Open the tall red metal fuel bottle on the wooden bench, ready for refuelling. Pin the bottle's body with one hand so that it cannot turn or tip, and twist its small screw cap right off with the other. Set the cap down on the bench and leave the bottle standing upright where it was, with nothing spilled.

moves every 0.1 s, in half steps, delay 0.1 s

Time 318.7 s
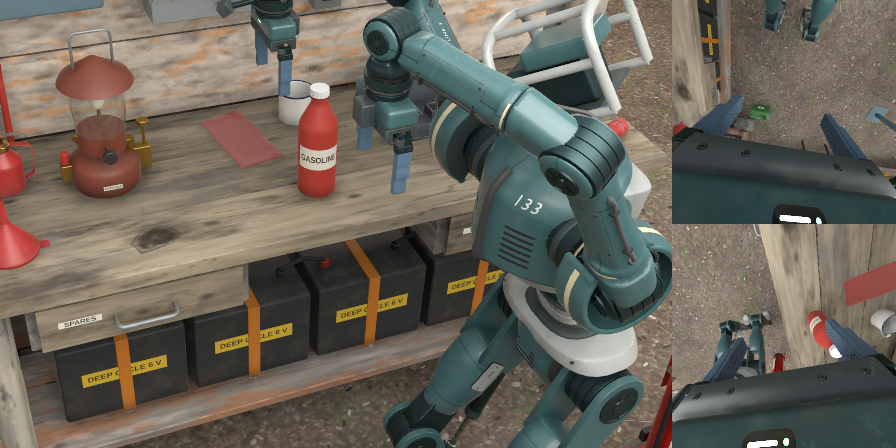C538 R479720640500600499461501592110e540686679 L525702545500600500538500407110e583665502

hold
R502500502500510500500 L500504504502498498500
R503502508500524500495 L499510512504496496500
R508504517500554500500 L495524526511490495500
R513506527500586500496 L494540542517486492500
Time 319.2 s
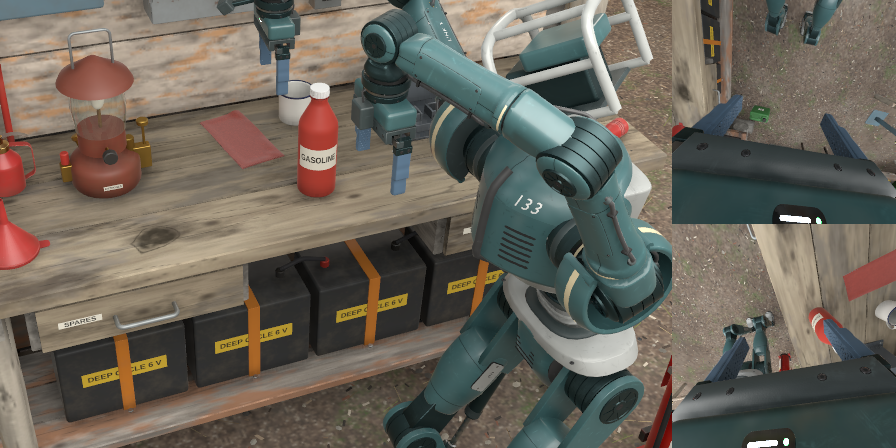C538 R480720642500600499481501598105e541686679 L524704548502600504542503409110e582666502

R517506532500606500500 L492552556523480488500
R517508534502610500496 L489560565525476486500e470518501
R517508534502612500500 L489562569528474485500e468520501
R519508534502612502496e542482500 L489564571530474485500e466524497
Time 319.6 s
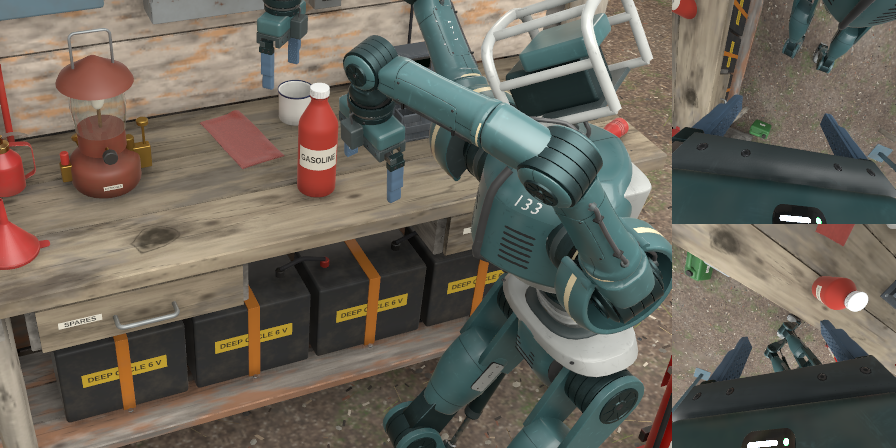C538 R483722649500600500557500582097e549684682 L522717562509597523557514419110e575670502

R519508532500610502500e543478496 L487562569530474485500e464526494
R517506532500612500496 L487562569530474485500e464528496
R517506534500612500500 L487562571530476485500e462532496
R517508534500612500496e532490499 L487562569530476485500e462536496
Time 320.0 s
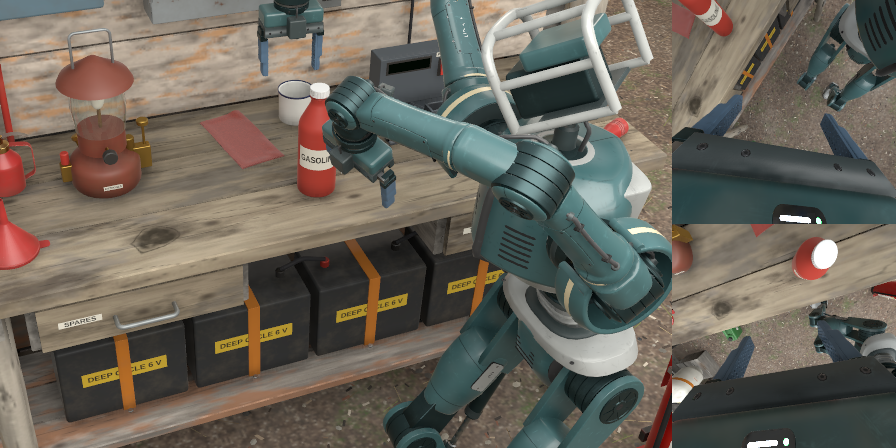C538 R487723656500600500599500513089e558679680 L519730577514588546573522435110e567676501

R519508534500610500500e525506511 L487562569530474485500e460538496
R517510534502610500496e523506510 L485562569530474485500e460542498
R517510534502612500500e523506510 L485560569530474485500
R517510532500612502496e523510512 L485560569530474485500
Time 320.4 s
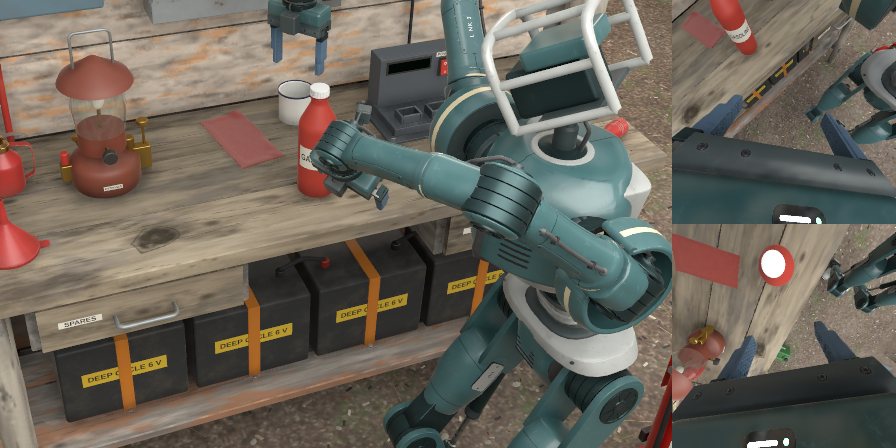C538 R491725664500600500576500436081e563680682 L516743592513574566587524456110e558685501

R517512532500612502500e523510512 L485560569530474485500
R517514532500612500497e521510510 L483560567529474487500
R517514532500612500500e519514512 L483558567527474487500
R517516530502610500496e519514514 L483556569528474485500
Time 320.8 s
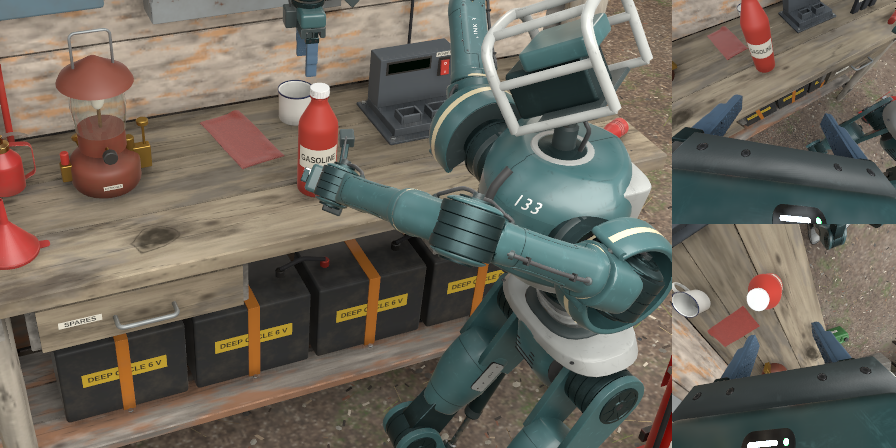C538 R495728670500600500504500400074e568683685 L513756606506557582595521479110e549700502

R515520530502610500500e517510510 L483554573530474485500
R513522527500612500496e517510508 L481554572530474485500
R514524525500612500500e517514512 L481550574530474485500
R514526525502612500497e517516514 L482546577529474487500
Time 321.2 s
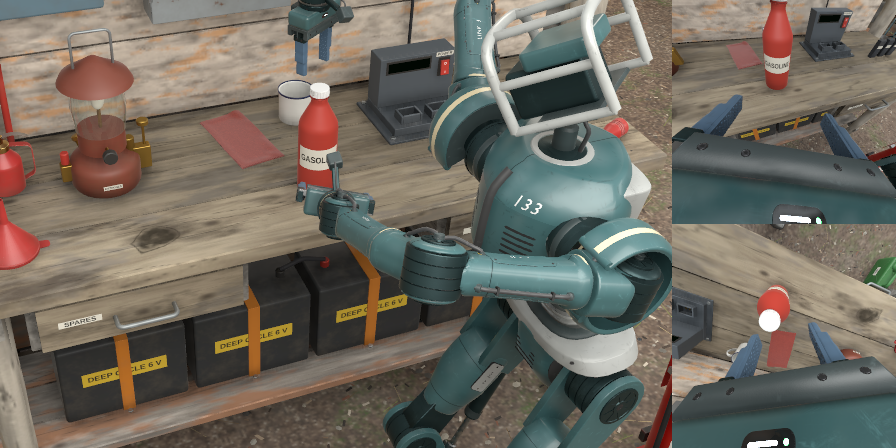C538 R498733676500600500429500430066e572686687 L509768622494537593599511502110e541722506

R512526523502606502500e515510508 L483540569525476488500
R508524519500594502500e514508505 L484530557521482490500
R507518513500572500500e508508505 L488518541515486493500
R505512507500546500500e504504502 L493512527511490495500
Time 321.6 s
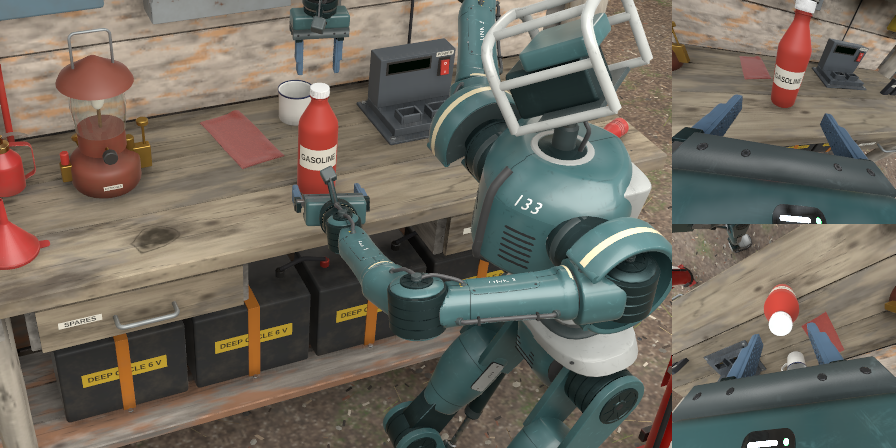C538 R500738680500600500400500490063e574688689 L506774635483523596599501517110e540743513

R502506502500524500500 L497506514
hold
hold
R502502500
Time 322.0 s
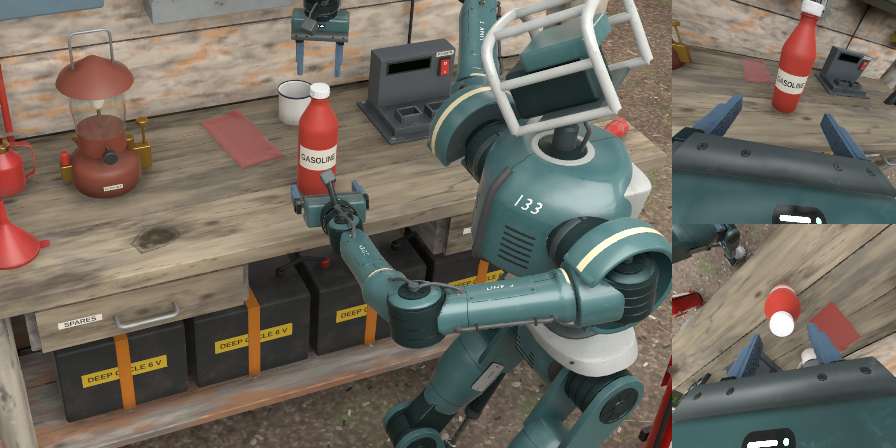C538 R500739681500600500400500501063e575688689 L505775637481521596598500519110e540747515

R504514500
R504528500
R504540500
R504544500
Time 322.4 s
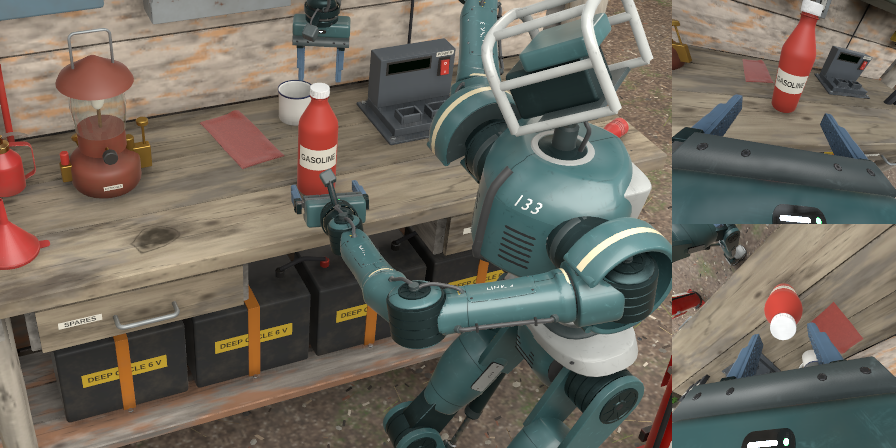C538 R501745681500600500400500501063e575689690 L505775636481521596598500519110e540746515

R502534500
R500520500
R500510502
hold
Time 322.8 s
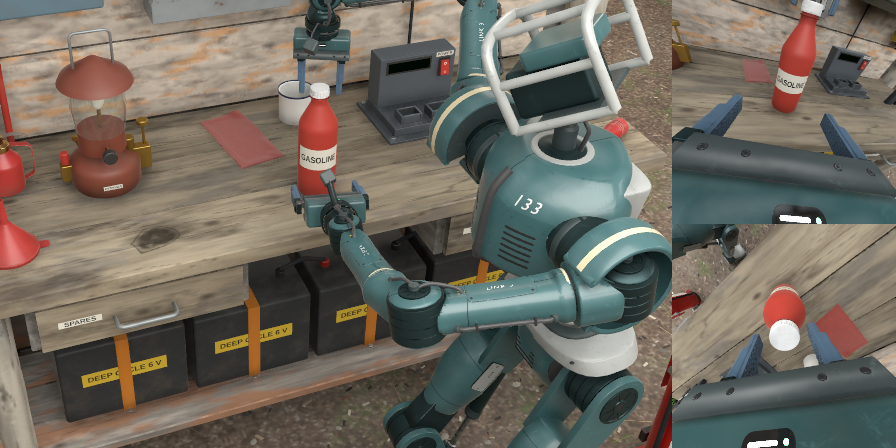C538 R501750681500600500400500501063e576690691 L505775636482521596598500519110e540746515

hold
R500498498500500500460
R500500498500500500460
R500500500500500500460
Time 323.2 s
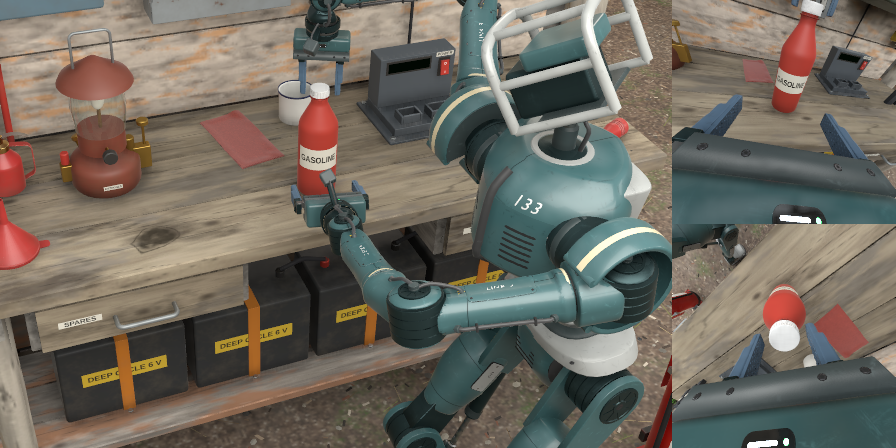C538 R501750681500600500400500501050e576690691 L505775636482521596598500519110e540746515

R500500502500500500460
R500500500500500500460
R500500500
hold
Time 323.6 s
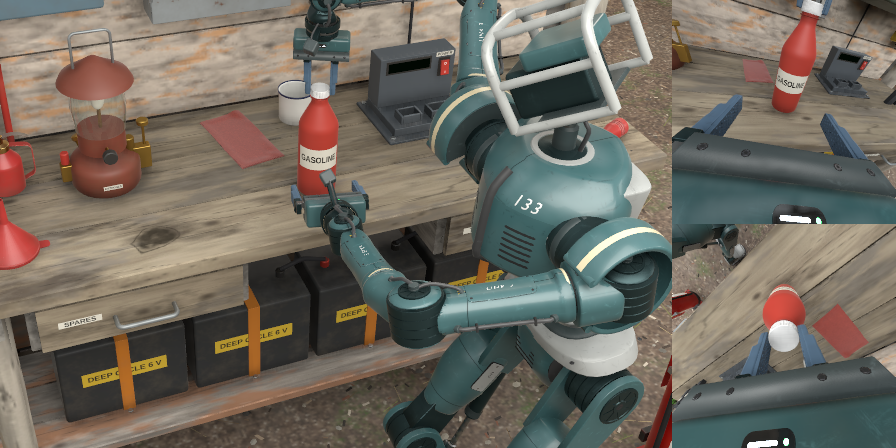C538 R501750681500600500400500501039e576690691 L505775636482521596598500519110e540746515

hold
hold
R500492500
R500484496
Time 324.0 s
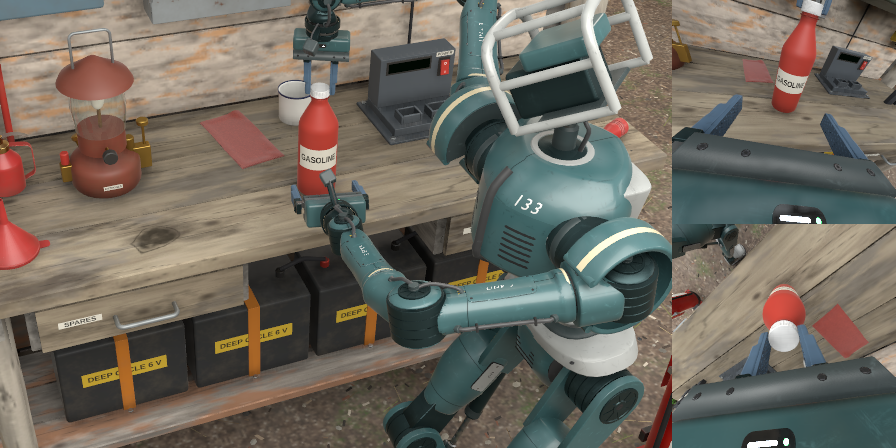C538 R501750681500600500400500501038e575690690 L505775636482521596598500519110e540746515

R500476480
R502474462
R504480438e490502501
R504488420e481514510
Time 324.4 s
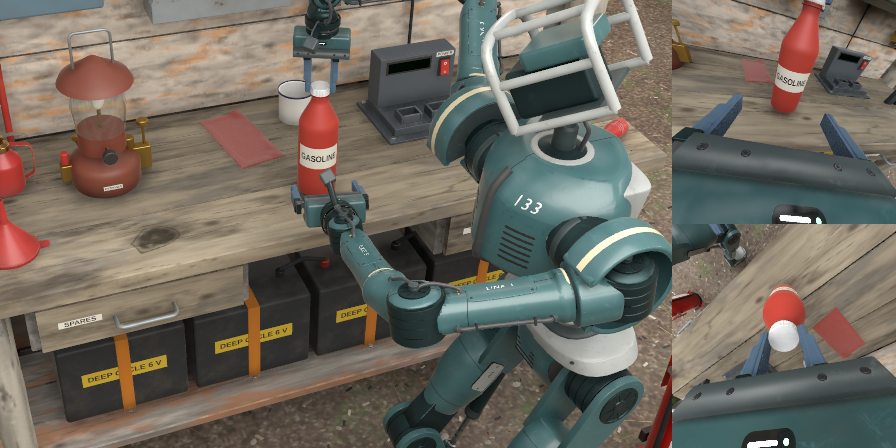C538 R501745673500600500400500501038e575689690 L505775636482521596598500519110e540746515

R503496412e475506506
R505498410e470492495
R507498410
R507498410
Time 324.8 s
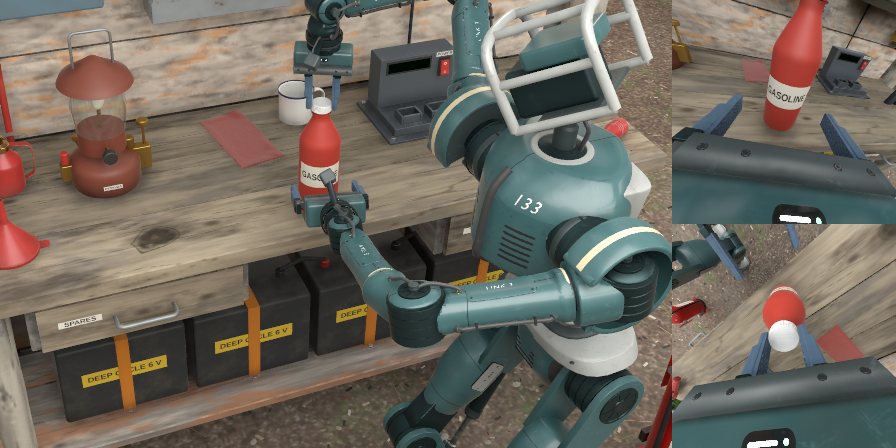C538 R503745654500600500400500501038e569688689 L505775636482521596598500519110e540746515

R509498410
R513498413
R513498427
R510498443
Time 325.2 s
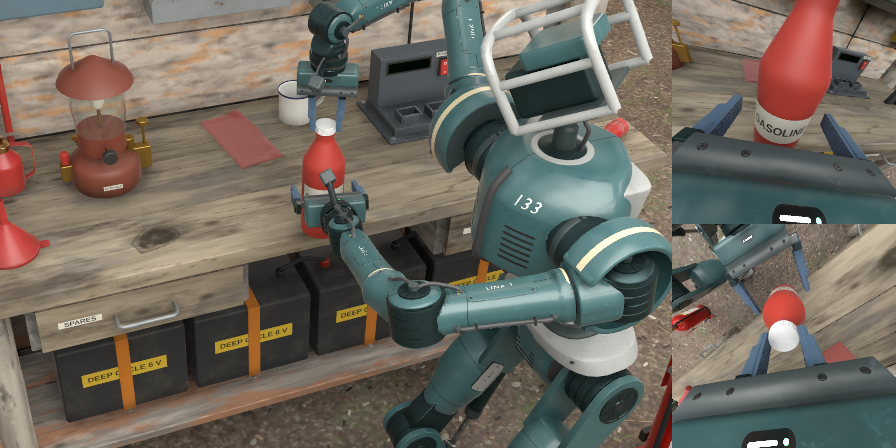C538 R505745636500600500400500501038e562683684 L505775636482521596598500519110e540746515

R506496460500500500500
R504496476
R503496490
R500496498
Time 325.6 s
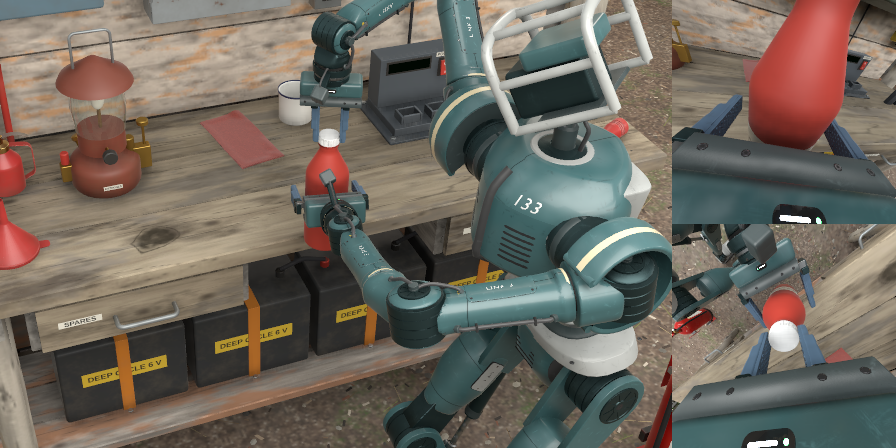C538 R506745630500600500400500501038e560680681 L505775636482521596598500519110e540746515

hold
hold
hold
L502500500500500500484
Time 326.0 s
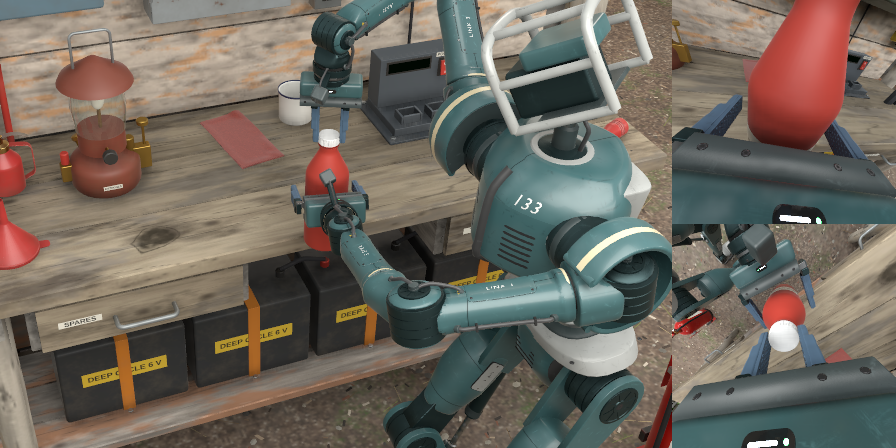C538 R506745630500600500400500501038e560680681 L505775636482521596598500519110e540746515

L504500500500500500460
L504500500500500500460
L502500500500500500460
L502500500500500500460
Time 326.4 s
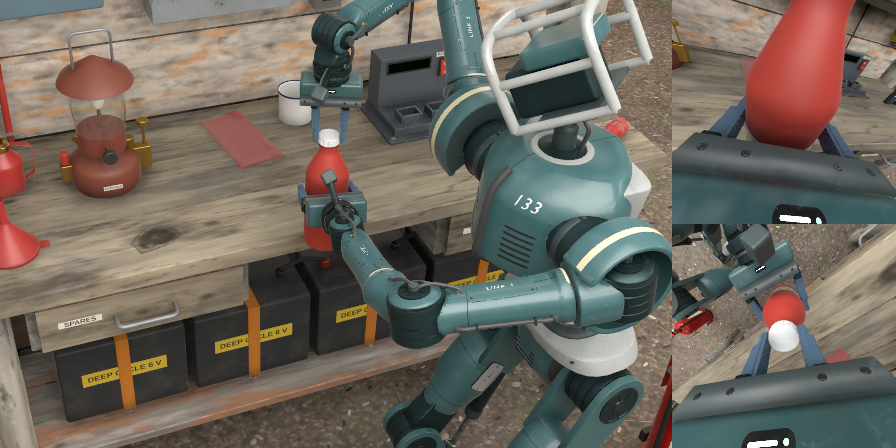C538 R506745630500600500400500501038e560680681 L505775636481521596598500519083e540746515

L502500500500500500490
L502498500500500500490
R500496500500498502500 L502498500500500500490
R500496500500490502500
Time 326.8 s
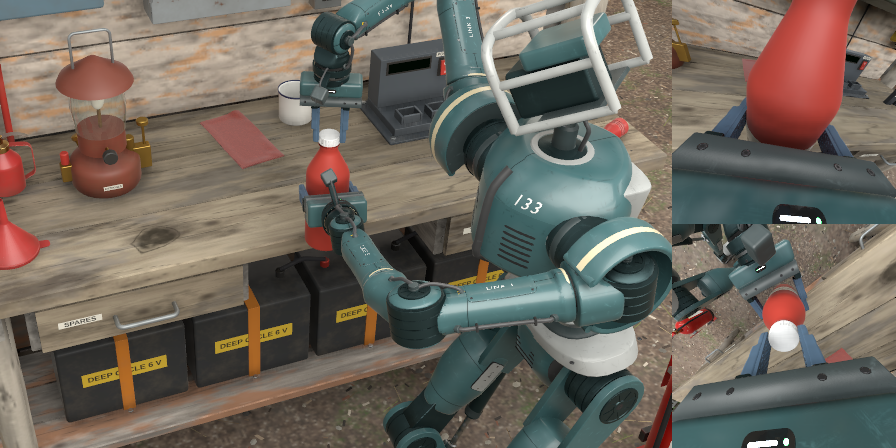C538 R506745630501600500400501501038e560680681 L506775637481521596598500519082e540746515

R500498500500476502500
R500498500500452500500 L502500500
R498496500500428500500
R498496500500408500500e471550531
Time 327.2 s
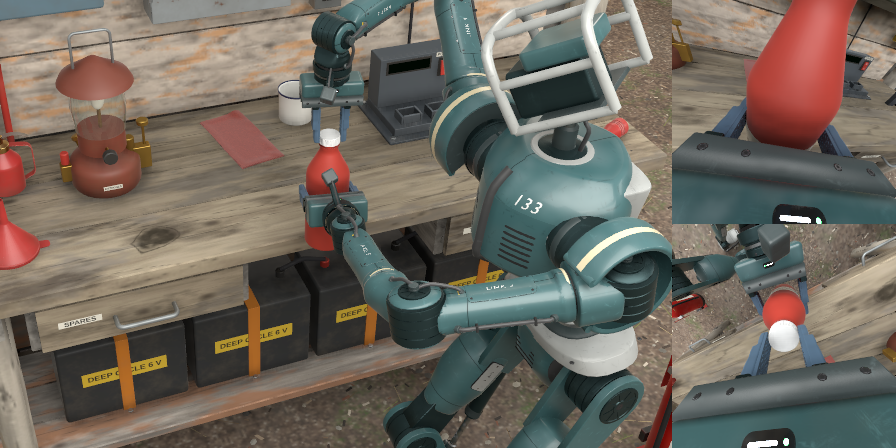C538 R506745630501600500405501469038e557684684 L506775637480521596598500520082e540747514

R500496500500394500500
R500496500500388500500
R500496500498386500500
R500496500498386500500
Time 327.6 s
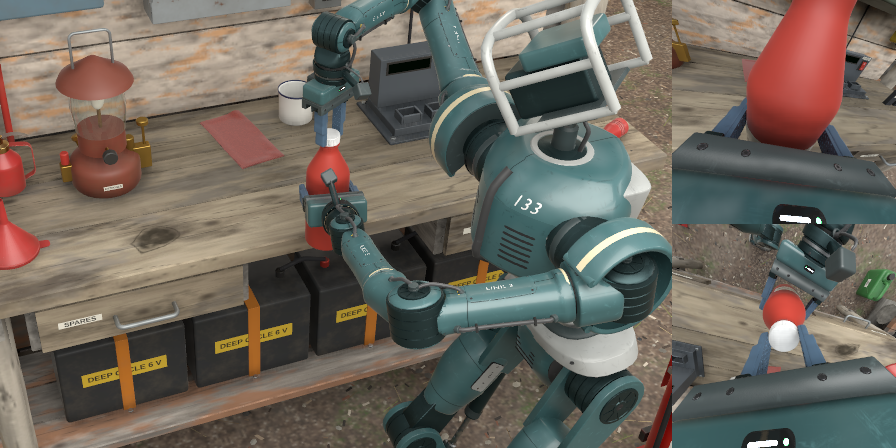C538 R506745630500600500457500410038e550696690 L506775637482521596598499519082e540746515

R500496500500388500500
R500496500500388500500 L500500500
R500496500500386500500
R500496500500386500500
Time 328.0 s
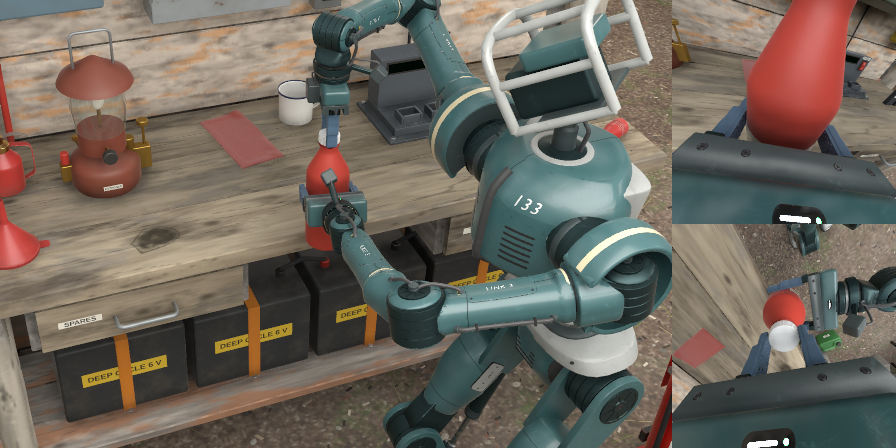C538 R506745630500600500539500408038e545705693 L506775637481521596598499519082e540746515

R500496500500388500500
R500496500502388500500
R500496500502386500500
R500496500502386500500
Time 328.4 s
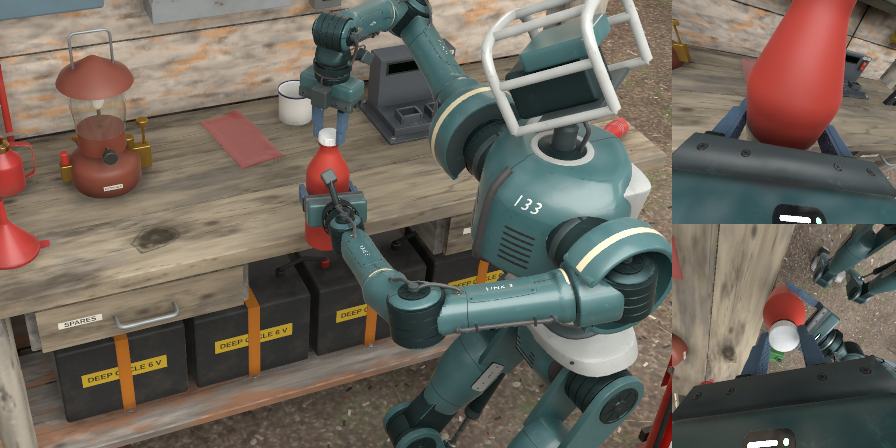C538 R506745630500600499594500467038e542709693 L506775637481521596598500519082e540747515

R500496500502386500500
R500496500502386500500
R500496500502388500500
R500496500502388500500
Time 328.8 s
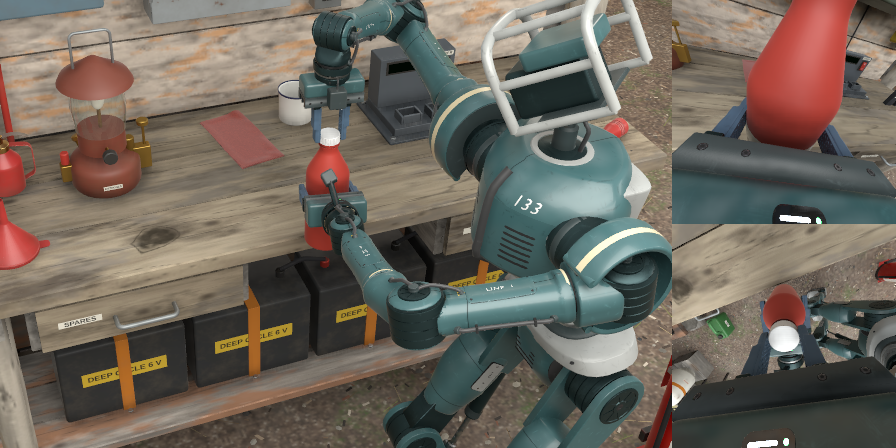C538 R506745630500600499588500548038e540712693 L506775637481521596598500519082e540747515

R500496502502386500500
R500496502502386500500
R500496500502386500500
R498496500502386500500
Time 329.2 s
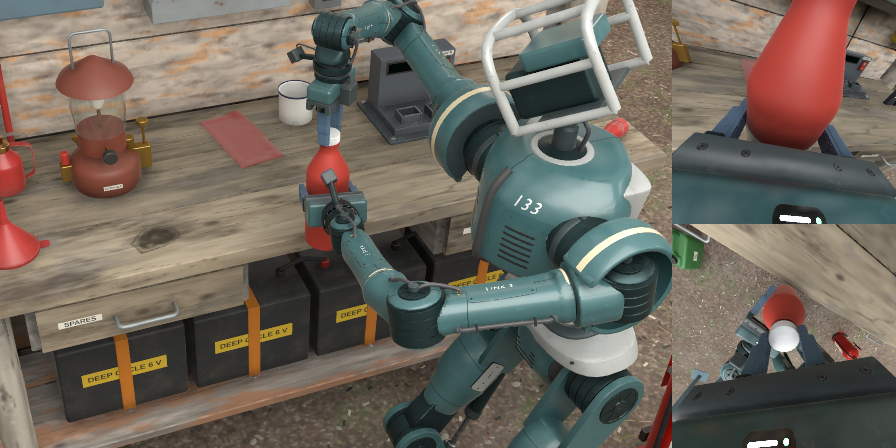C538 R506745630501600500522500598038e539713693 L506775637481521596598500519082e540747515

R498496500500392500500
R500496500500418502500
R502500500502448500500
R502500500502476500500
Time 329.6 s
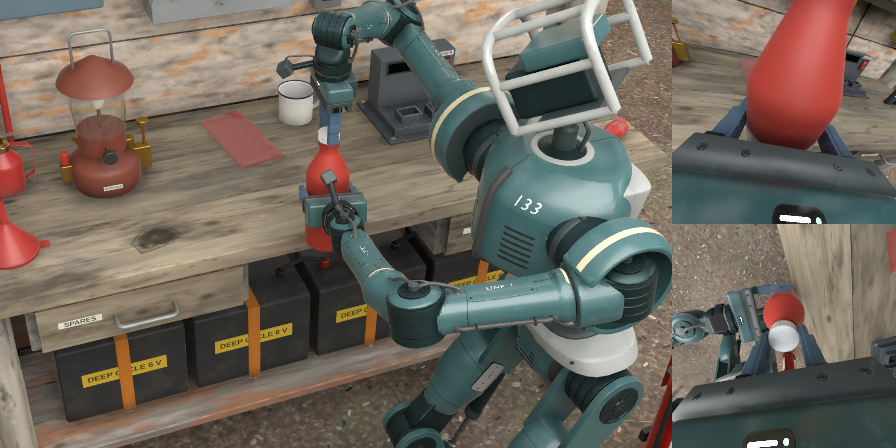C538 R506744630500600500462500592038e538714693 L506775637482521596598500519082e540746515

R500500500500492500500
hold
hold
hold
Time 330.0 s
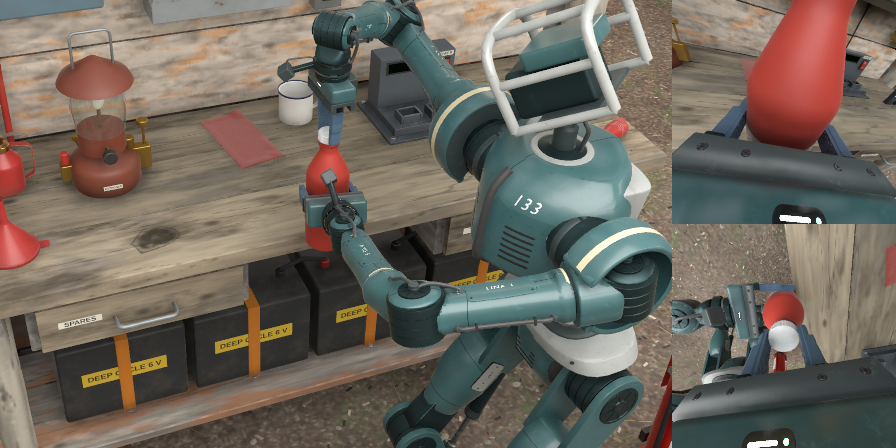C538 R506744630500600500458500591038e538714693 L506775637482521596598500519082e540746515

hold
hold
L500496498
hold
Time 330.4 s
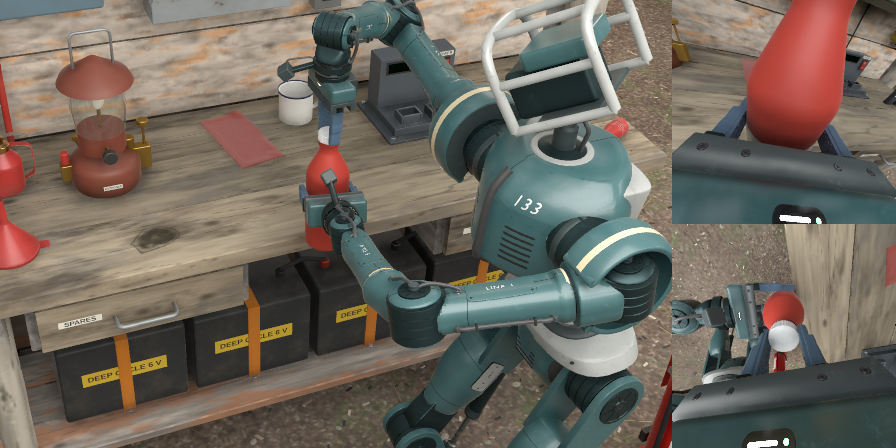C538 R506744630500600500459500591038e538714693 L506775637482521596598500519082e540746515

hold
hold
R500492498
R500484498
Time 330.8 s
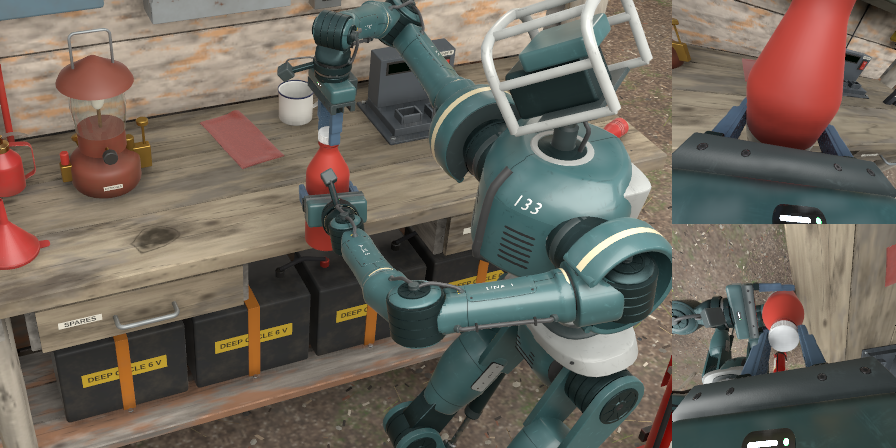C538 R506744630500600500459500591038e538713693 L506775637482521596598500519083e540746515

R502472500
R500462502
R491456509500504500500e499482494
R478458520500508500500e500486496
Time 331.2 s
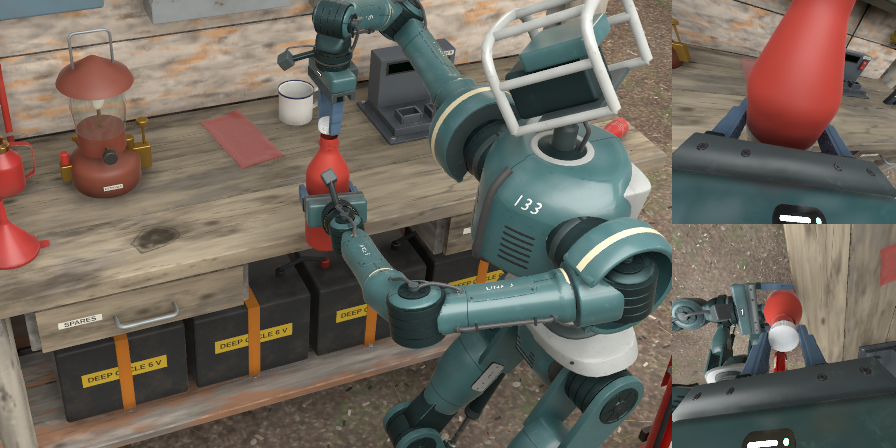C538 R505736631500600500460500592038e539709692 L506775636482521596598500519082e540746515

R453480546500512500500e510496503
R431508568500514500500e517500508
R424536573500514500500e515508510
R431558568502514500500e511510509
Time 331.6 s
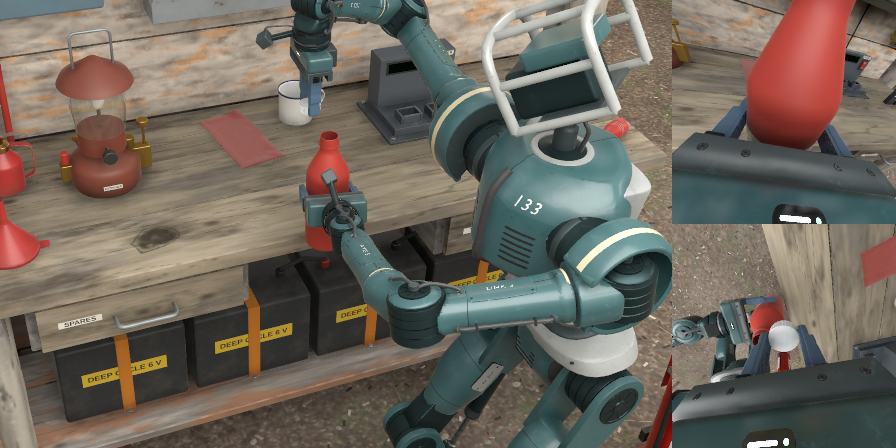C538 R492737643501600499469501595038e541709693 L506775637481521596598500519082e540746514

R447582553502516502500e515514512
R458598540502516502500e507530513
R467608533500516502500e499554514 L502498500
R471610529500516500500e499550512
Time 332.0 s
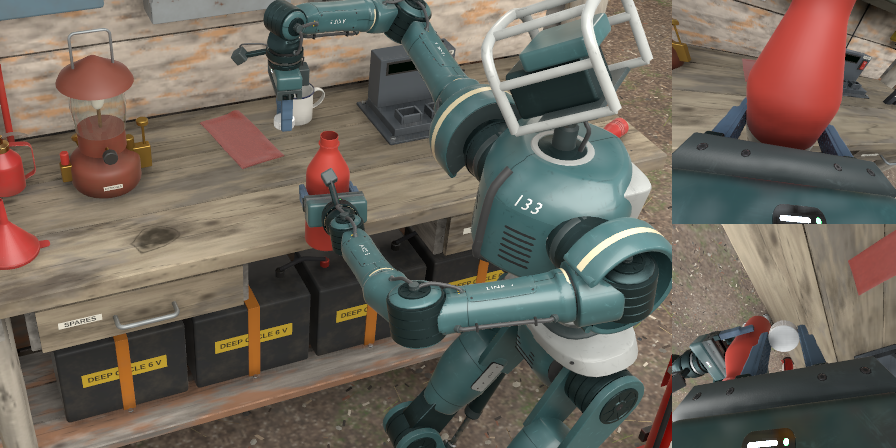C538 R482757653500600500480500598038e542716695 L506775637482521596598500519082e540746515

R473608527500514500500e499528506
R473608527502514502500
R471608527502516502500
R471608527500516500500
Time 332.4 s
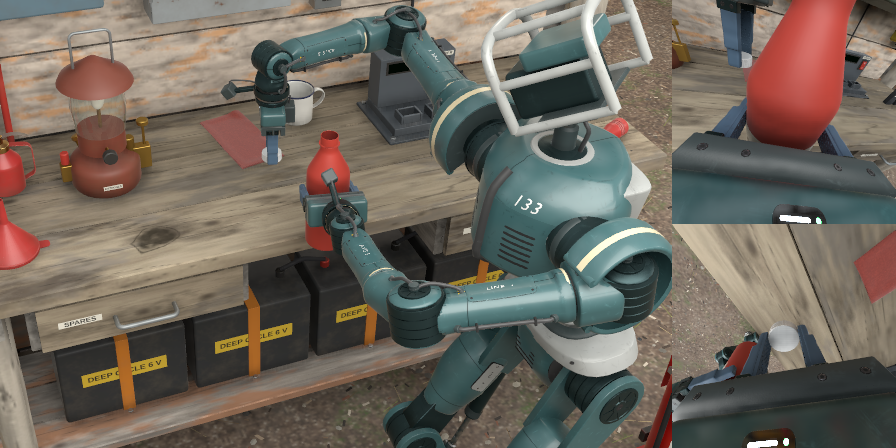C538 R476780658500600500491500600038e541722696 L506775637481521596598500519082e540746514

R476604524500514500500
R482598518500514502500
R489582511500512502500
R495566506500508502500
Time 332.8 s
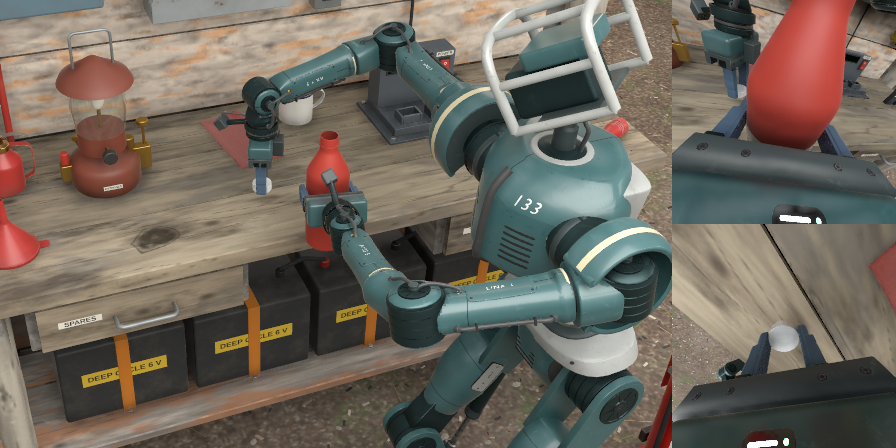C538 R472802662500600499501501600038e538731696 L506775637481521596598500519082e540746514

R498544502502506500500
R500526500
R500514500
R502510500
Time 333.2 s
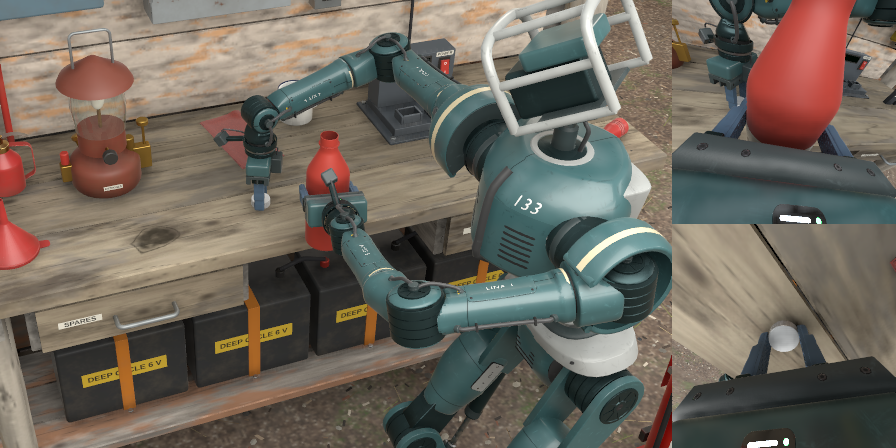C538 R472808663500600500504500600039e537735695 L506775637481521596598500519082e540746514

R500508500
hold
R500508500500500500500
hold
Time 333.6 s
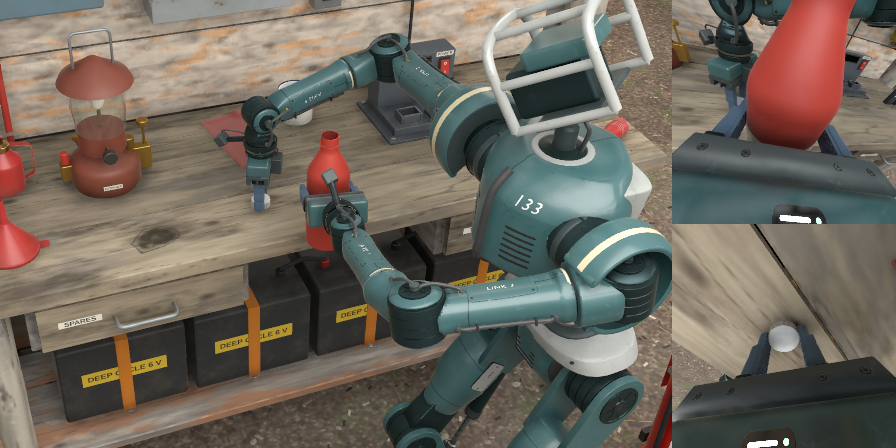C538 R472808663500600500504500600038e537735695 L506775636481521596598500519082e540746515

hold
R502506500500500500520
R502500500
R500498500
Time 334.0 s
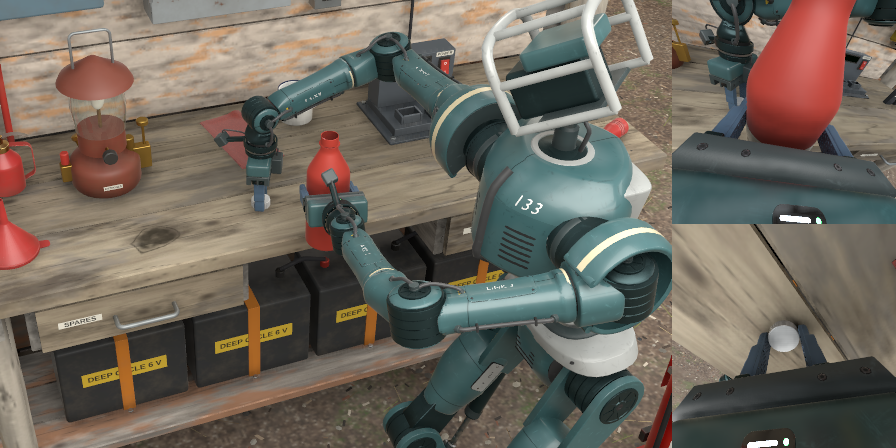C538 R472809663500600500504500600049e537735695 L506775637482521596598500519082e540746515

R500492498
R500480498
R502458498500502500500
R507420493
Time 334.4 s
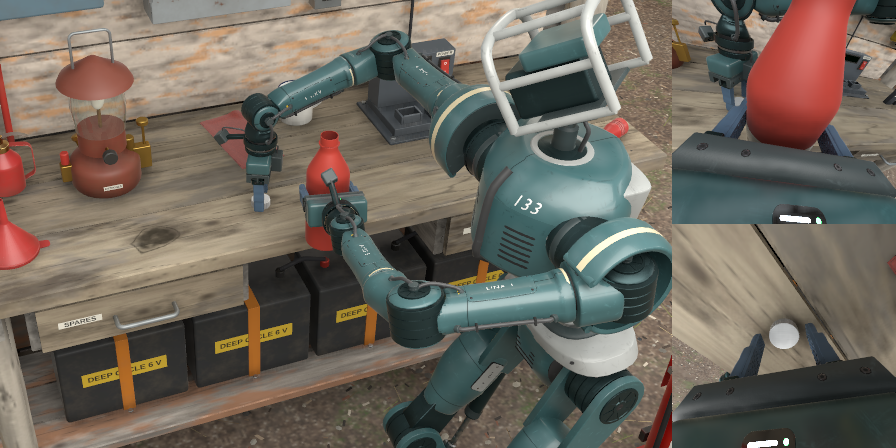C538 R472804662500600500504500600058e538732695 L506775637482521596598500519082e540746515

R514388485500504500500
R522376478
R527378475500504500500
R531380471
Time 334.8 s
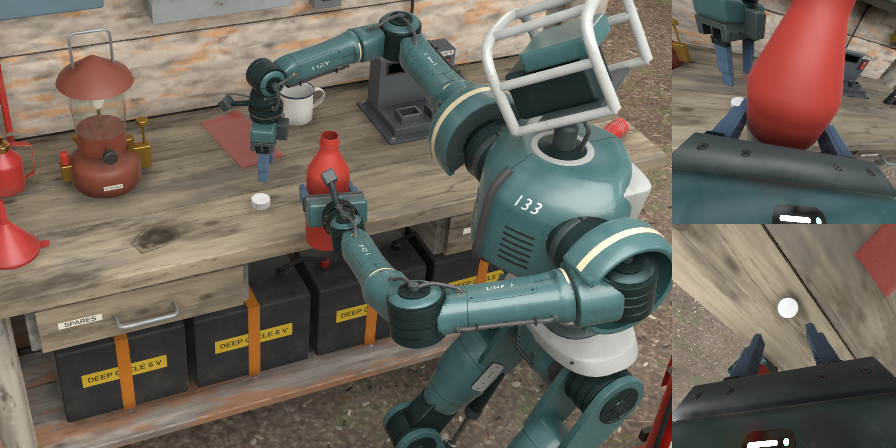C538 R476779658500600500507500600058e541721696 L506775637482521596598500519082e540746515

R531378471500504500500
R531378471e505458492
R531380469500504498500e506434484
R534382465e510422479
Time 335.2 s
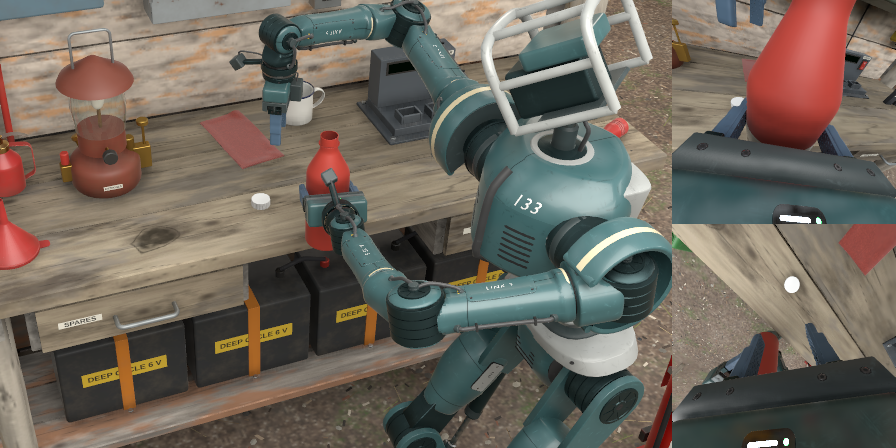C538 R483753652500600500510500600058e543711695 L506775637482521596598500519082e540746515

R538388460500502500500e525406470
R554410445500504500500e533414471
R571440429e530440479
R582482422498504500500e525466490
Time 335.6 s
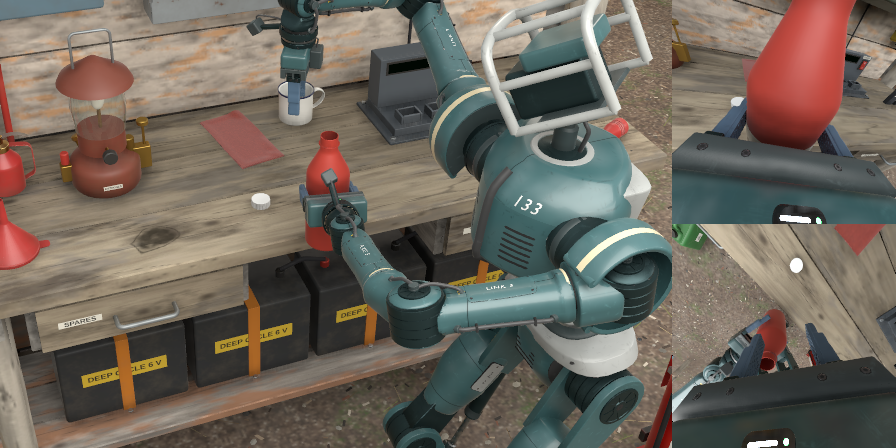C538 R494733641500600501512499599058e549694689 L506775637482521596598500519082e540746515

R580516426
R553540451
R522550478500502498500
R504550496
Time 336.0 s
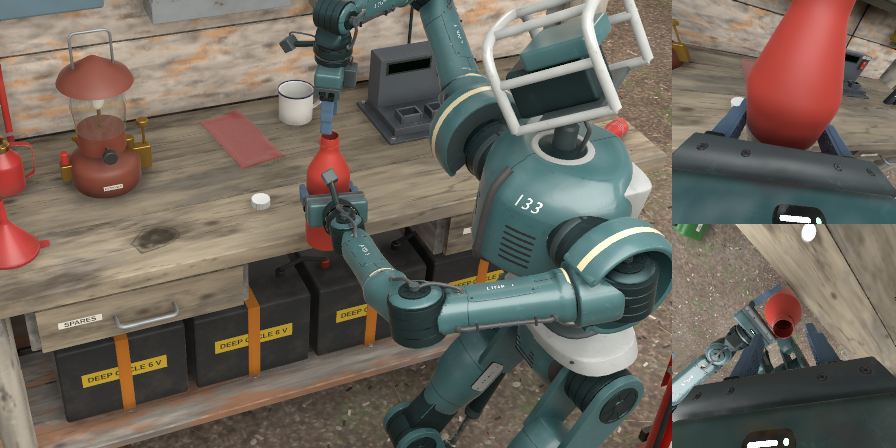C538 R506739630500600501514499599058e551693689 L506775637482521596598500519082e540746515

R500542500
R500532500
R500526500
R500516500
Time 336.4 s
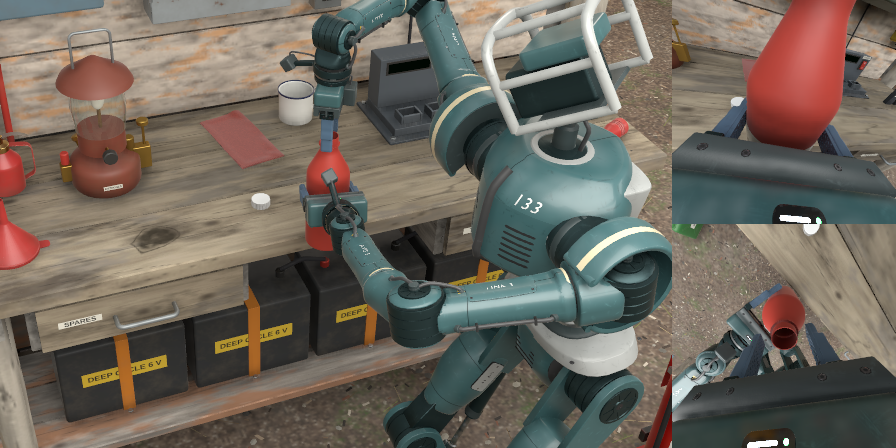C538 R506747630500600501514499599058e549697691 L506775637482521596598500519082e540746515

R500510500498500500460
R500504500500500500460
R500500500500500502460
R500498498500500502460
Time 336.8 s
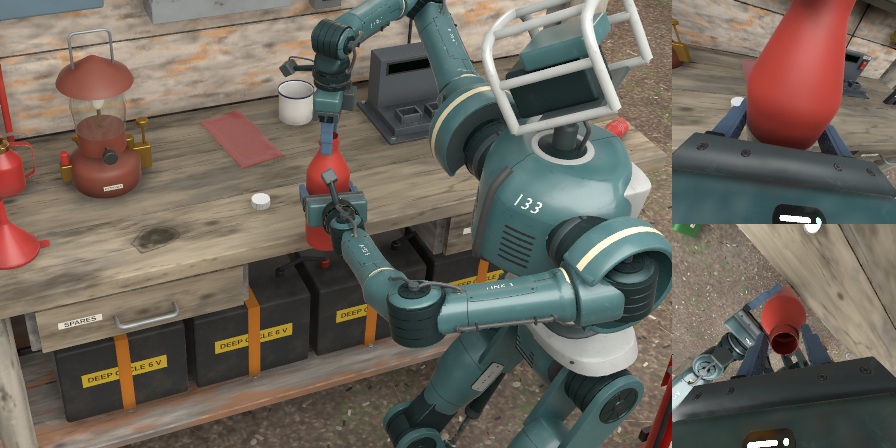C538 R506748630500600500514500599038e549698691 L506775637482521596598500519082e540746515

R500500500500500500462
R500500500
hold
hold
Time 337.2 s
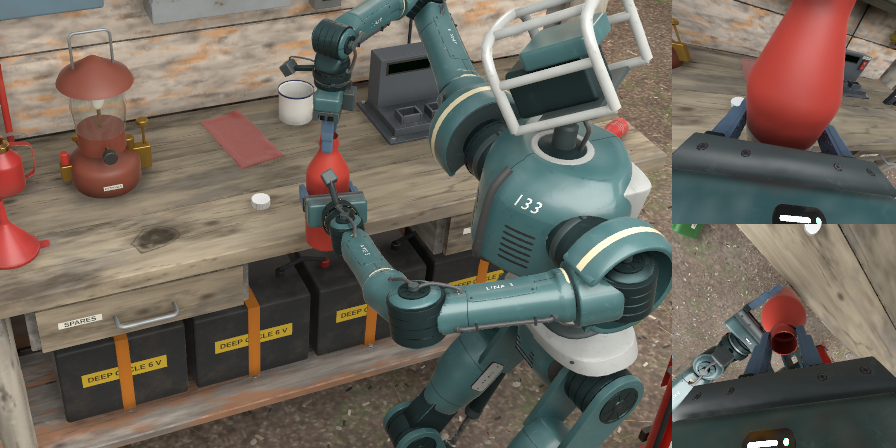C538 R506748630500600500514500599034e549698691 L506775637482521596598500519082e540746515

L500498500500500502527
hold
L500500500500500500500
hold
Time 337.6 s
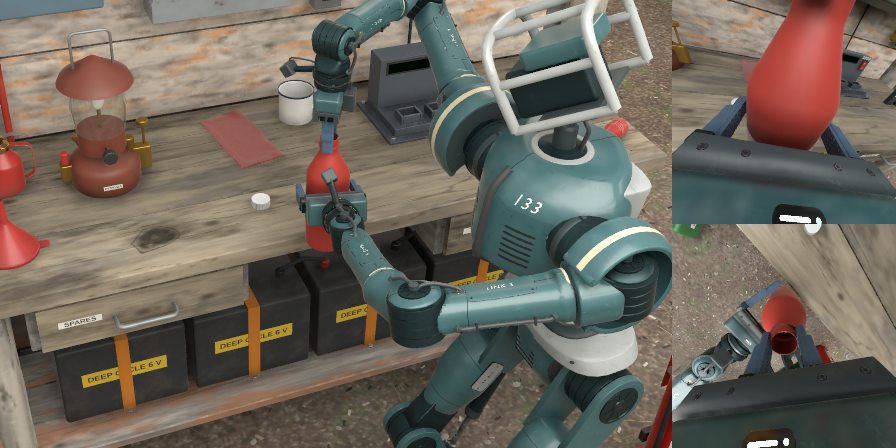C538 R506749630500600500514500599034e549698691 L506774637481521596598500519105e540746515

hold
hold
R500496504 L502500496
R499496510 L503500492
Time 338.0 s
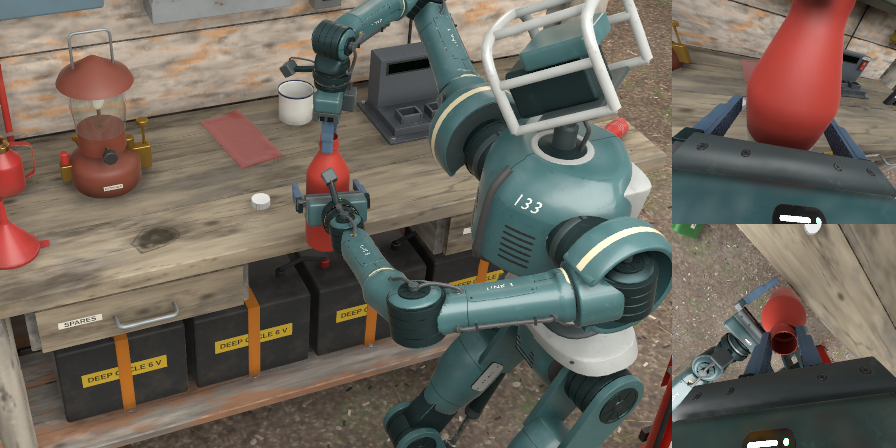C538 R506749630500600500514500599034e549698691 L506775636482521596598500519109e540746514

R496496522 L502500484
R494496536e517524516 L505500474
R493496554e526530521 L507500467
R489496569e536530522 L508500465
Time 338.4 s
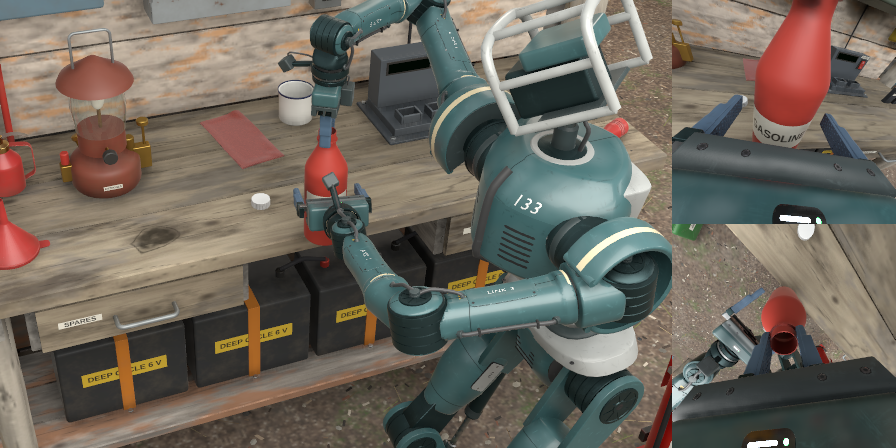C538 R505749638500600500514500599034e552703695 L507775631481521596598500519109e541746509

R490496577e546518519 L505500468
R492496582e551504511 L505500472
R494494582e552496507 L506498479
R496496582e548494503 L504500484
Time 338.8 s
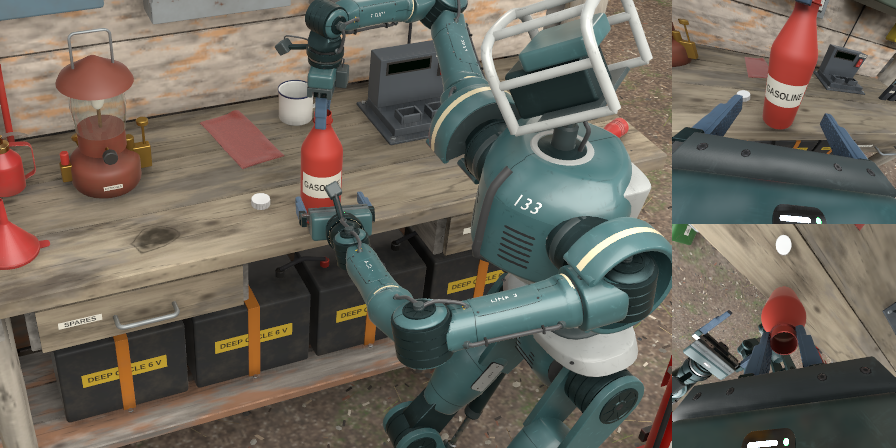C538 R502749655500600500514500599034e563706698 L508775625481521596598500519109e542746503

R498496582e544494500 L503500492
R498496582500502500500e538496500 L500500496
R496494576
R497496566 L500500500
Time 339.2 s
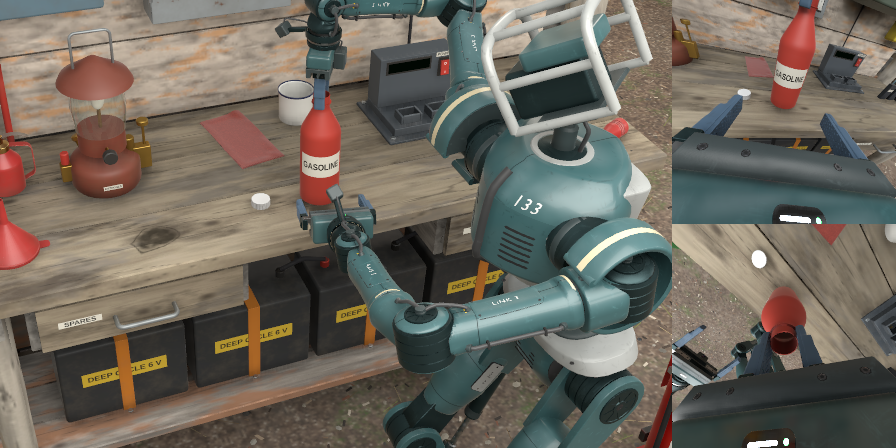C538 R501749672500600500515500599034e571705698 L508775624481521596598500519109e542746502

R499502550
R499512534
R500516518
R501512506
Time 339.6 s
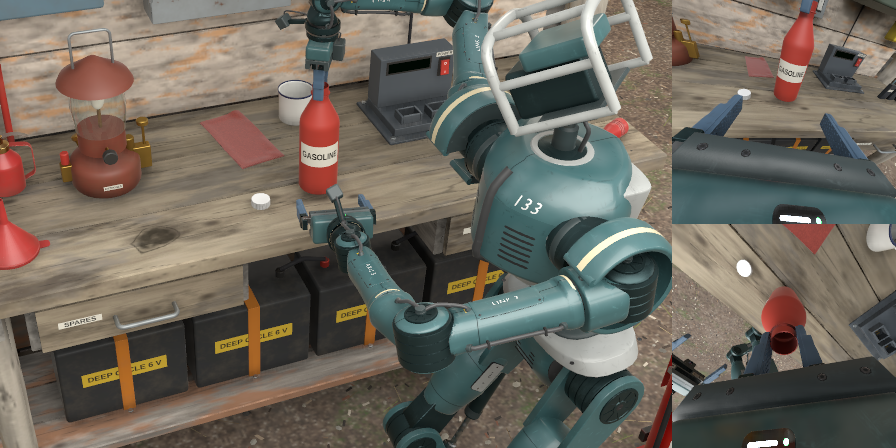C538 R501752681500600500515500599034e574706698 L508775624481521596598500519109e542746502

R500506500
R500504500
R500502500
hold
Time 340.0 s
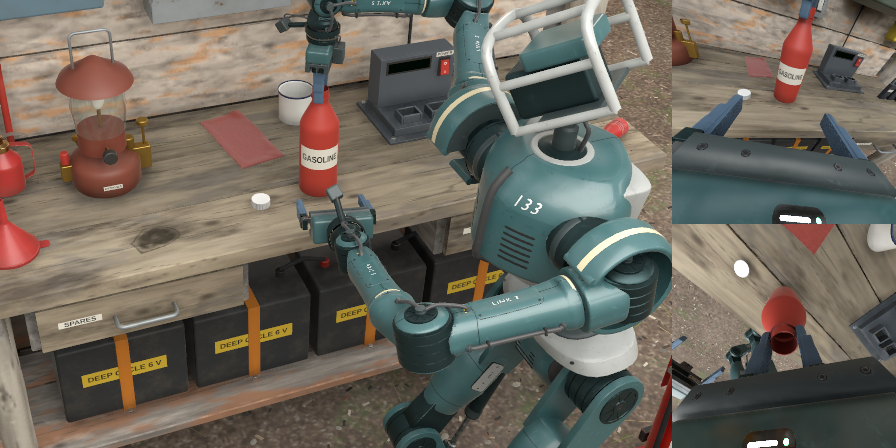C538 R501753681500600500515500599034e574706699 L508775624481521596598500519109e542746502

hold
R500502500
hold
L500502500
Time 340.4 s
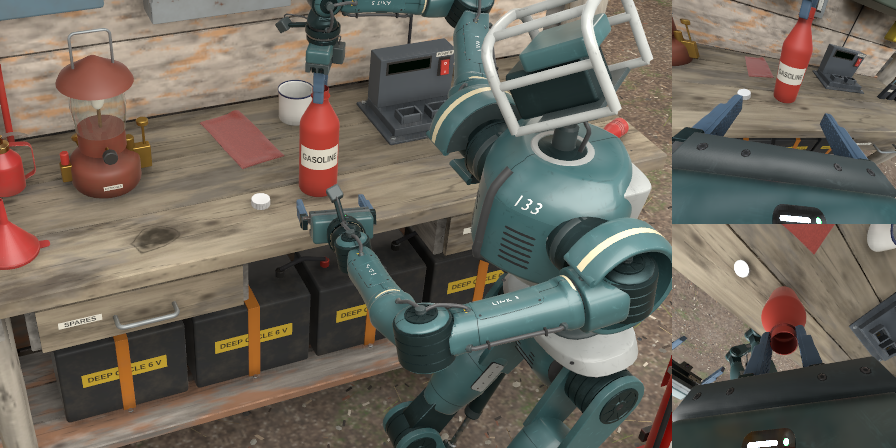C538 R501753681500600500515500599034e574706699 L508775624481521596598500519109e542746502

hold
hold
hold
R500500500500500500525
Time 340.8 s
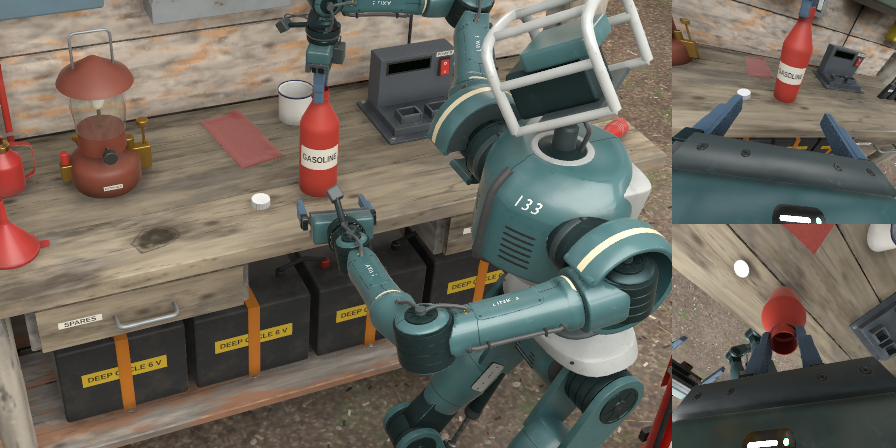C538 R501753681500600500515500599034e574706699 L508775624481521596598500519109e542747502

L498500502
R500498500
R500496500
R500486500
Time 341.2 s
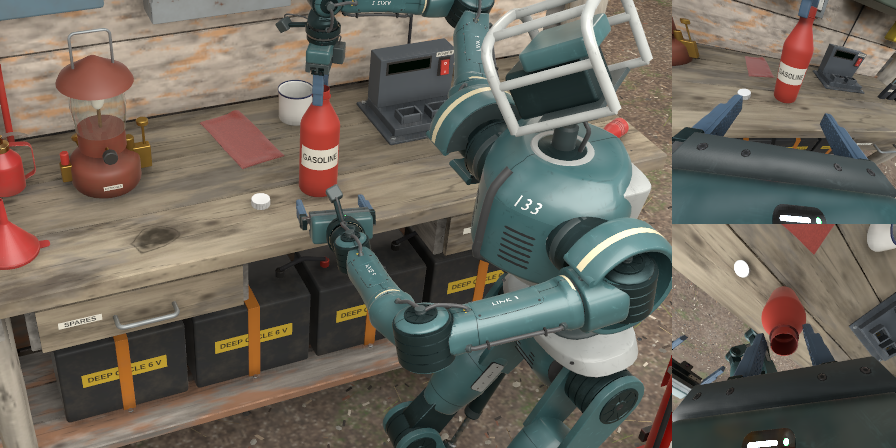C538 R501752681500600500515500599059e574706698 L508775624481521596598500519109e542746502

R500472498
R500446498
R500424498
R500422500e487476491
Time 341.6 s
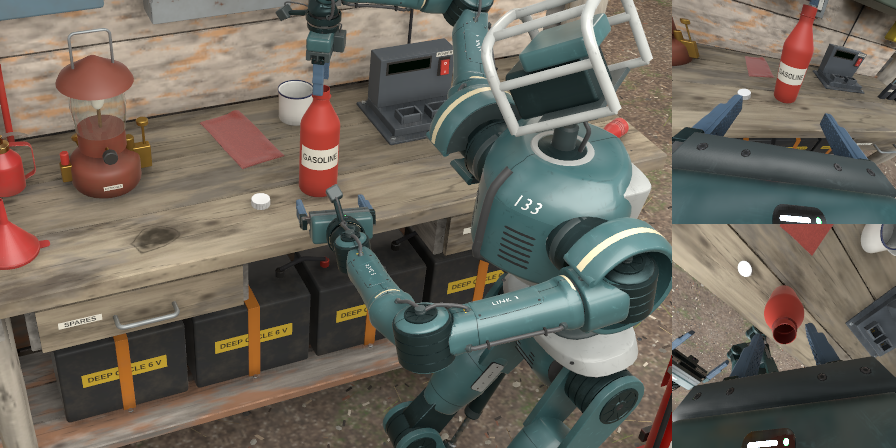C538 R501741681500600500515500599059e572704698 L508775624481521596598500519109e542746502

R500432500e494456481
R500452500e498460482
R500470498
R500486500
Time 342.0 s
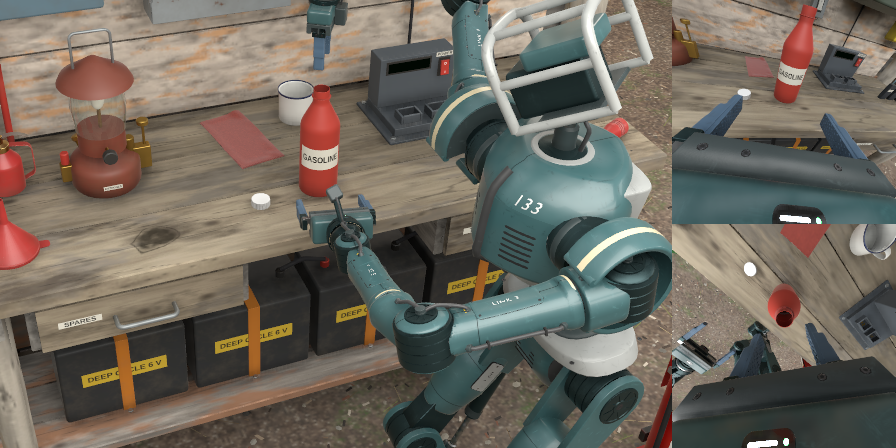C538 R501730681500600500515500599059e572697695 L508775624481521596598500519109e542747502

L500500500
hold
hold
hold
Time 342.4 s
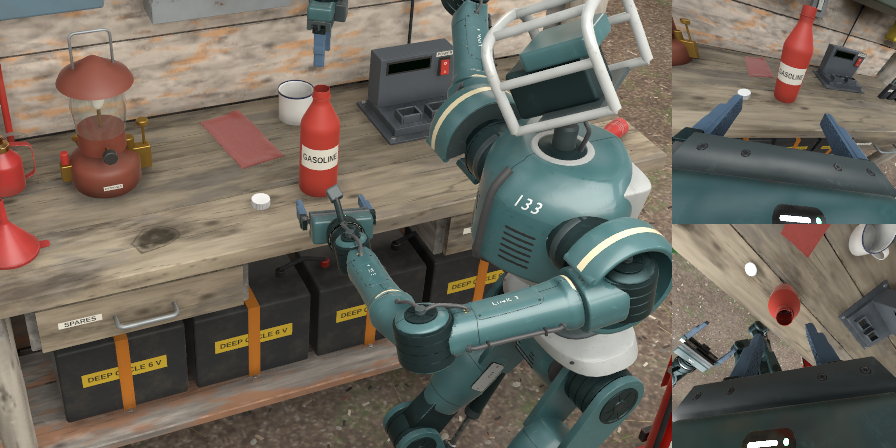C538 R501730681500600500515500599059e572697695 L508775624481521596598500519109e542746502

hold
hold
hold
hold
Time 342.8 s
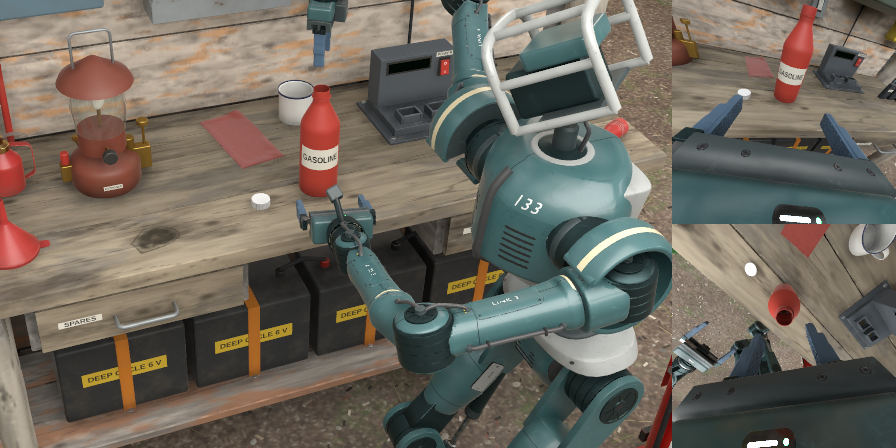C538 R501730681500600500515500599059e572697695 L508775624481521596598500519109e542746502

hold
hold
hold
hold
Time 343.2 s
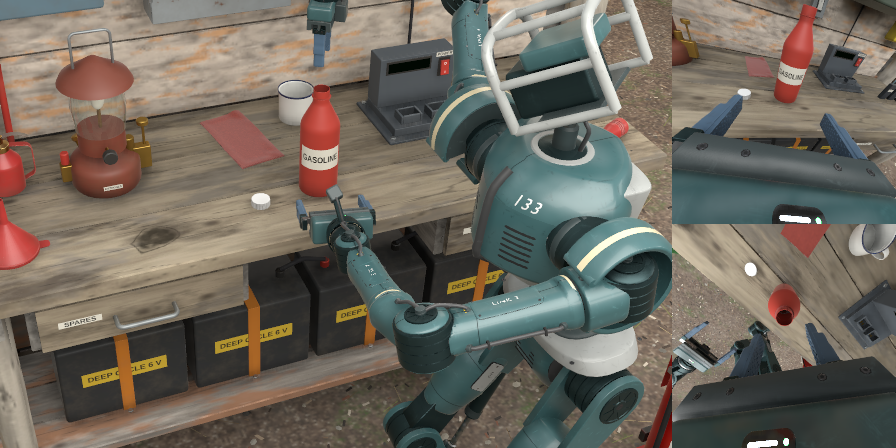C538 R501730681500600500515500599059e572697695 L508775624481521596598500519109e542746502

hold
hold
hold
hold
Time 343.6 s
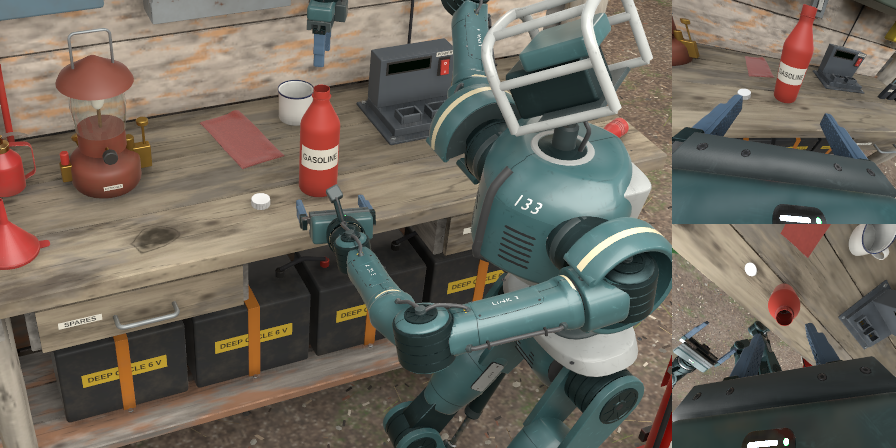C538 R501730681500600500515500599059e572697695 L508775624481521596598500519109e542746502

done
